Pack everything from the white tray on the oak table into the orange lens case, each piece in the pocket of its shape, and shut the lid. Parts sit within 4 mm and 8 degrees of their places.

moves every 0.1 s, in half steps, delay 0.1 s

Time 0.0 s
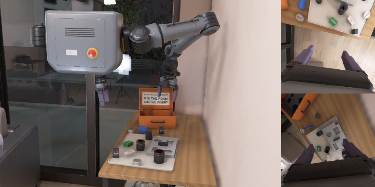C513 R543598646496598518584513448094e582488583 L449608645517599498488500401094e373514669

hold
R500482500502500498500
R502452500504500496500
R502424502503502494500
R502406504505502491500
R502398502505502489500
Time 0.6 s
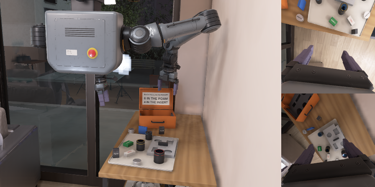C513 R544582647501598522585511448094e582483577 L449608646517599498488500401094e373514669

R502398502505502489500
R504396502505502489500
R502396502505502489500
R502396502507502489500e473438474
R502398502505502489500e461420470
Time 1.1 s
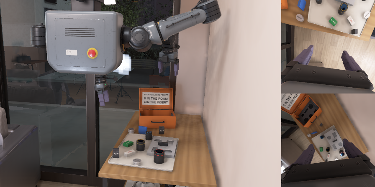C513 R544556647510596527584506446094e579474571 L449608645517599498488500401094e373514669

R504412502503502492500e459428470
R502432502503502494500e471454475
R500458502e485478485
R500484500e495492494
R500498500500500500500
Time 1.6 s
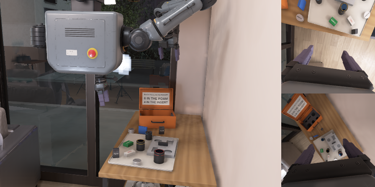C513 R545537647516594530584503445094e571459564 L449608645517599498488500401094e373514669

hold
hold
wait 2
B500500496
B500500488
B500500480
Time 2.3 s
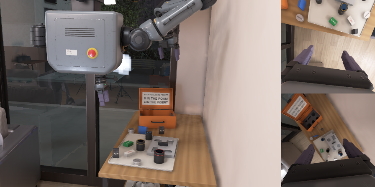C513 R545537647516594530583503445094e571459563 L449608645516599498487500401094e373514670

B499500474
B499501467
B500501459
B500500453
B499500447
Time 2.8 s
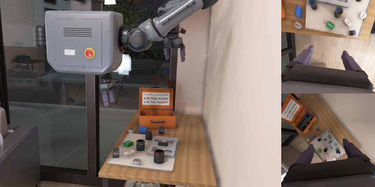C513 R553537634520594528577503436094e569459548 L458608644516599496476500403094e385514676

B499501442
B499501437
B499501432
B499501428
B499501425
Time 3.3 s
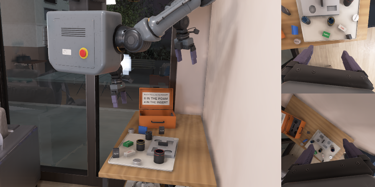C513 R565537605526594523560503420094e561459518 L475608637515599493454500411094e412514685

B499500423
B499500421
B499501419
B499501419
B499501419
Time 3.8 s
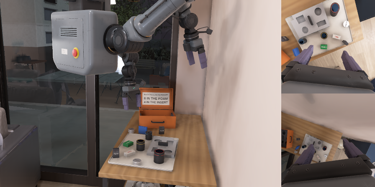C513 R571537565531594514533503406094e541459483 L494608622512599489430500429094e448514687

B498501420
B498501422
B499501424
B499501427
B499501431
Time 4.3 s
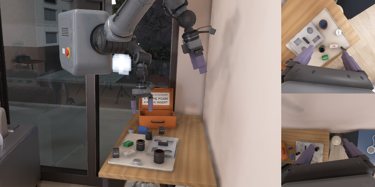C513 R563537524534594504503503400094e510459455 L508608602508599485411500454094e484514678

B499501435
B500501440
B500500445
B499500451
B499500457
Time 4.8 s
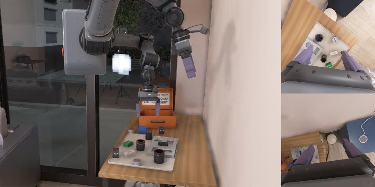C513 R548537492534594495476503403094e476459439 L515608582504599484402500479094e513514661

B499501465
B500501472
B500500478
B500500486
B500500493
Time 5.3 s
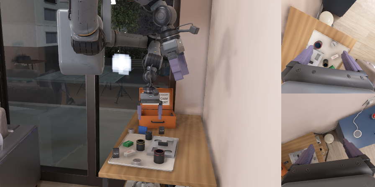C513 R538537480533594491465503406094e462459436 L516608573502599484400500490094e522514652

hold
hold
hold
L512522517500494500500
L523544534498488500480
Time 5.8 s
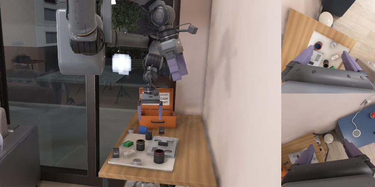C513 R538537479533594491465503407094e462459436 L516608573502599484400500491094e523514652

L526556542496480500500
L530560541494472499500
L529564535492468497500
L527568532494468497500
L524572524494466499500
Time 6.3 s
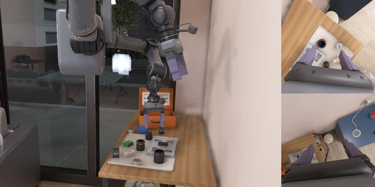C513 R538537479533594491465503407094e462459436 L524625583507598480406500467074e515526665

L524576516494466497500
L521578510494470497500
L518576502494472497500
L512562499496482496500
L506546495498492498500e498524484
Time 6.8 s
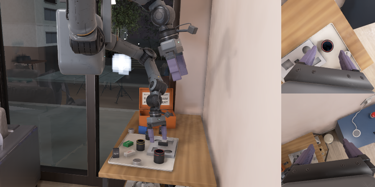C513 R538537479533594490465503407094e462459436 L530645587515596478418500443074e511538666

L504526496
L504508496
hold
hold
L502516496
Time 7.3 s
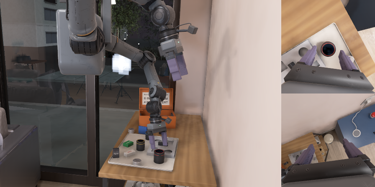C513 R538537479533594490465503407094e462459436 L530651586516596478420500440074e511542664

L503532494
L501540492500500498500
L503542494
L504536496
L504526496
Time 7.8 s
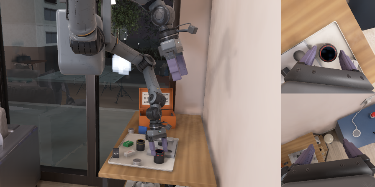C513 R538537479533594490465503407094e462459436 L531661584517596478420500440074e510548659

L502514498
hold
hold
L500500500500500500472
hold
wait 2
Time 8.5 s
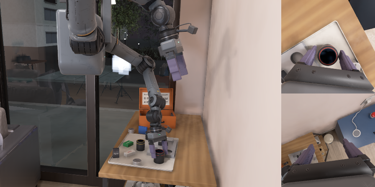C513 R538537479533594490465503407094e462459436 L532663584517596478420500440071e510549658

hold
hold
hold
hold
L501476508502498502500
L500450522
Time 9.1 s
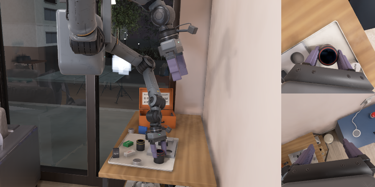C513 R538537479533594490465503407094e462459436 L531663584517596478420500440057e510549658

L501442550500496500500
L493448577500492500500
L491462595500488500500
L492476601500484500500
L492484603500482500500
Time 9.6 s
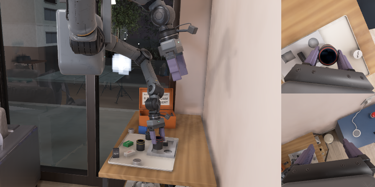C513 R538537479533594491465503406094e462459436 L530649606519596480427501432057e502537679

L490486603500480500500e446468569
L490486603500478500500e444466564
L492486605500478500500
L492486605500478500500
L490488605500478500500
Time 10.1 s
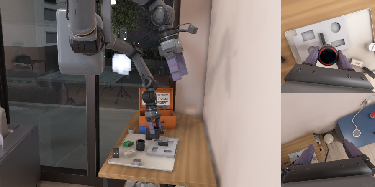C513 R538537479533594491465503407094e462459436 L528646632522596484440501420057e489530694

L492486603500478500500
L492486605500480500500
L492486605500480500500
L490486605500478500500
L492486605500478500500
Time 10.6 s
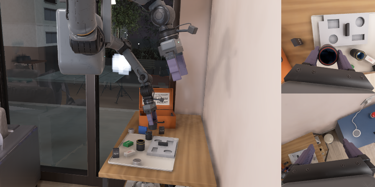C513 R538537479533594491465503407094e462459436 L525642664525596489460500408057e467522707

L492486605500478500500
L490486605502478500500
L490486605502478500500
L492486605500480500500
L490486605500480500500
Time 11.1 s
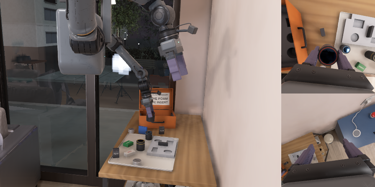C513 R538537479533594491465503407094e462459436 L523639691527596494478500402057e455518711

L490486605500478500500
L490486605500478500500
L492490605502480500500
L492500603502484500500
L492530587500488500500e530508497
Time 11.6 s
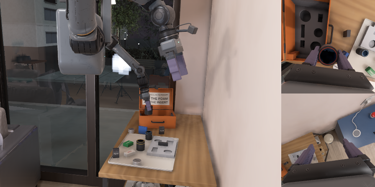C513 R538537479533594491465503407094e462459436 L520636723527596500499500400057e449516712

L492556567500490500500e552522493
L500558538e545530490
L495550515
L498530502
L500510500
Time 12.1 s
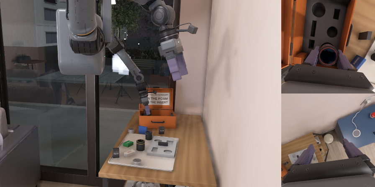C513 R538537479533594490465503407094e462459436 L519650733527596501503500400057e459523709

hold
hold
hold
L502500500500500498500
L504502502500500496500
L504504502501500494500
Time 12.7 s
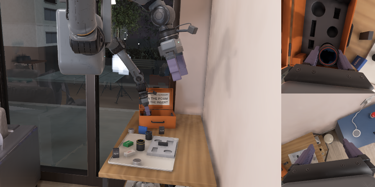C513 R538537479533594490465503407094e462459436 L519650733528596501503500400057e459523709

L504504502
L502504500500500498500
L502506500
L500510502
L500510502
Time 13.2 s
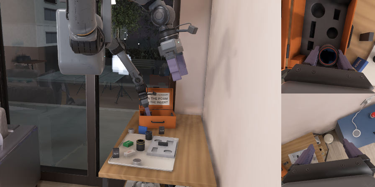C513 R538537479533594490465503407094e462459436 L520652733531595501503500400057e460525709

L500508500
L500508500
L500508500
L500508500
L502510502
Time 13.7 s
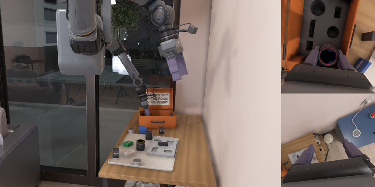C513 R538537479533594490465503407094e462459436 L520655733530595501503500400057e461527708

L504510500
L504508502
L504508502
L502508502
L502508502
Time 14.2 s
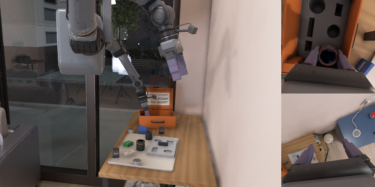C513 R538537479533594490465503407094e462459436 L520658733530595501503500400057e463529707

L504508502
L504508502
L504508502
L502508502
L502508502
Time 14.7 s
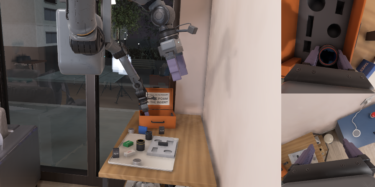C513 R538537479533594490465503407094e462459436 L520661733530595501503500400057e465531706

L504508502
L502498500
hold
L502498502
hold
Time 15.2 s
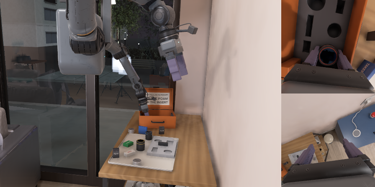C513 R538537479533594490465503407094e462459436 L520662733530595501503500400057e465532706

hold
hold
L502500502500500498510
L504500502500500498505
hold
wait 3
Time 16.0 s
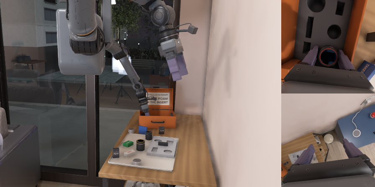C513 R538537479533594490465503407094e462459436 L521662733531595501503500400062e465532706

hold
hold
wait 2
L498466500
L498432498
L500410502
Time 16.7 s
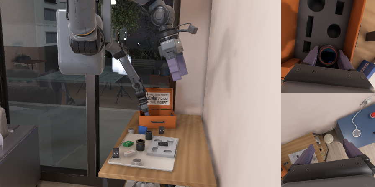C513 R538537479533594490465503407094e462459436 L520657733531595501503500400062e461526708

L499406490
L488424459500506500500
L475452426500512500500
L469484407500518500500
L468502401500524500500
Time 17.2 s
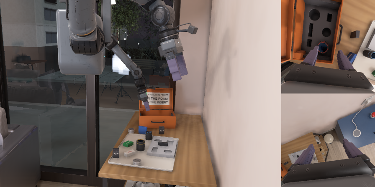C513 R538537479533594491465503407094e462459436 L517638724531595500499501400062e446516712

L466512399498530500500
L466514401498534500489
L466514401500534500500
L464514399500534500500
L466514399498536500500
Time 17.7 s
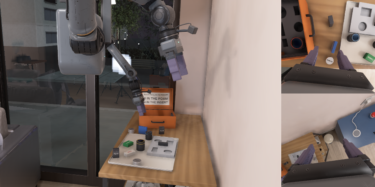C513 R538537479533594490465503407094e462459436 L508641697530595492471501404062e441515712

L466514401498536500500
L466514401500534500500
L464514399500534500500
L464514401500534500500
L464514401500534500500
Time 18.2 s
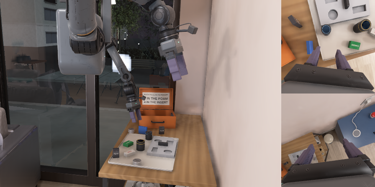C513 R538537479533594490465503407094e462459436 L497645666525595481438501422051e447519712

L464512401498534500500
L464512401498534500500
L465514403500534500500
L464514401500536500500
L464514401500536500500
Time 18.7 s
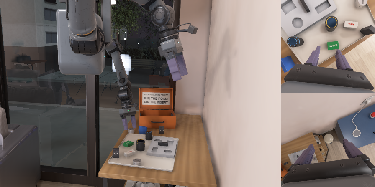C513 R538537479533594490465503407094e462459436 L487649638517595474415501447051e459530708

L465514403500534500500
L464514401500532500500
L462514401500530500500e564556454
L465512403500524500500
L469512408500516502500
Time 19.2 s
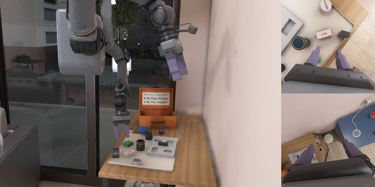C513 R538537479533594490465503407094e462459436 L476653611509595470403501475051e475546696

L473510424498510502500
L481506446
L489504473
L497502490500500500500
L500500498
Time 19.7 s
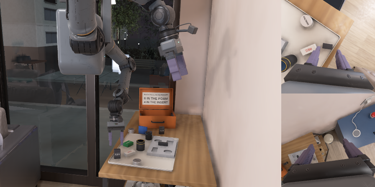C513 R538537479533594490465503407094e462459436 L471655595506595469402500481051e480554688

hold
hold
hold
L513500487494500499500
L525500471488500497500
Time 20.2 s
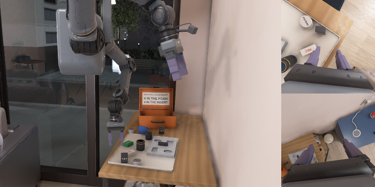C513 R538537479533594491465503407094e462459436 L471655595506595468402500482051e481554687

L533498465484500498500
L531496465482500496500
L527496469486500497500
L520498476490500499500
L513500487494500499500
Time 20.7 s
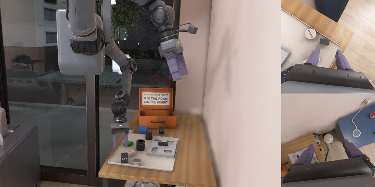C513 R538537479533594491465503407094e462459436 L478654587508590456402500481051e482555686

hold
L500500500
hold
hold
hold
L513500487
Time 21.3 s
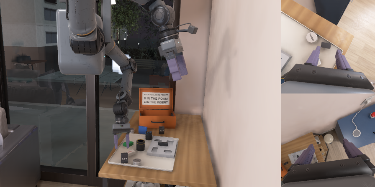C513 R538537479533594490465503407094e462459436 L480654585509588454402500481051e482556685

L522500476
L516500480
L505500493
hold
L500500500
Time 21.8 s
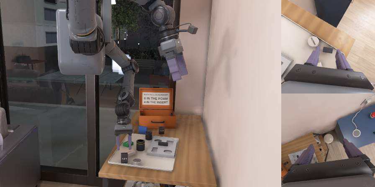C513 R538537479533594490465503407094e462459436 L483654581509588454402500481051e485557682

hold
hold
L500518496
L501536490
L501538488
L503530492
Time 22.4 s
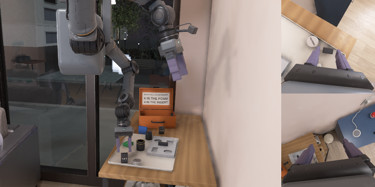C513 R538537479533594490465503407094e462459436 L483658580509588454402500482051e485559680

L502518496
hold
hold
L500498500500502500473
L500500500
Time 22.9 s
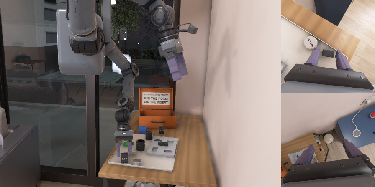C513 R538537479533594490465503407094e462459436 L484662579508588454402500482051e485561677

hold
hold
hold
hold
hold
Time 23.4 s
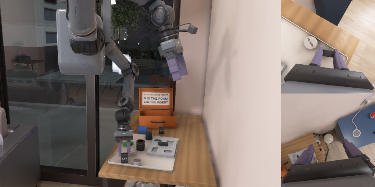C513 R538537479533594490465503407094e462459436 L484663579508588454402500482035e485561677

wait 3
L502474504500498500500
L505446512500494500500
L512434539500488500500
L516434563498482500500e474442567
L520448582500474500500
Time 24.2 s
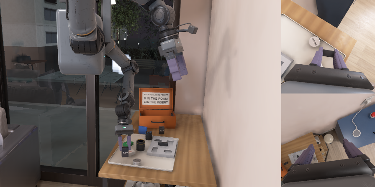C513 R538537479533594491465503407094e462459436 L485651585512588454403500476035e482552688

L522466586500468500500
L522480580500464500500
L521488574500464500500
L519492569500464500500
L519494569500462500500
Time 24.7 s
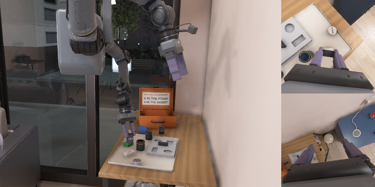C513 R538537479533594491465503407094e462459436 L491643607525588460416500446035e467540702

L519494569500462500500
L518492567500464498500
L516494567500464498500
L517494569500464500500
L517492569500464500500
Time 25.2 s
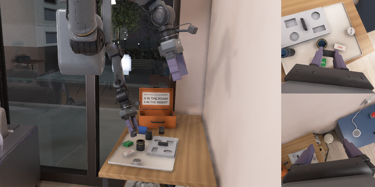C513 R538537479533594491465503407094e462459436 L496642624537588470437500422035e458534707

L517492569500464500500
L517494569500464500500
L517494569500464500500
L517494569502464500500
L515494569502464500500
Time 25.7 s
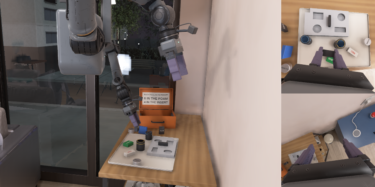C513 R538537479533594491465503407094e462459436 L500640643544588484468499405035e450527710

L515492569500464500500
L515492569500464500500
L515494569500464500500
L515494569500464500500
L515492571502464500500
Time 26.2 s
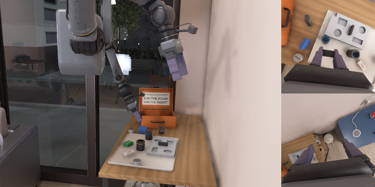C513 R538537479533594491465503407094e462459436 L505638664547588502506499400035e444521712

L514492565502466500500
L508496537500478500500
L501498512
hold
hold
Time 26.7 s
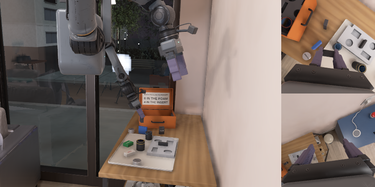C513 R538537479533594490465503407094e462459436 L507637675545588512526500403035e443519712

L507498529500484500500
L512496559500470500500
L513492571500464500500
L511492569500464500500
L513492569500464500500
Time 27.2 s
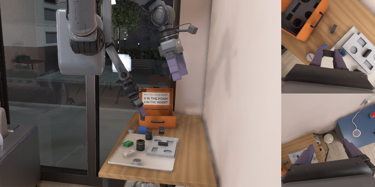C513 R538537479533594491465503407094e462459436 L509636686543588520543500410035e442517712

L513492569500462500500
L511492569502462500500
L510494567502464502500
L510494567500464502500
L512492567500464500500
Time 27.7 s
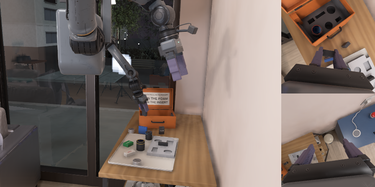C513 R538537479533594490465503407094e462459436 L513634707531588535574500433035e445517712

L512492567500464500500
L510494565500464500500e528504497
L510492567500464500500
L512490567500464500500
L509494569500464502500
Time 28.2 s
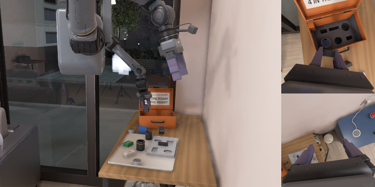C513 R538537479533594490465503407094e462459436 L516632726518588543593499463035e451518711

L511498571502464500500
L514510579502464500500
L514528583500466500500
L513552569500474500500
L507572550502482500500
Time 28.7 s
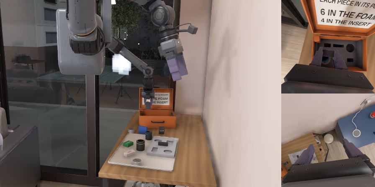C513 R538537479533594490465503407094e462459436 L519634745503588547600500493035e460524709

L504572526502490500500
L501556510
L500532502500500500500
L500512500
hold
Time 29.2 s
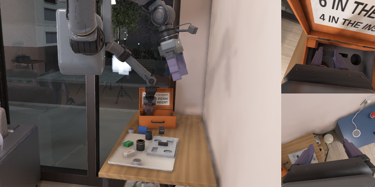C513 R538537479533594490465503407094e462459436 L520650752499588547600500503035e471536702

hold
hold
L500502500
L500506500
L500510498
L502510498
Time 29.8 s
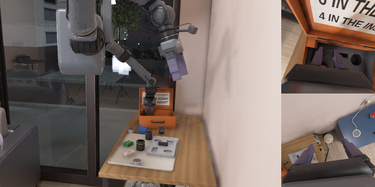C513 R538537479533594490465503407094e462459436 L520651752499588547600500503035e472537702

L502510500
L500510502502500500500
L498510500
L500512498
L500500498
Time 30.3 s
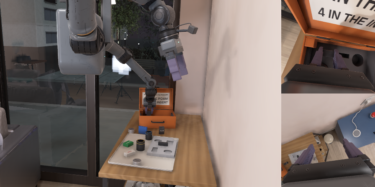C513 R538537479533594491465503407094e462459436 L521653752499588548600499503035e473538701

hold
hold
hold
hold
hold
L500492500
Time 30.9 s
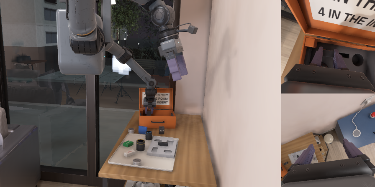C513 R538537479533594491465503407094e462459436 L521653752499588548600500503035e473538701

L500486500
L500488502
hold
L500498500
hold
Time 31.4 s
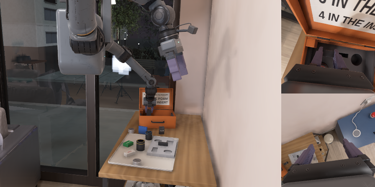C513 R538537479533594490465503407094e462459436 L521651752499588548600500503035e472536702

hold
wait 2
L500504498
L498510498500502502500
L498512498
L500510500
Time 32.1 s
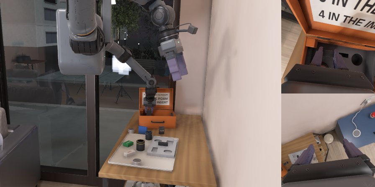C513 R538537479533594490465503407094e462459436 L520652752499588548600500502035e472537701

L500510502
L500510500
L500500500
hold
hold
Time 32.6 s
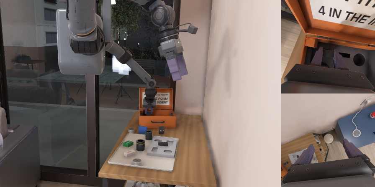C513 R538537479533594490465503407094e462459436 L520654752499588548600501502035e473538701

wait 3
L502498500
L502502500
L502504500
L502506500
L502504500
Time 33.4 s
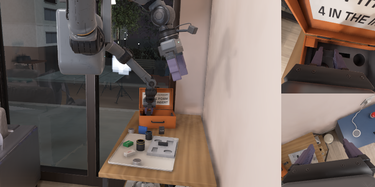C513 R538537479533594490465503407094e462459436 L520654752498588548600501502035e473539700

L502504500
L502504500
L502504500
L502504500
L502506500
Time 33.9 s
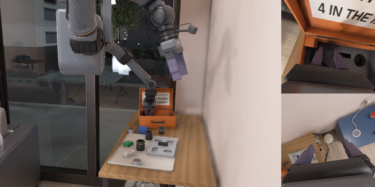C513 R538537479533594490465503407094e462459436 L520656752498588548600501502035e474540699

L502506500
L502506500
L502506500
L502504500
L502504500
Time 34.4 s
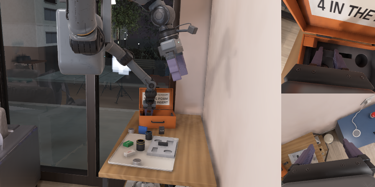C513 R538537479533594490465503407094e462459436 L520657752498588548600501502035e474541699

L502506500
L502506500
L502504502
L502504502
L502506500
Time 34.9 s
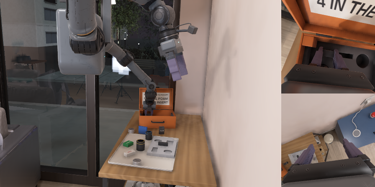C513 R538537479533594490465503407094e462459436 L520659752498588548600501502035e475542698

L502506500
L502504500
L502504500
L502506500
L502506500
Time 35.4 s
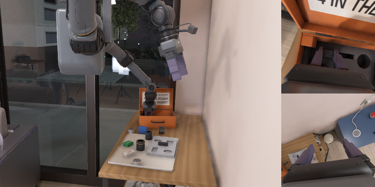C513 R538537479533594490465503407094e462459436 L520660752498588548600501502035e476544697

L502504500
L502504500
L502506500
L502506500
hold
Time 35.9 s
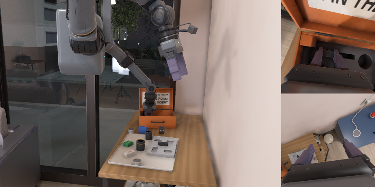C513 R538537479533594490465503407094e462459436 L520661752498588548600501502035e476545696

hold
L500504498
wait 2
L498504498
hold
L500506498
hold
L498506498
L500504500
L502504498
L502506498
L500506496
L500504496
hold
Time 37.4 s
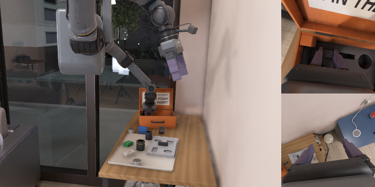C513 R538537479533594491465503407094e462459436 L520661752499588548600500502035e476544696

L499506494
L498506496
L496506496
hold
L496506498
L496506500
hold
L498506502
hold
L498506504
L500504504
L502504504
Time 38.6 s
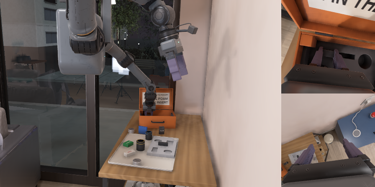C513 R538537479533594490465503407094e462459436 L520661752499588547600500502035e476544696

L504504502
hold
L504502502
L506502499
L508502497
L506504495
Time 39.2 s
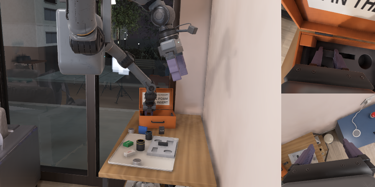C513 R538537479533594491465503407094e462459436 L520661752498588548600501502035e476545696

hold
L505504493
L503504492
L503506490
L501506492
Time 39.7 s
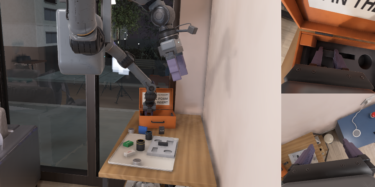C513 R538537480533594491465503407094e462459436 L520661752498587549600501502035e476545696

L499506492
L497506492
L495508494
L496508496
L494508499
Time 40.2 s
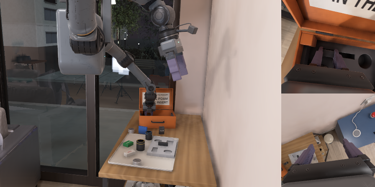C513 R538537479533594491465503407094e462459436 L520661752499588548600500502035e475544696

L492506501
L490506503
L490506505
L491506507
L491506509
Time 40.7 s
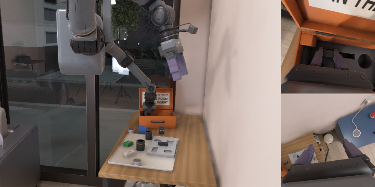C513 R538537479533594490465503407094e462459436 L520661752499588547600500502035e475544697

L491506513
L500500500500500500500
hold
hold
hold
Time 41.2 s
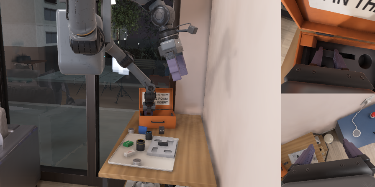C513 R538537479533594491465503407094e462459436 L520661752499588547600500502035e475544697

hold
L498500500500500500510
L498500500500500500506
hold
hold
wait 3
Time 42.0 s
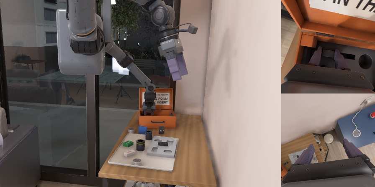C513 R538537479533594490465503407094e462459436 L520661752499588547600500502041e475544697

hold
L500466500
L500432496
L498418482500502500500
L495426452500508500500
L493450422500516500500
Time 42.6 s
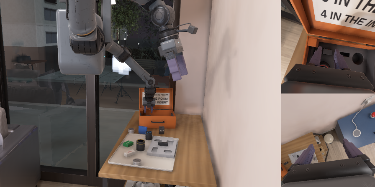C513 R538537479533594491465503407094e462459436 L519647749500588547600500500041e466531706

L489474405500522500500
L490494394500526500500
L490506394498530500526
L490510394498532500500
L488510395500534502500
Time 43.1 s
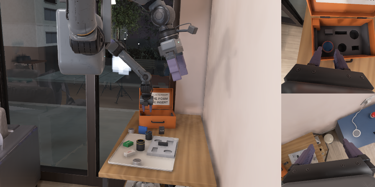C513 R538537479533594491465503407094e462459436 L516643722512588546597500476041e458527709

L490512392500534502500e504506498
L490512392500532500500e510506497
L490510394500532498500
L488510395498532500500
L488510395498532500500
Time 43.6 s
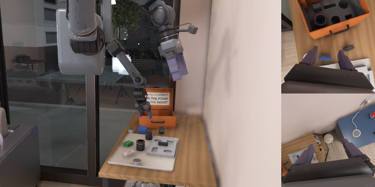C513 R538537479533594490465503407094e462459436 L513646692525588540585500447067e459529708

L488510395500534500500
L488510393500534500500
L488510393500532500500
L488510393500532500500e536530478
L488510393500532500500e546530474
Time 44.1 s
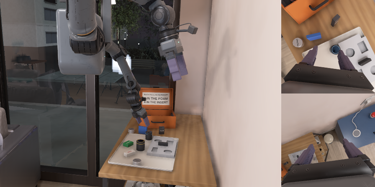C513 R538537479533594490465503407094e462459436 L510648665535588532566501425067e464536705

L490510394500532500500
L488510393498530500500
L488510395498524500500
L489508401500518500500
L488508419500510500500
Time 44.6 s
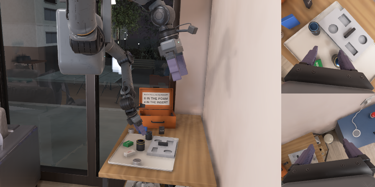C513 R538537479533594490465503407094e462459436 L506651635542588520542500409067e477546695

L490506441
L495502468
L499500488
L502500500500502500500
hold
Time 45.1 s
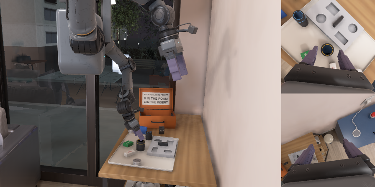C513 R538537479533594490465503407094e462459436 L504652622543588518538501408067e480554687

hold
hold
L502522504
L507540507
L513540505498500498500
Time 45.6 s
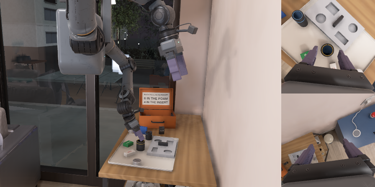C513 R538537479533594491465503407094e462459436 L505655622543588518537501407067e483555686

L511534505
L506520503500500500500
hold
hold
L500498502500500500472
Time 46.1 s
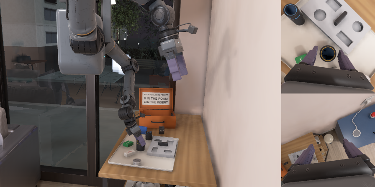C513 R538537479533594490465503407094e462459436 L506661623544588517537500407067e485555683

L500500500
hold
hold
hold
hold
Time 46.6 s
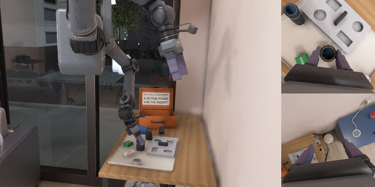C513 R538537479533594490465503407094e462459436 L506661623544588517537500407049e485555683

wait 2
L505474508
L510450521
L521442548502498500500
L529444570
L534456585500498500500
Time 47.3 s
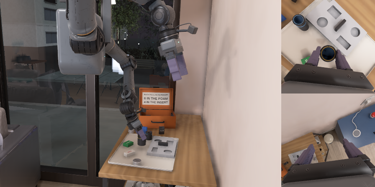C513 R538537479533594491465503407094e462459436 L510651630543588518538500408049e478547694

L537468595500496500500
L537476597500494500500
L538480599
L538480599500496500500
L537478597500494498500
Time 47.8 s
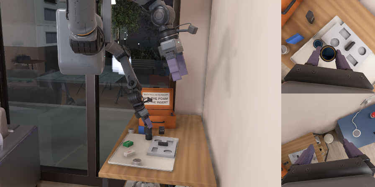C513 R538537479533594491465503407094e462459436 L520643657542588519541500409049e466532705

L537478597
L538480599502496500500
L538480599502496500500
L537478597500496500500
L538478599500494500500
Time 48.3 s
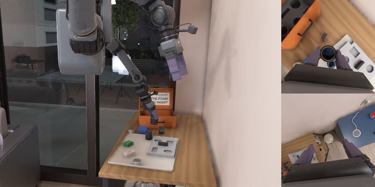C513 R538537479533594491465503407094e462459436 L530638684542588521545500411049e458524709

L539478597
L537480597500496500500
L537478597500496500500
L537478597502494500500e512492499
L537480597e516490498
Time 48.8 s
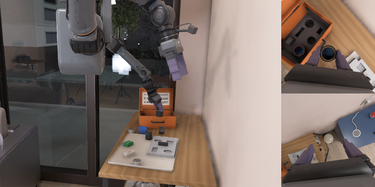C513 R538537479533594491465503407094e462459436 L541632711541588523549500413049e458520710

L537478597500496500500
L538478599500496500500
L537478597502496498500
L537480595
L532492583500498500500
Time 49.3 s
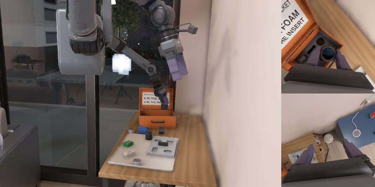C513 R538537479533594490465503407094e462459436 L552627738540588525552500415049e465522708

L526502566
L513504535
L503500512
hold
hold
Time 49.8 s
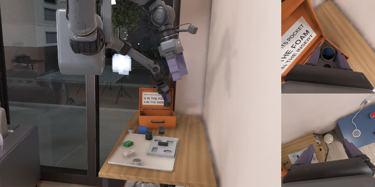C513 R538537479533594490465503407094e462459436 L556627750540588525553500415049e471524705

hold
R500508500e500508500 L500508500e502506500
R500524500e500524500 L500522500e502520500
R500538500e500538500 L500536500e500536500
R500548500e502544500 L500548500e502546498
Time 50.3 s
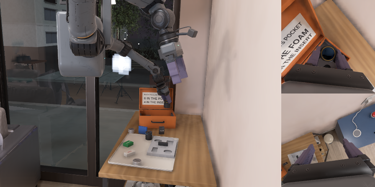C513 R538541479533594490465503407094e462462436 L556631750540588525553500415049e472526705

R500552500e504544498 L500552500e504548498
R500544500e502542500 L500542500e502542500
R500538502e500540500 L500536500e498538500
R500538502e500540500 L500538502e498540500
R500540500e500540500 L500538500e500540500
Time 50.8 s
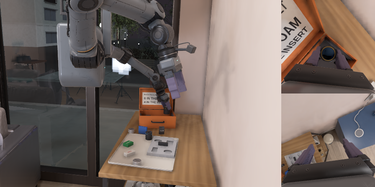C513 R538554479533594491465503406094e463473436 L556643750540588525553500415049e472539705

R502534500e498538500 L500532500e498534502
R502522500e494530503 L500520500e494526505
R500506500
hold
hold
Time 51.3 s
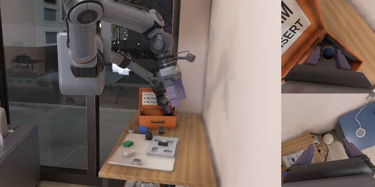C513 R538560479533594490465503407094e462482436 L556649750540588525553500415049e471547705

hold
hold
L500500502
L500504502
L500508500
L498510500
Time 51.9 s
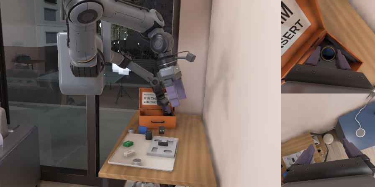C513 R538560479533594490465503407094e462482436 L556650750540588525553500415049e472547705

L500510500
L500510500
L500510500
L500510500
L500508500
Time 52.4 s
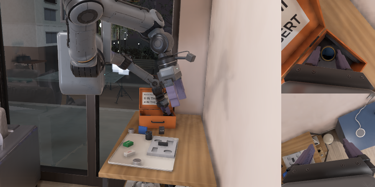C513 R538560479533594490465503407094e462482436 L556653750540588525553500415049e473549704

L500508500
L500510502
L500510502
L500508500
L500508500
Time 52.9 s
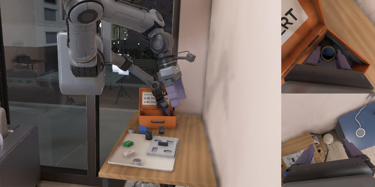C513 R538560479533594490465503407094e462482436 L556656750540588525553500415049e474551703

L502510500
L502510500
L500508500
L500508500
L500508500
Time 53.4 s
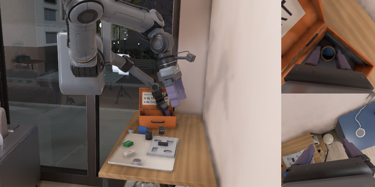C513 R538560479533594490465503407094e462482436 L556659750540588525553500415049e475553702

L500506500
L500504502500500500510
L500502502500500500507
hold
hold
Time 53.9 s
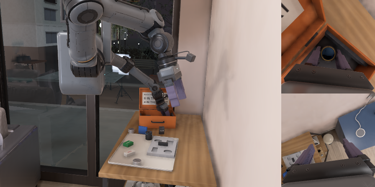C513 R538560479533594490465503407094e462482436 L556660750540588525553500415049e476554702

hold
hold
hold
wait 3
L500468498
L497434492
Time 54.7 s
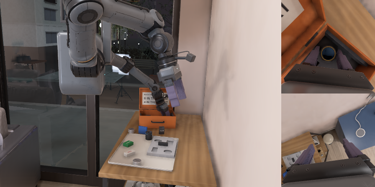C513 R538560479533594490465503407094e462482436 L556660750540588525552500415056e475552703

L487424473500498502500
L475436444498498504500
L466458421496500504500
L459478409497498506504
L457488404497496506500
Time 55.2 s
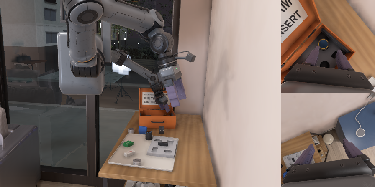C513 R538560479533594491465503407094e462482436 L551644739538589525553500415056e463542709

L459492401495498507500
L457496404495498507500
L457496404495496507500
L455494402495496507500
L457494402495498507500
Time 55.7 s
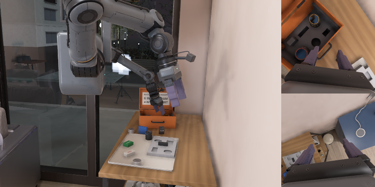C513 R538560479533594491465503407094e462482436 L539641712532592522556500417060e454538711

L457496404495498509500
L457494406495496507500
L459494403497496506500e522500498
L457496404497498506500
L459494403495498507500
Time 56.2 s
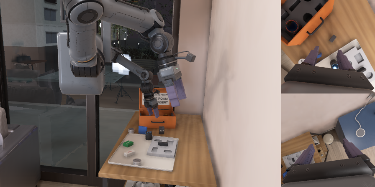C513 R538560479533594490465503407094e462481436 L526639683526595519559500419060e457539711

L457504408495496507500
L473534426496498504500
L487564449
L496568476500500502500e537528484
L502556496
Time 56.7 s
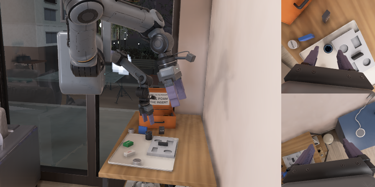C513 R538560479533594490465503407094e462481436 L518648663522596517560500420060e468546707

L504530504
L500510502
hold
L500500500
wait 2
L502518502
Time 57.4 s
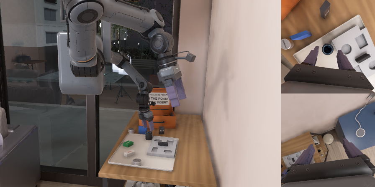C513 R538560479533594490465503407094e462481436 L518654663522596517560501420060e469547706

L505534506
L504536504498500500500
L502530502
L500516502
hold
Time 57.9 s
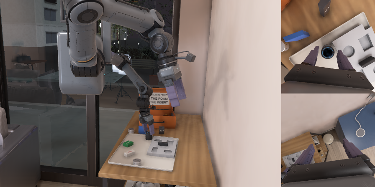C513 R538560479533594490465503407094e462481436 L519662664522596516560500420060e470550705

hold
L500500500500500500472
hold
hold
hold
hold
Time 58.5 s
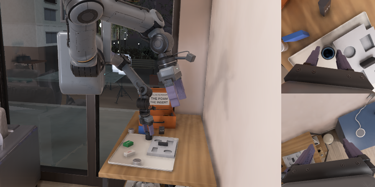C513 R538560479533594490465503407094e462481436 L519662664522596516560500420043e470550705

hold
hold
hold
L503478506500498498500
L507452515500496498500
L514440541500490500500
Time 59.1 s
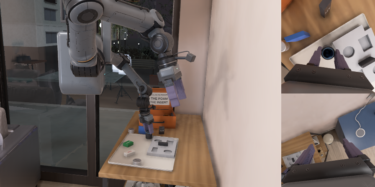C513 R538560479533594490465503407094e462481436 L519658665522596516561499421043e469549706

L518438565500484500500
L522446582502478500500
L525458590502472500500
L527466592500472500500
L525468596500472500500
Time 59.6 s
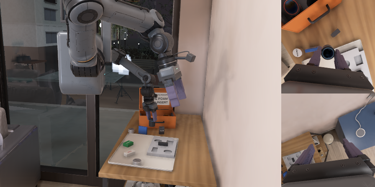C513 R538560479533594491465503407094e462482436 L526643688518596521577500436043e460540710

L525468598500472500500
L527468596500472500500
L527470594502472500500
L525474594502472500500e514490499
L525488596500472500500
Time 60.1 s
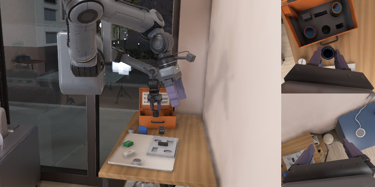C513 R538560479533594491465503407094e462481436 L533636712512596525590500457043e459538710

L525506592500474500500
L519542571502478500500
L512568547502484500500
L506568524502490500500
L503550508
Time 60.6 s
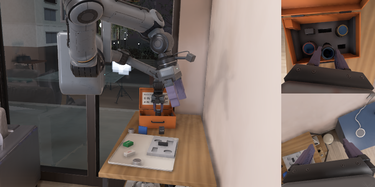C513 R538560479533594490465503407094e462482436 L538647732506596527597500477043e470543707

L500528500
L498510500
L500502500
hold
hold
hold
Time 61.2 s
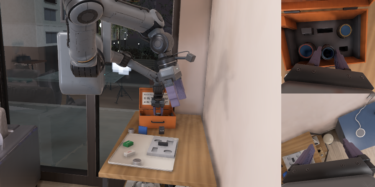C513 R538560479533594490465503407094e462482436 L538651732506596527597500477043e471545706

L498504498
L498508498498500500500
L498510498
L500508500
L500508500
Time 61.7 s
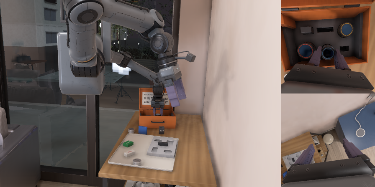C513 R538560479533594490465503407094e462482436 L538653732506596527597500477043e471546706

L498510500
L498510500
L500508500
L502508500
L500510500
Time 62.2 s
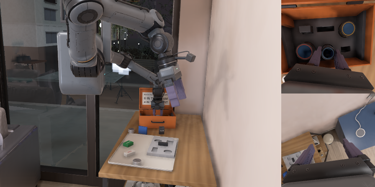C513 R538560479533594490465503407094e462482436 L538655732506596527597500477043e472547705

L500510500
L500510502
L500508502
L500508500
L500508500
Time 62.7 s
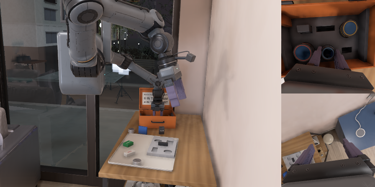C513 R538560479533594490465503407094e462482436 L537658732506596526597500477043e473548704

L500510500
L500510500
L500508500
L500506500
L500504500500500500510
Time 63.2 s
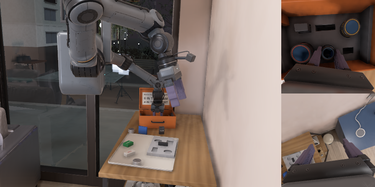C513 R538560479533594490465503407094e462482436 L538661732506596527597500477043e474550704

L500502500500500500506
hold
hold
hold
hold
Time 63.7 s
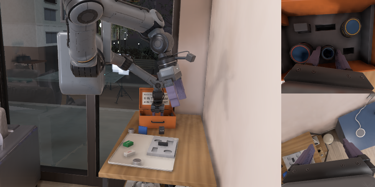C513 R538560479533594490465503407094e462482436 L537661732506596527597500477049e474550704

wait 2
L500468498
L495434492502502500500
L486418481502504500500
L475420464502506500529
L460442441504508500500
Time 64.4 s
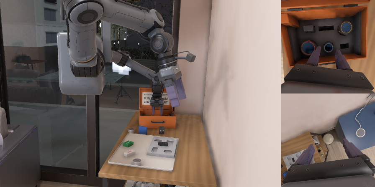C513 R538560479533594491465503407094e462482436 L535647728508596528597500475049e468544707

L449468425504508500500
L442496415504508500500
L444514415504508500500
L444522415502510500500
L444526417502510500500e492500501
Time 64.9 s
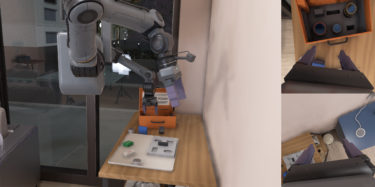C513 R538560479533594491465503407094e462482436 L519643705512594531594500466078e454539711

L446530419504508500500
L453532426502506500500
L465542453500504500500
L484544483
L496528496
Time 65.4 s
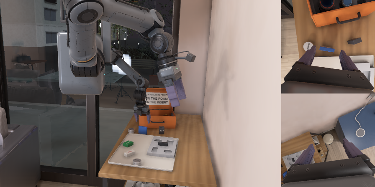C513 R538560479533594490465503407094e462481436 L509652690514594532592500461078e456542711

L502510498
L500502502500500500500
hold
L500500500
hold
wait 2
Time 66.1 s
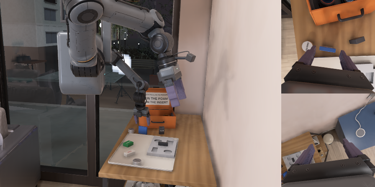C513 R538560479533594490465503407094e462481436 L509654690514594532592500461078e457543710

L500518504
L501536508
L501540506
L503532506
L502516504
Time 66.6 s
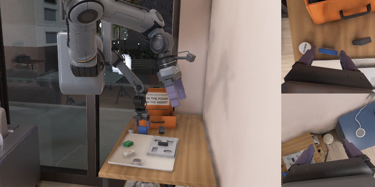C513 R538560479533594490465503407094e462481436 L509662691513594532592500461078e459546709

hold
hold
L500500500500500500472
hold
hold
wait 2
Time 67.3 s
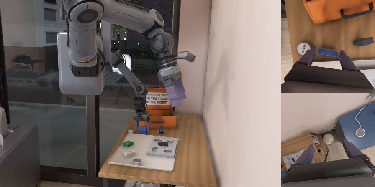C513 R538560479533594490465503407094e462481436 L509663691514594532592500461069e459547709

hold
hold
hold
L502474502
L505446508
L510422521500494500500
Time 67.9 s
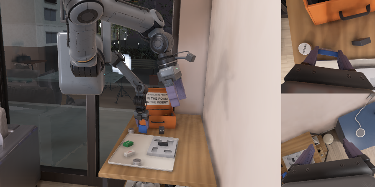C513 R538560479533594490465503407094e462481436 L510657692514594532592500461061e457544710

L516412537502490500500
L523416556502486502500
L531430571500484502500
L538446585500482500500
L541462593500482500500
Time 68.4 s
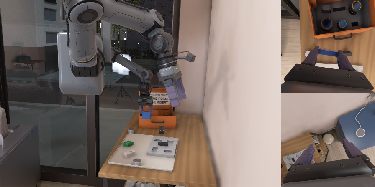C513 R538560479533594491465503407094e462482436 L516638706510594534596500472061e452538712

L541474595500482500500
L543482596502484500500
L543486596502484500500e540498494
L543490596500482500500
L545502596502482498500
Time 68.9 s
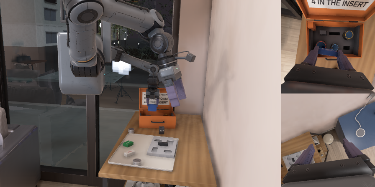C513 R538560479533594490465503407094e462481436 L529632735503594535600501491061e460537710

L539526591502484498500
L529556570502486500500
L521576548502490500500
L512572525
L503556510502498500500
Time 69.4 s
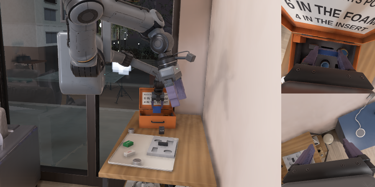C513 R538560479533594490465503407094e462481436 L537646752499594535600500502061e477546703

L498534502
hold
L500502500
hold
hold
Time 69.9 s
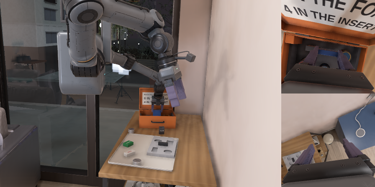C513 R538560479533594490465503407094e462481436 L536650753499593536600500503061e479549702

hold
L500500498
L500502498
L500504498
L500506496
L500506496
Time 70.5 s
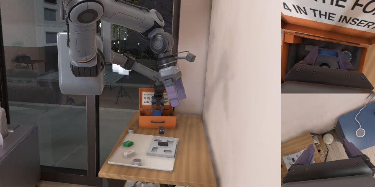C513 R538560479533594490465503407094e462482436 L536651752499593536600500503061e479549702

L500508498
L500508500
L500508500
L500510500
L500510500
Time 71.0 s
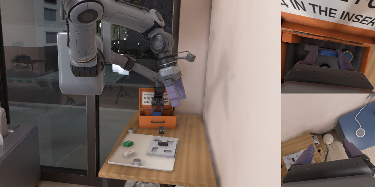C513 R538560479533594490465503407094e462481436 L536653752499593536600500503061e479550701

L502510500
L502510500
L500508500
L500508500
L500510500
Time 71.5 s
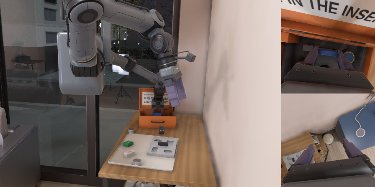C513 R538560479533594490465503407094e462481436 L537656752499593536600500503061e481552700

L500510500
L500510500
L500510500
L500508500
L500508500
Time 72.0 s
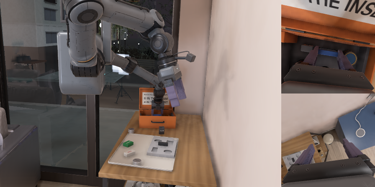C513 R538560479533594490465503407094e462481436 L536659752499593536600500503061e482554699

L500508500
L500506498
L500504500500500500510
L500502500498500500506
hold
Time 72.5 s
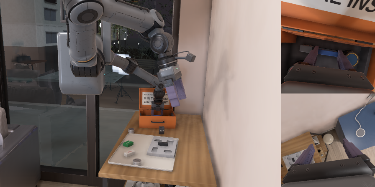C513 R538560479533594490465503407094e462481436 L536661752499594535600500503061e483555698

hold
hold
hold
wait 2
L500468500
L502436496500502500500
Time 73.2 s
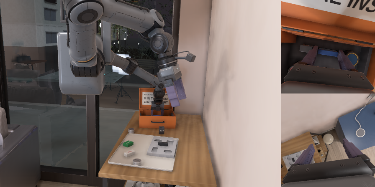C513 R538560479533594490465503407094e462482436 L536661752499594535600500503067e483555698

L501422486502510500500
L501428470500522500500
L500450460500530500500
L502472456500534500469
L501488452500536500500
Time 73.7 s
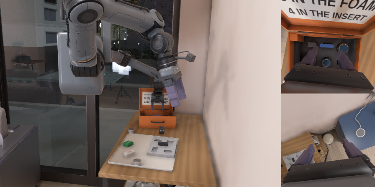C513 R538560479533594491465503407094e462482436 L537642744506593536599500484067e468542707

L504492453500536500500
L504496453500534500500
L503498451500534500500
L501502452498536500500
L501502452498536500500
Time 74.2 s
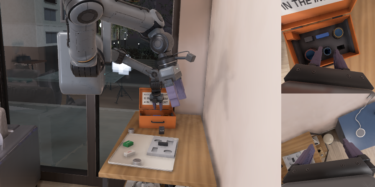C513 R538560479533594491465503407094e462482436 L538641731517593532588500452036e460540710

L501504452500534500500
L503504451500536500500
L501504452500536500500
L501502452500534498500
L501502450500534498500
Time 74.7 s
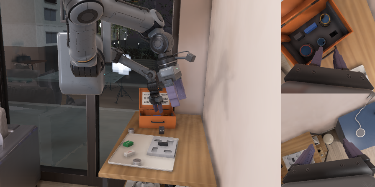C513 R538560479533594491465503407094e462482436 L538642717527593524566500425036e455539711

L501504450500536500500
L501504450498536500500
L501504452498536500500
L501504452500536500500
L501506450500534500500
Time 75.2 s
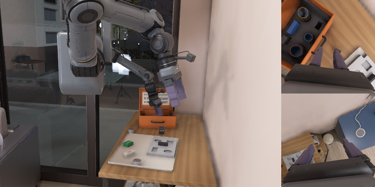C513 R538560479533594491465503407094e462482436 L538642703534593513537500407036e453539711

L505524447500532498500e516500498
L509544451500528498500e528508495
L515548466500518500500
L511548487
L508528497
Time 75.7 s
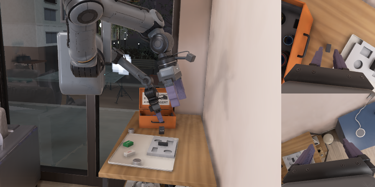C513 R538560479533594490465503407094e462482436 L541652692536593505513500401036e460542710

L502510500
hold
hold
L504518504500498500500
L509536505500496500500
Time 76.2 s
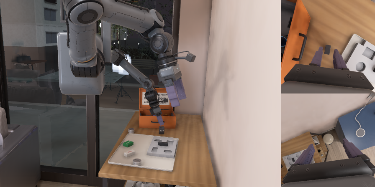C513 R538560479533594490465503407094e462482436 L541654692536593505513500401036e461543709

L508538501
L506530501
L504518502
hold
hold
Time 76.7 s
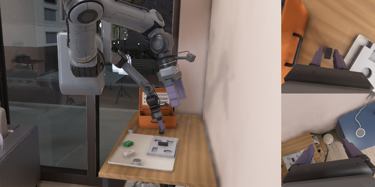C513 R538560479533594490465503407094e462482436 L543663692536593506515500401036e466547707

L500498500500500498473
L500500500
hold
hold
hold
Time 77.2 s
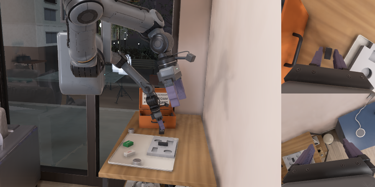C513 R538560479533594490465503407094e462482436 L543663692537593505515500401036e465547708

hold
hold
hold
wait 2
L502476502500500502500
L503448506
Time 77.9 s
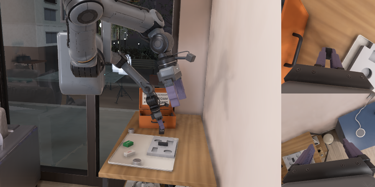C513 R538560479533594490465503407094e462482436 L543661692536593506515500401019e465546708

L508424519500502502500
L511412533500504502500
L519416550498506500500
L525430568498506500500
L528446582500506500500
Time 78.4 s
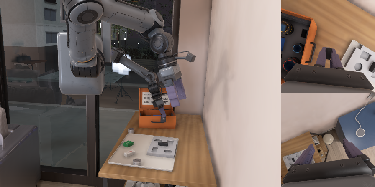C513 R538560479533594491465503407094e462482436 L547640704536593504511499401019e458538711

L532460587500508500500
L533482591502508500500
L533506589502506500500
L525542572500504500500
L517568549500504500500e554524481
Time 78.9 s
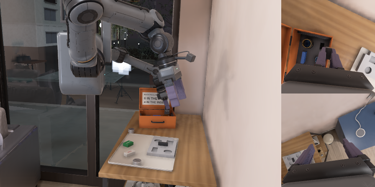C513 R538560479533594490465503407094e462482436 L555636726536593501505499400019e463539709

L508568523e538524482
L505550510
L498530502502500500500
L498512500
hold
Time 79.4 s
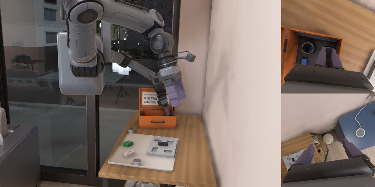C513 R538560479533594490465503407094e462482436 L557650731536593501503500400019e473545705

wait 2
L500500500
L500504502500502498500
L500510502
L500512500
L502510500
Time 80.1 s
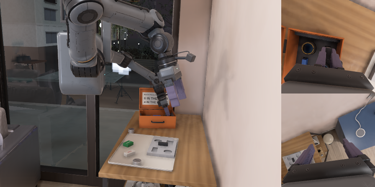C513 R538560479533594491465503407094e462482436 L557651731537593501502500400019e473546705

L500508500
L500508500
L500510500
L500510500
L500510500
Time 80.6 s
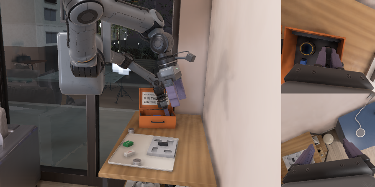C513 R538560479533594490465503407094e462482436 L557654731537593501502500400019e474547704

L500510500
L500510500
L500508500
L500508500
L500510500
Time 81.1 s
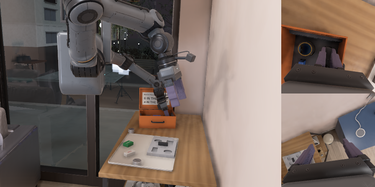C513 R538560479533594490465503407094e462482436 L557657731537593501502500400019e475549703

L500510500
L500510500
L500508502
L500508500
L500506500
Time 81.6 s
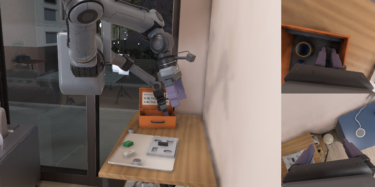C513 R538560479533594490465503407094e462482436 L557660731537593501502500400019e476551703

L500504500500500500510
L500502500500500500506
hold
L500500500
hold
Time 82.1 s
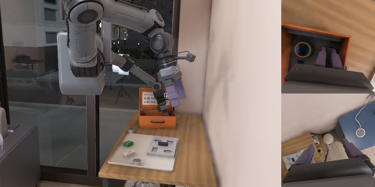C513 R538560479533594490465503407094e462482436 L557661731537593501502500400019e476551702

hold
hold
hold
L500466500
L500432498
L499414490
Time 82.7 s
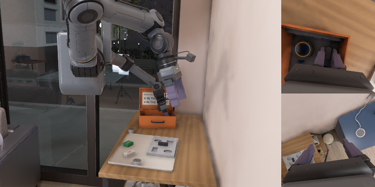C513 R538560479533594490465503407094e462482436 L557656731537593501502500400025e473547705

L495418470
L490450437500502500500
L485486407500506500505
L480510393498508502500
L482516395498508502500
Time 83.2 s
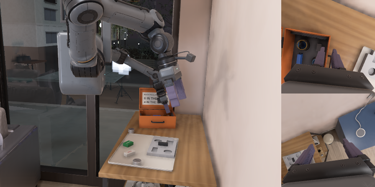C513 R538560479533594491465503407094e462482436 L554642715537593500500500400025e463540709

L482518397500508500500
L482518395500508500500e502498500
L480518395500508502500
L484516397498508500500
L482518397498508500500
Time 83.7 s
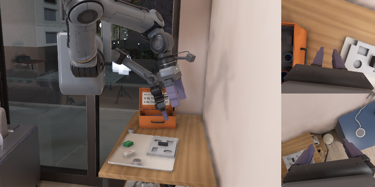C513 R538560479533594490465503407094e462482436 L549647686536593498492501400030e465542709

L482518397500508502500
L482518397500508502500
L482518395500508500500
L482518395500508500500
L482518397500508500500e551522471
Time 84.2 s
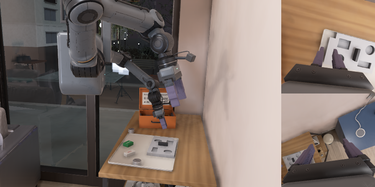C513 R538560479533594490465503407094e462482436 L544652657535593495485500401030e474548704

L482518399500506502500
L485516403498506502500
L486514419
L488508441500502500500
L493504469
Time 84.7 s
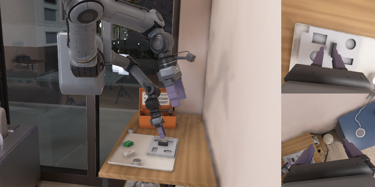C513 R538560479533594490465503407094e462482436 L539656632534594493480500402030e486554696

hold
L500500500
hold
hold
hold
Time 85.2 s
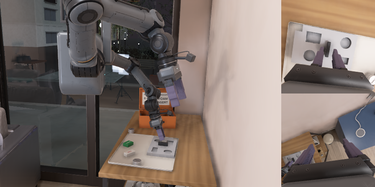C513 R538560479533594490465503407094e462482436 L539657629534594493480500402030e487555695

L504520500
L508538499
L508540497
L506532497
L504518500
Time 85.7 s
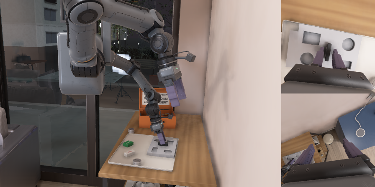C513 R538560479533594490465503407094e462482436 L540665629534594493480500402030e488559693

hold
hold
L500500500500500500476
hold
hold
hold
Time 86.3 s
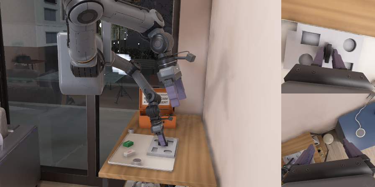C513 R538560479533594490465503407094e462482436 L541665629534594493479500402026e488559692

hold
hold
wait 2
L500472502500498498500
L501444510500494498500
L501426532500486500500
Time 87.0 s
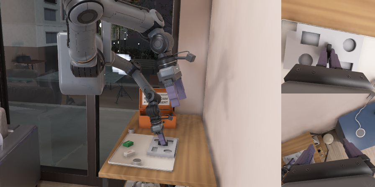C513 R538560479533594490465503407094e462482436 L540663629535594493480500402013e488558693

L501422554500478500500e477450528
L500434568502470500500e473456529
L501452572500464500500
L499466572500464502500
R500500500 L499472576500464502500
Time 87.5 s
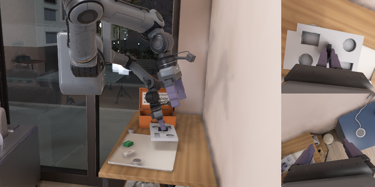C513 R538560479533594491465503407094e462482436 L540644645535594502507500400013e479546702

L501478578500462500500
L499484578502462500500
L499486576502464500500
L499486576500464500500
L497490579500462500500
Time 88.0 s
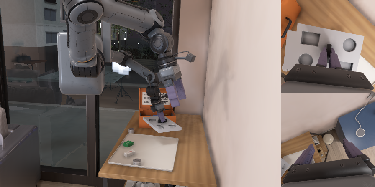C513 R538560479533594491465503407094e462482436 L540639667532594515541500409013e471543706

L499490578502462500500
L499490576502464500500
L497488577500464500500
L497488577500464500500e490486505
L497488577500464500500
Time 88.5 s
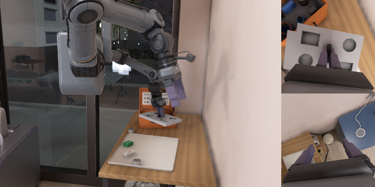C513 R538560479533594491465503407094e462482436 L540636688525594525571500430013e466540708

L497488577500464500500
L497490577502464500500
L497490577502462500500
L499488574500462500500
L497488575500464500500
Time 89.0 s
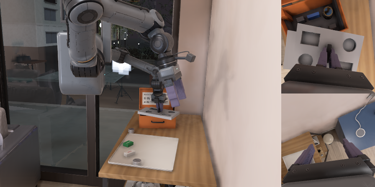C513 R538560479533594490465503407094e462482436 L539634710514594532591500459013e466539709

L497488577500464500500
L497488579500464500500
L498492581502464500500
L496508585502468500500
L498526581500476500500e529508489
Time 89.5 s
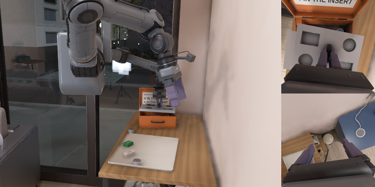C513 R538560479533594490465503407094e462482436 L539632732502594535600500493013e470540707

L499538554502486500500
L500540524502494500500
L498530504
L500512500
hold
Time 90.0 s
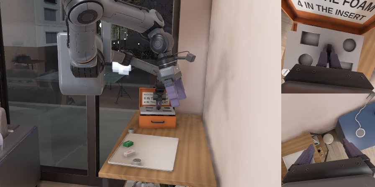C513 R538560479533594490465503407094e462482436 L538640742499594535600500503013e474543705

hold
hold
L500500500
L500504500
L500508498
L500510498
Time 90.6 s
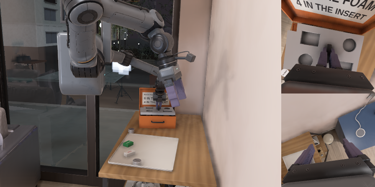C513 R538560479533594490465503407094e462482436 L538641742499594535600500503013e475544705

L502510500
L502510500
L500510500
L498510502
L500510502
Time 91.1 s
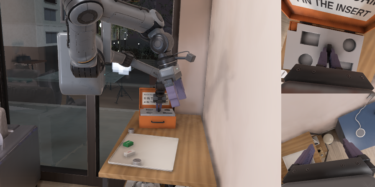C513 R538560479533594490465503407094e462482436 L538644742499594535600500503013e476545704

L500508500
L500508498
L500510500
L502508500
L502504500
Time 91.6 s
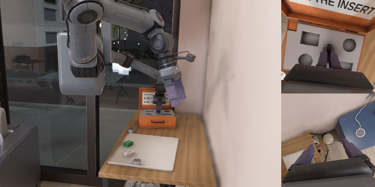C513 R538560479533594490465503407094e462482436 L538647742499594535600500503013e476546704

L500504500500500500515
hold
hold
hold
hold
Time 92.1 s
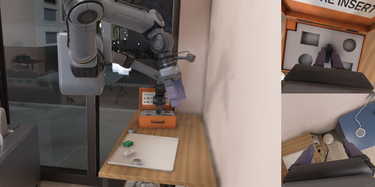C513 R538560479533594490465503407094e462482436 L538648742499594535600500503028e477547703

hold
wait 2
L500466500
L498434496
L488432477500502500500
L473452448498504500500
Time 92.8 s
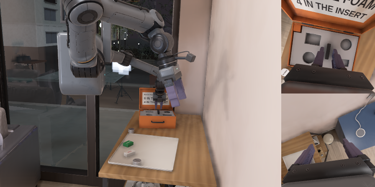C513 R538560479533594491465503407094e462482436 L538639741499594535600500503028e474543705

L463486423498508500500
L458514414500512500500
L455526408498516502500
L455528406498520502528
L457528408498520500500
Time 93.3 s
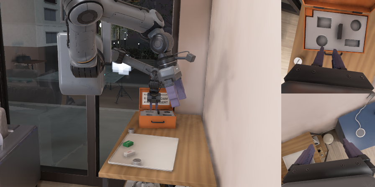C513 R538560479533594491465503407094e462482436 L526639716504594535599500489028e461540710

L455528408498520500500e484500504
L455528408498520500500e494500501
L457526408498520500500
L455528408498520500500
L455528408498520500500
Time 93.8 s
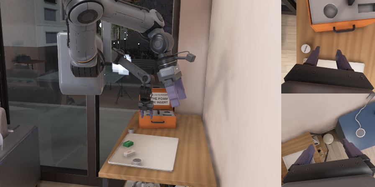C513 R538560479533594490465503407094e462482436 L513647690510594532595500470056e459542710

L455526408498520500500
L455526408498520502500
L455528408498520502500
L455528408498520500500
L455526408498518500500e551542471
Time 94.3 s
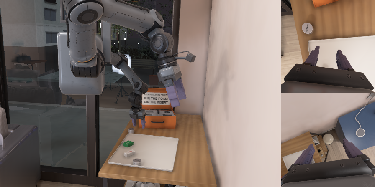C513 R538560479533594490465503407094e462482436 L500654665516595528588500452056e467551706

L455526408498518500500
L457526408498516500500
L457526412500512502500e582566432
L465520427e591550423
L477514448500502500500e578526430
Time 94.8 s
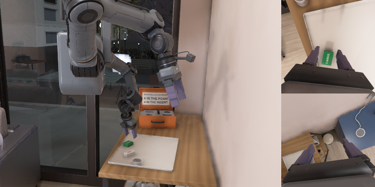C513 R538560479533594490465503407094e462482436 L489661642518595525581500441056e482563695

L488508475e550508455
L495504492e524498480
L498500500e510496495
hold
hold
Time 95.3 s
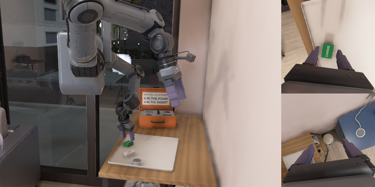C513 R538560479533594490465503407094e462482436 L486662637519595525581500441056e494566684

hold
L502512502500502500500e504494498
L503526506502502500500
L503526506
L500520504
hold
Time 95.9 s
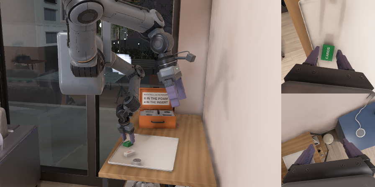C513 R538560479533594490465503407094e462482436 L487666638519595526580500440056e494567684

L500502502
hold
L500500500500500500472
hold
L500502498
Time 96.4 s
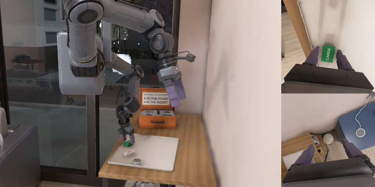C513 R538560479533594491465503407094e462482436 L487667638519595526580500440056e493567685

hold
hold
hold
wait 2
L503474506498500500500
L508450519498502500500
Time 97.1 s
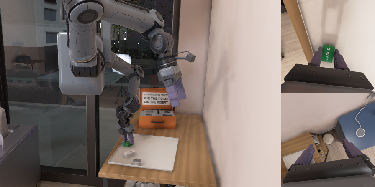C513 R538560479533594490465503407094e462482436 L487667638519595526580500440038e493565686

L517442551500506500500
L523444574500512500500
L524456584500516500500
L526472584500520500500
L532478587498524500500
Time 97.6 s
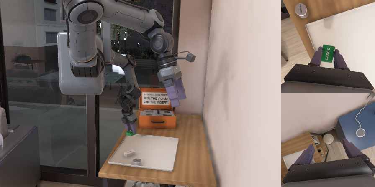C513 R538560480533594491465503406094e462482436 L492654653520595524575500434038e476549703

L535476595498526498500
L534476601500526498500
L534478601500526498500
L534478601500528500500
L534478601500528500500
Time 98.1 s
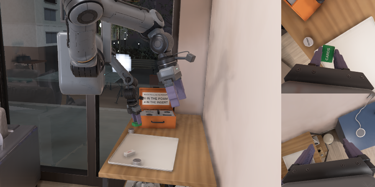C513 R538560479533594491465503407094e462482436 L501647679526595518558500418038e440536712

L534478599500526500500
L532478599502526500500
L532478601502526498500
L532478601500526498500
L532478599500526500500
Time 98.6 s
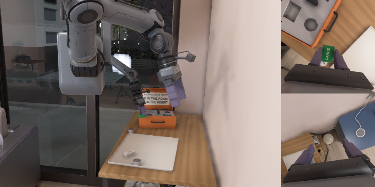C513 R538560479533594491465503407094e462482436 L511641710530595510532500405038e429532712

L533478597502526500500
L534478599502524500500
L532480599500522500500
L531494595500520500500
L528514588502516500500
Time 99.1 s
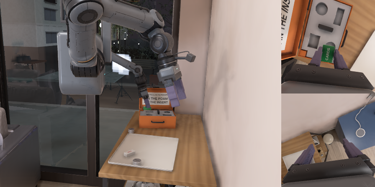C513 R538560479533594490465503407094e462482436 L519635735532595503511499401038e436533712

L520532562502508500500
L509544531
L501536510502502500500
L500516502
hold
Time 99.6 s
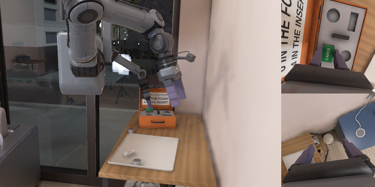C513 R538560479533594490465503407094e462482436 L524643749532595501502500400038e449537712

hold
hold
L498502500
L500506502
L500508502
L500510500
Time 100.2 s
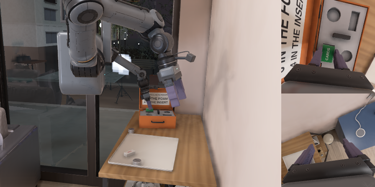C513 R538560479533594490465503407094e462482436 L524644750532595501503500400038e450538712

L500510500
L500510500
L500510500
L500510500
L500508500
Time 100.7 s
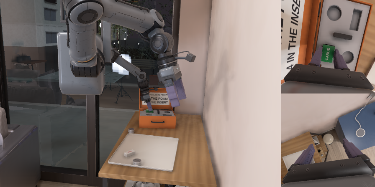C513 R538560479533594490465503407094e462482436 L524647749532595501503500400038e451539712

L500506500
L500504500498500500510
L500502500498500500506
hold
hold
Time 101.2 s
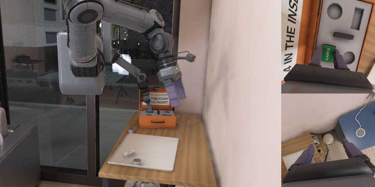C513 R538560479533594490465503407094e462482436 L524649750532595500503499400043e452539711

hold
hold
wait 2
L495470492500498500500
L488442481500494500500
L470446461502486500500
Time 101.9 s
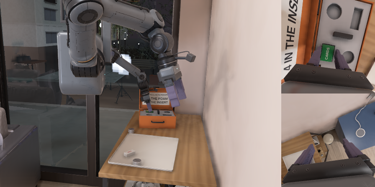C513 R538560479533594490465503407094e462482436 L523644748532595501504500400044e446536712

L456468436500480500517
L446492421500476500500e421486495
Re498502502 L446510419500474500500e431494492
L446520417498474500500
L446526419500472500500
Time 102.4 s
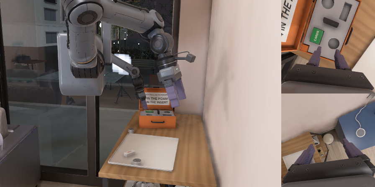C513 R538560479533594491465503407094e462482436 L510640729531595508525500403048e426532711

L444530421500472500500
L444530419500474500500
L446528421500474500500e480500496
L446532423500474498500e488504497
L457548432500476498500
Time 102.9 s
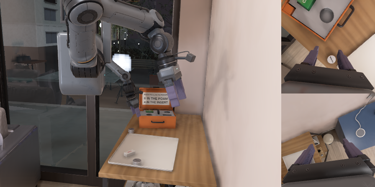C513 R538560479533594490465503407094e462481436 L495647707528595517550501413061e420531710

L467562447500480500500
L485558471500488500500e563514512
L497550492
L502530500
L500510500
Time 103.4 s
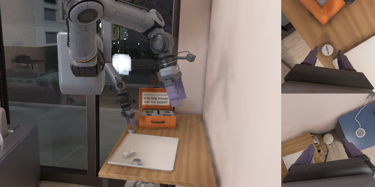C513 R538560479533594490465503407094e462481436 L489662698526594520560501420061e434535712

L498502500
hold
hold
hold
L502514504
L505526506
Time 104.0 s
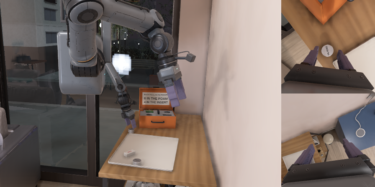C513 R538560479533594490465503407094e462481436 L489663698526594520560501420061e434535712

L506526503
L504522504
L500514502
hold
hold
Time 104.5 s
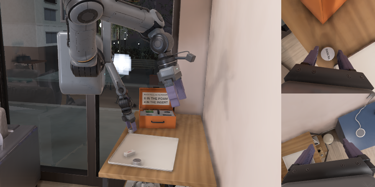C513 R538560479533594490465503407094e462481436 L490669699526594520560501420061e440538712

L500498500500500498472
L500500500
hold
hold
hold
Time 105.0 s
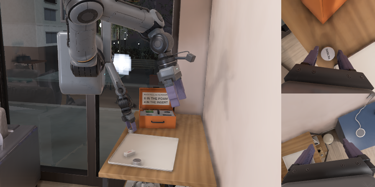C513 R538560479533594490465503407094e462481436 L490669699527594520560500420058e439538712

hold
hold
hold
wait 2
L502474502
L504448504500498502500
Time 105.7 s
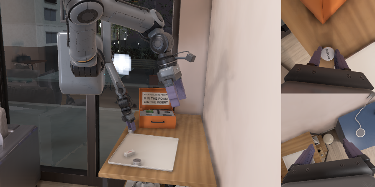C513 R538560479533594490465503407094e462481436 L490666699527594520560500420042e437536712

L509426511500496502500
L518412518500494500500
L531414533500492500500
L545426548500490500500
L560446561500490500500
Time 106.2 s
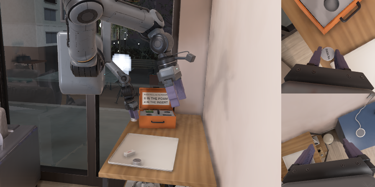C513 R538560479533594491465503407094e462481436 L496647704525594521564500423042e425530711

L567464568500490502500
L571478572500492502500
L571486574500492500500
L569492570500492500500
L564500564502492500500
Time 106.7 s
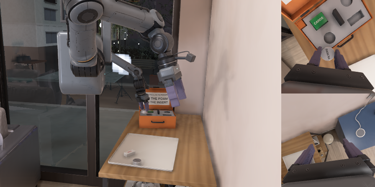C513 R538560479533594490465503407094e462481436 L516639725523595523571500430042e438533712

L542518544
L520530520
L505524506
L500508502
hold
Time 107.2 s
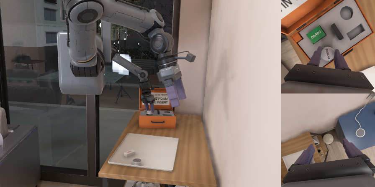C513 R538560479533594490465503407094e462481436 L523643732522594524572501431042e445535712

hold
L500502500
hold
hold
L500504498500500498500
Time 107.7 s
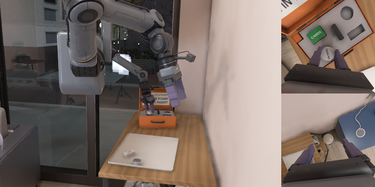C513 R538560479533594490465503407094e462481436 L523644732522594524572501431042e446535712

L498508496
L498510498
L500510500
L500510500
L500510500
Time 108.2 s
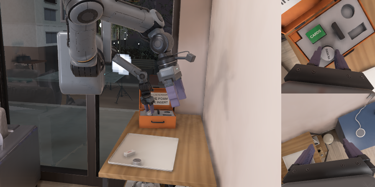C513 R538560479533594490465503407094e462481436 L522646731523594524572500431042e446536712

L500510500
L500510500
L500508500
L502506500500500500510
L502502500500500500508
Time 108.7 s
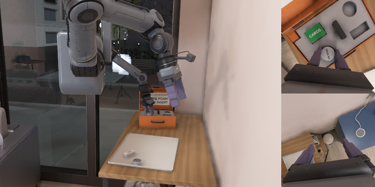C513 R538560479533594490465503407094e462481436 L522649731523594524573500431042e447537712

hold
hold
hold
hold
hold
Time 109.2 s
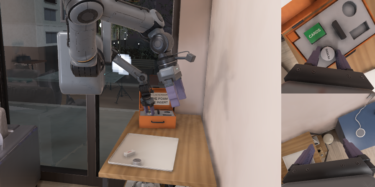C513 R538560479533594490465503407094e462481436 L522649731523594524572500431050e447537712

hold
L497468492
L494442480500502500500
L487456449500508500500
L480486414500518500500
L476508398498528502500
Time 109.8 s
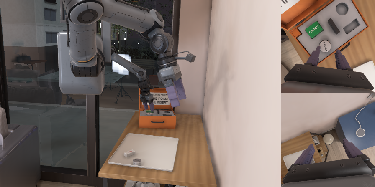C513 R538560480533594491465503407094e462481436 L520640723524594523569500428050e442534712

L479516404498532502500
L479516410498536500500
L480516412498538500531
L480518414498538502500
L482518413500536502500
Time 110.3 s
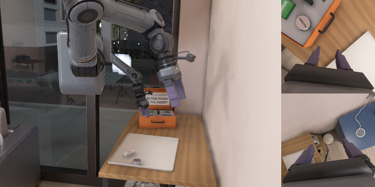C513 R538560479533594490465503407094e462481436 L514644697529595513542500409050e438533712

L480516414500536500500
L480516414498538500500
L480516416498538502500
L480518414500536502500
L480516414500536502500
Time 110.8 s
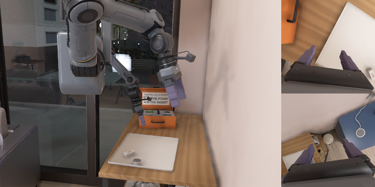C513 R538560479533594490465503407094e462481436 L508649670531595501504500400081e443537712

L478516414498536502500
L478516416498536500500
L478516416500538500500e543524492
L478516414500538502500
L482516413500536502500
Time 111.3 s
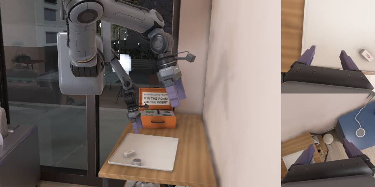C513 R538560479533594490465503407094e462481436 L502653649528595492471500404081e451542711

L478518414500536502500
L478516414500536502500
L476516414500536502500
L477516410500536500500e569542465
L475518406500532500500
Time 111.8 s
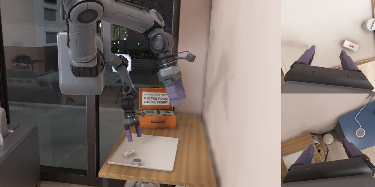C513 R538560479533594490465503407094e462481436 L495658622522596482437500422081e471555703

L477518404500524500500
L478516420500514502500
L484512439500506502500
L493506469500502500500
L497502490
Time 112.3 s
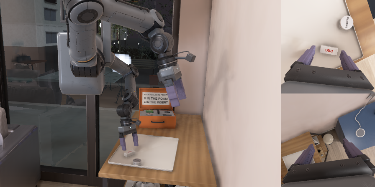C513 R538560479533594490465503407094e462481436 L490662603519596480428500431081e484566692

hold
hold
hold
L500512500
L502524500500502500500
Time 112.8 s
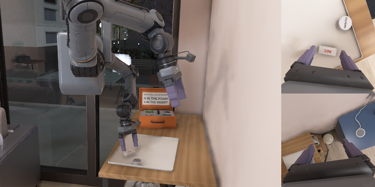C513 R538560479533594490465503407094e462482436 L490662603519596480428500431081e485567691

L502524498
L502520498
hold
hold
L502500500
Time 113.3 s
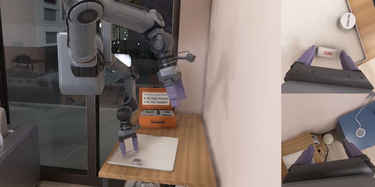C513 R538560479533594490465503407094e462482436 L491668602519596480427500431081e485569690

L502500500500500500472
hold
L500500500
L500502500
hold
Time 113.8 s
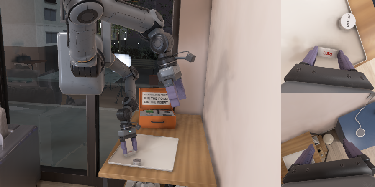C513 R538560479533594490465503407094e462481436 L491668602519596480427500431064e485569690

hold
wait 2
L505480512502496500500
L515460529502492500500
L530460559500486500500
L542470580500476500500e463442550
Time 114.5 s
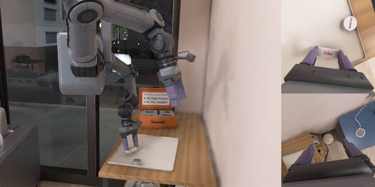C513 R538560479533594491465503407094e462482436 L494661609520596482432500427064e481563695

L542478582500468500500
L539484573500464500500
L534488565500464500500
L532490563500464500500
L532490563502464500500
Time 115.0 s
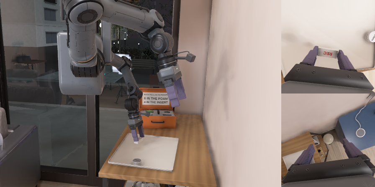C513 R538560479533594491465503407094e462482436 L505657630525596489460500409064e471553704

L530490561502462500500
L530488559500462500500
L530488561500464500500
L530488563500464500500
L530490561500462500500
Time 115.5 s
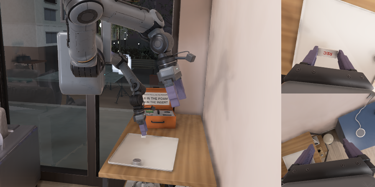C513 R538560479533594491465503407094e462482436 L513653647527596498494500400064e465547708

L530490561502462500500
L530488559502464500500
L530488561500464500500
L528490562500462500500
L528490562500462500500
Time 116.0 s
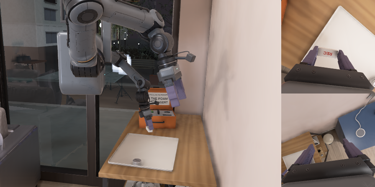C513 R538560479533594491465503407094e462482436 L522650664526596508531500405064e463545709

L530488561500464500500e508488497
L530488561500464500500
L530488561502462500500
L528488560502462500500
L528488560500464500500
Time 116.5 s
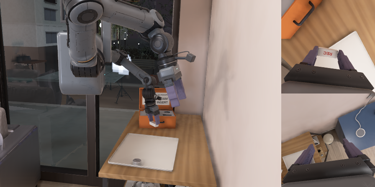C513 R538560479533594490465503407094e462482436 L530647681521596517563500422064e464542709

L528488560500464500500
L528490560500464500500
L528490560500462500500
L528488560502462500500
L528488560502464500500
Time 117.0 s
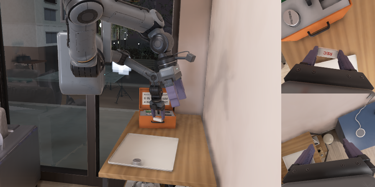C513 R538560479533594490465503407094e462482436 L537645696515596523584500446064e467542708

L528488560500464500500
L528488560500464500500
L528488560500462500500
L530488565500462500500
L533486571502464500500e546498480
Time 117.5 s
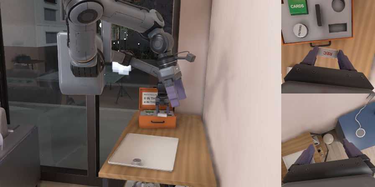C513 R538560479533594490465503407094e462482436 L545641713505596526598500479064e474543705

L540486581502468500500
L542492582500476500500
L530512559500486500500
L515530533502494500500
L503528514
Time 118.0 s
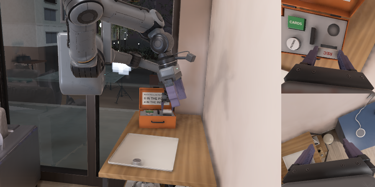C513 R538560479533594490465503407094e462482436 L554642732499596527600500503064e491546695

hold
L500500502
hold
hold
L500502500
L502504500
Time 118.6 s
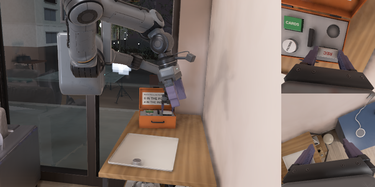C513 R538560479533594490465503407094e462482436 L555644733499596527600500503064e491547695

L502508500
L502510500
L500510500
L500510500
L500510500
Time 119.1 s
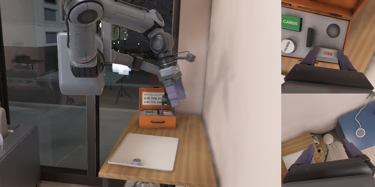C513 R538560479533594490465503407094e462482436 L555646733499596527600500503064e492549693

L502510500
L502508500
L500506500
L498504502500498500510
L500502502500498500506
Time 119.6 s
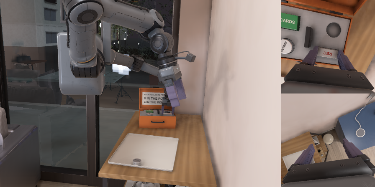C513 R538560479533594490465503407094e462482436 L555648733499596527600500503064e493550692

L500502500
hold
hold
hold
hold
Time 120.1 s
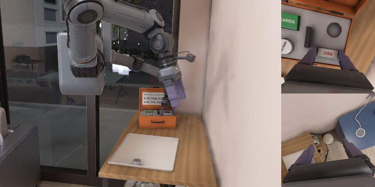C513 R538560479533594490465503407094e462482436 L555649733499596527600500503070e493550692

hold
L497466492500502500500
L494438480
L483452451502508500500
L470482414500516500500
L464504399500522500500
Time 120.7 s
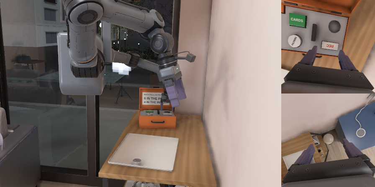C513 R538560479533594491465503407094e462482436 L551639722501596528600500496070e483544700

L467512403500530500500
L469514408500534502500e471494515
L470516412500536502500e481494510
L474514414500538500500
L472514416502538500491
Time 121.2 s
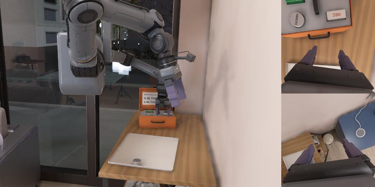C513 R538560479533594491465503407094e462482436 L543643699509596528595500468070e477543704

L472514418502536500500
L474514416500536500500
L474514416500538500500
L472514416500538498500
L472512416500536498500
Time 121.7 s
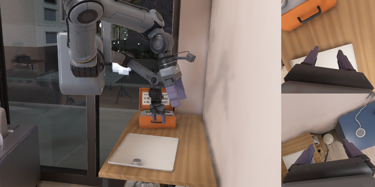C513 R538560479533594490465503407094e462482436 L535647673520595523575500434061e475546704

L472512416500536500500e515510491
L474514414500538500500e521510488
L474514414500538498500
L472514416500536498500
L472512414500536500500
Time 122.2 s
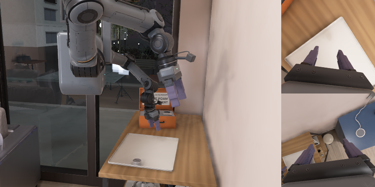C513 R538560479533594490465503407094e462481436 L528650652528595516550500413061e479549702

L472512414500538500500
L472512414500538498500
L470514414500538498500
L472514414500536498500e537524466
L472512416500536498500
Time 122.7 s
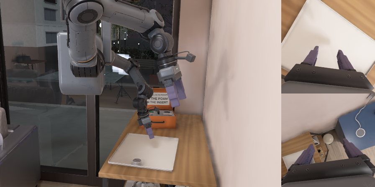C513 R538560479533594490465503407094e462481436 L519654628533594505516500401061e486556695

L472510414500538498500
L470514414500538500500
L472514412500536500500
L469514408500536498500
L465514403498534498500e540532434
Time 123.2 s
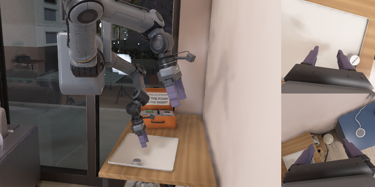C513 R538560479533594490465503407094e462482436 L511657604534594494480501402061e496564683

L462514401498528500500e539538420
L467514403500520500500e530546413
L470512418500512500500e519542422
L476508440
L489504469500502500500
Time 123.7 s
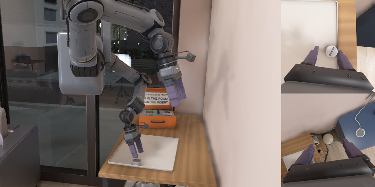C513 R538560479533594490465503407094e462481436 L501661578532594486461500408061e505578658

hold
hold
hold
hold
L502514500500498500500
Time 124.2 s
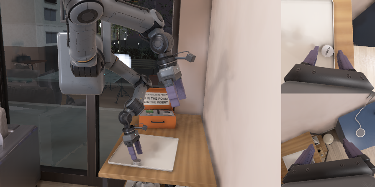C513 R538560479533594490465503407094e462481436 L501661576532594486460500408061e505578657

L504526502
L504528500
L506522499
hold
L500502500
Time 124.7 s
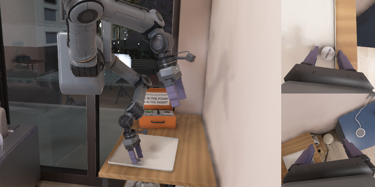C513 R538560479533594490465503407094e462481436 L502667576532594486461500408061e505578657

hold
L500500500500500500472
hold
L500502500
L500502500
hold
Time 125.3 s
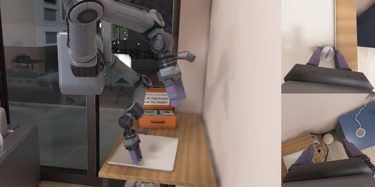C513 R538560479533594490465503407094e462481436 L502667576532594486461500408043e505578657

hold
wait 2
L505474510
L508448523500498500500
L519442552500494500500
L525450578500492500500
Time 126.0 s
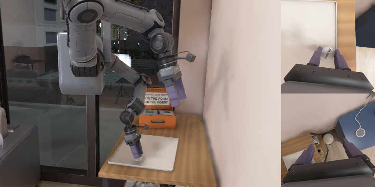C513 R538560479533594491465503407094e462481436 L503660580532594486462500408042e505577660

L531464595500488500500
L532476601500484500500
L532482603500480500500
L532486605500478500500e442446584
L534486605500478498500e435448576
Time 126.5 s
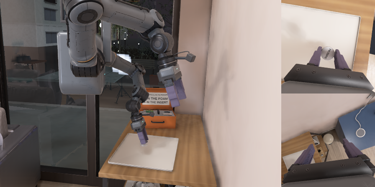C513 R538560479533594491465503407094e462482436 L513651610534594492478500402042e492560689

L534486605500476498500e432452567
L532486605500476500500
L534484605500476500500
L532486603500476500500
L532486605500476500500
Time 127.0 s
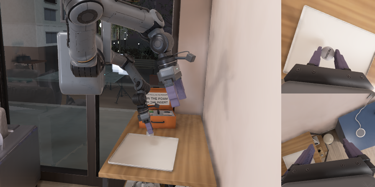C513 R538560479533594491465503407094e462482436 L523647640535594500501500400042e473548704

L532486605502476500500
L532486605502476500500
L532486603500476500500
L532484605500478500500
L532484605500478500500
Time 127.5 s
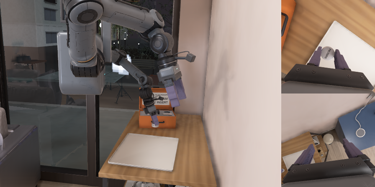C513 R538560479533594491465503407094e462482436 L532643669534594508524500403042e461541710

L532484605500476500500
L532486605502476500500
L532486603502476500500
L532484603500476500500e502488502
L532484605500476500500
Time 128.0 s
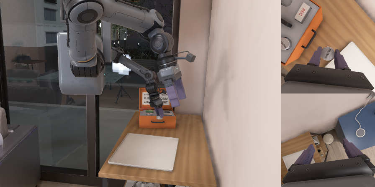C513 R538560479533594491465503407094e462482436 L540640695532594515543500410042e457539711

L532484605502476500500
L530486604502476500500
L532486603500476498500
L532486603500478500500
L532484605502480500500
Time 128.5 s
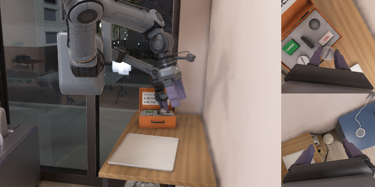C513 R538560479533594490465503407094e462482436 L549636725527594522563500422042e462538710

L532486603502482500500
L529504598500488500500
L526522586500492500500
L517540555502494500500
L508548523
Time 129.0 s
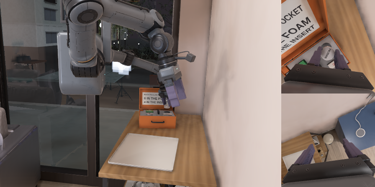C513 R538560479533594490465503407094e462482436 L557638752524594525573499431042e480544702

L501534506
L498512502
L500502502
hold
hold
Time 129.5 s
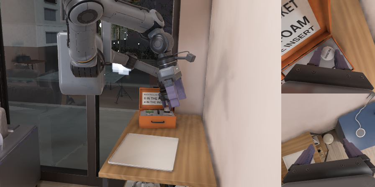C513 R538560479533594490465503407094e462482436 L557643753524594526573500431042e482547700

hold
hold
L498504498
L498508498
L498510498
L500510498
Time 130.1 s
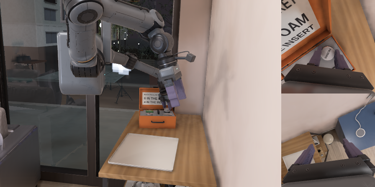C513 R538560479533594490465503407094e462482436 L557645752524594526573500431042e482548700

L500510500
L500510500
L500510500
L502510500
L502508500
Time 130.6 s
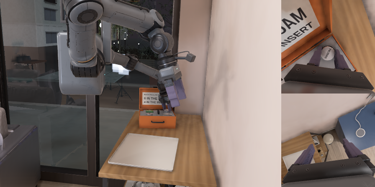C513 R538560479533594490465503407094e462482436 L557647752524594526573500431042e483549699

L500506500500500500510
L498502500500500500508
hold
hold
L500500502
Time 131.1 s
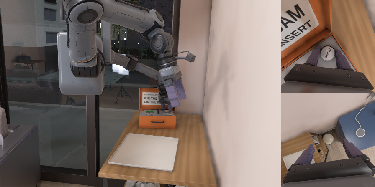C513 R538560479533594490465503407094e462482436 L557648752524594525573500431050e483550699

hold
hold
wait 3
L498468500500502502500
L498434500501508506500e490456517
L494416505499516510500e495446515
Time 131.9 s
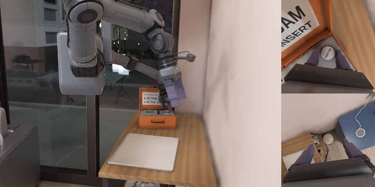C513 R538560479533594490465503407094e462482436 L557643752523594525572501430050e482545701

L490416503498524516510
L484420505500528520500
L481422510502530520500
L473428517504530520500
L466432521504530522500
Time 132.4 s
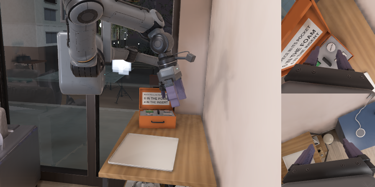C513 R538560479533594491465503407094e462481436 L554623754515596522554510416060e483535702

L458438524506530522500
L454446528506530520500
L447456535508530517500
L443460538510530517500
L439464540510528517500
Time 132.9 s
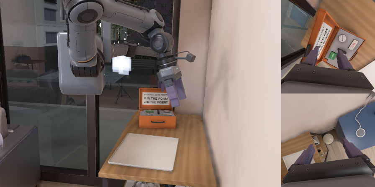C513 R538560479533594491465503407094e462482436 L542607761504597525525523406060e480527703

L444470542507526515500
L457496536507518509500
L474520527504508504500
L487522513
hold
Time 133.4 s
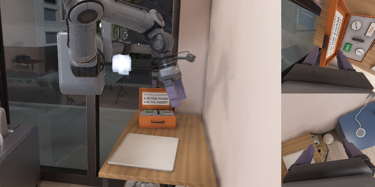C513 R538560479533594491465503407094e462481436 L528604772499595531502531405060e472526707

L500502502500500500500
hold
hold
hold
L501518506
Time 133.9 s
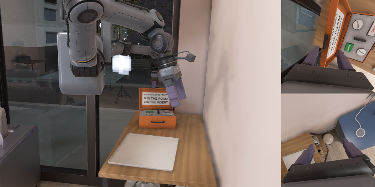C513 R538560479533594490465503407094e462481436 L528604772499595531502531405060e473526706

L501538510
L500544504502500500500
L501536494
L502520476
L502502458502500500500
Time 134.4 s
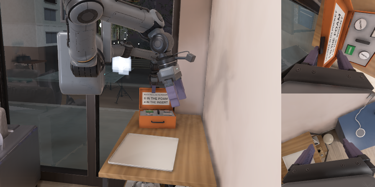C513 R538560480533594491465503407094e462481436 L529613771499595532503532405061e472529707

L503496443504500500500
L502498438506500499500
L502500432508500501500
L501504428510500501500
L501510428512500501500
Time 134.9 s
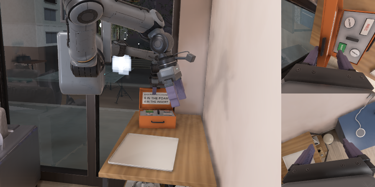C513 R538560479533594491465503407094e462481436 L529612754499592540503540408060e462528710

L501518428514500501500
L504532433516500500500e516500495
L502546442516500500500
L503554449514500501500
L502558454512500501500
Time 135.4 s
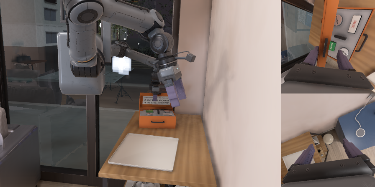C513 R538560479533594490465503407094e462481436 L530621738499585553503553415060e465529709

L500556462510500501500
L501552470508500501500
L500546480508500499500
L501540486506500499500
L499534490504500500500
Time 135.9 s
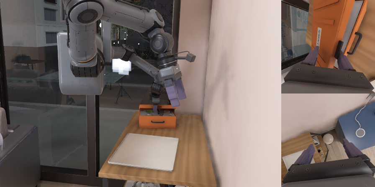C513 R538560479533594490465503407094e462481436 L530636729498580560502560420060e477535705

L501530494504500500500
L499526494
L499520492
L501516490
L503512486
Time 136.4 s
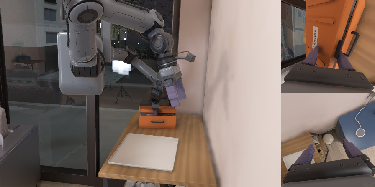C513 R538560479533594490465503407094e462482436 L530643727498579562503562422060e481538703

L502508484
L500506484e513498493
L499510486
L501512488
hold
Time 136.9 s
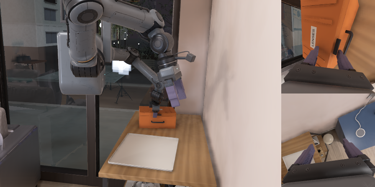C513 R538560479533594490465503407094e462482436 L530646723498578562503562422060e483539701

L500502498
hold
hold
L501480486500500500533
L501458472
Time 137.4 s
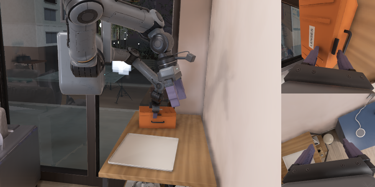C513 R538560479533594490465503407094e462482436 L530644721498579562502562421060e484539701

L503438468498500500500
L501424470496500498500
L502422478489504493500
L498426482481506490500
L488432477475508486500
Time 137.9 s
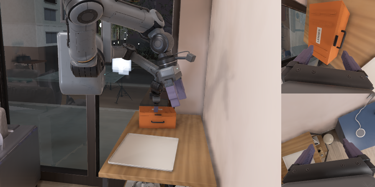C513 R538560479533594491465503407094e462482436 L530627714503582557503556418093e477532704

L479440470474510484500
L472450462475510486500
L470458459477510488500
L473468464483506492500
L477478472490504497500
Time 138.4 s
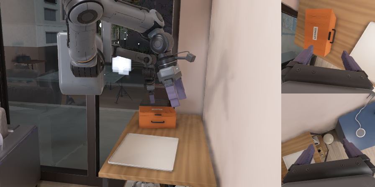C513 R538560479533594491465503407094e462482436 L524612704518592536501536407093e451530712

L489488485
hold
L500500500
hold
hold
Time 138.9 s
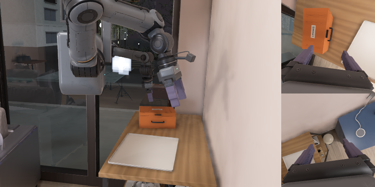C513 R538560479533594490465503407094e462482436 L521610702519593533500533406093e446531712

hold
hold
hold
hold
hold
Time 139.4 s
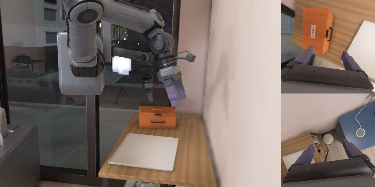C513 R538560479533594490465503407094e462482436 L521610702519593533500533406093e446531712

done
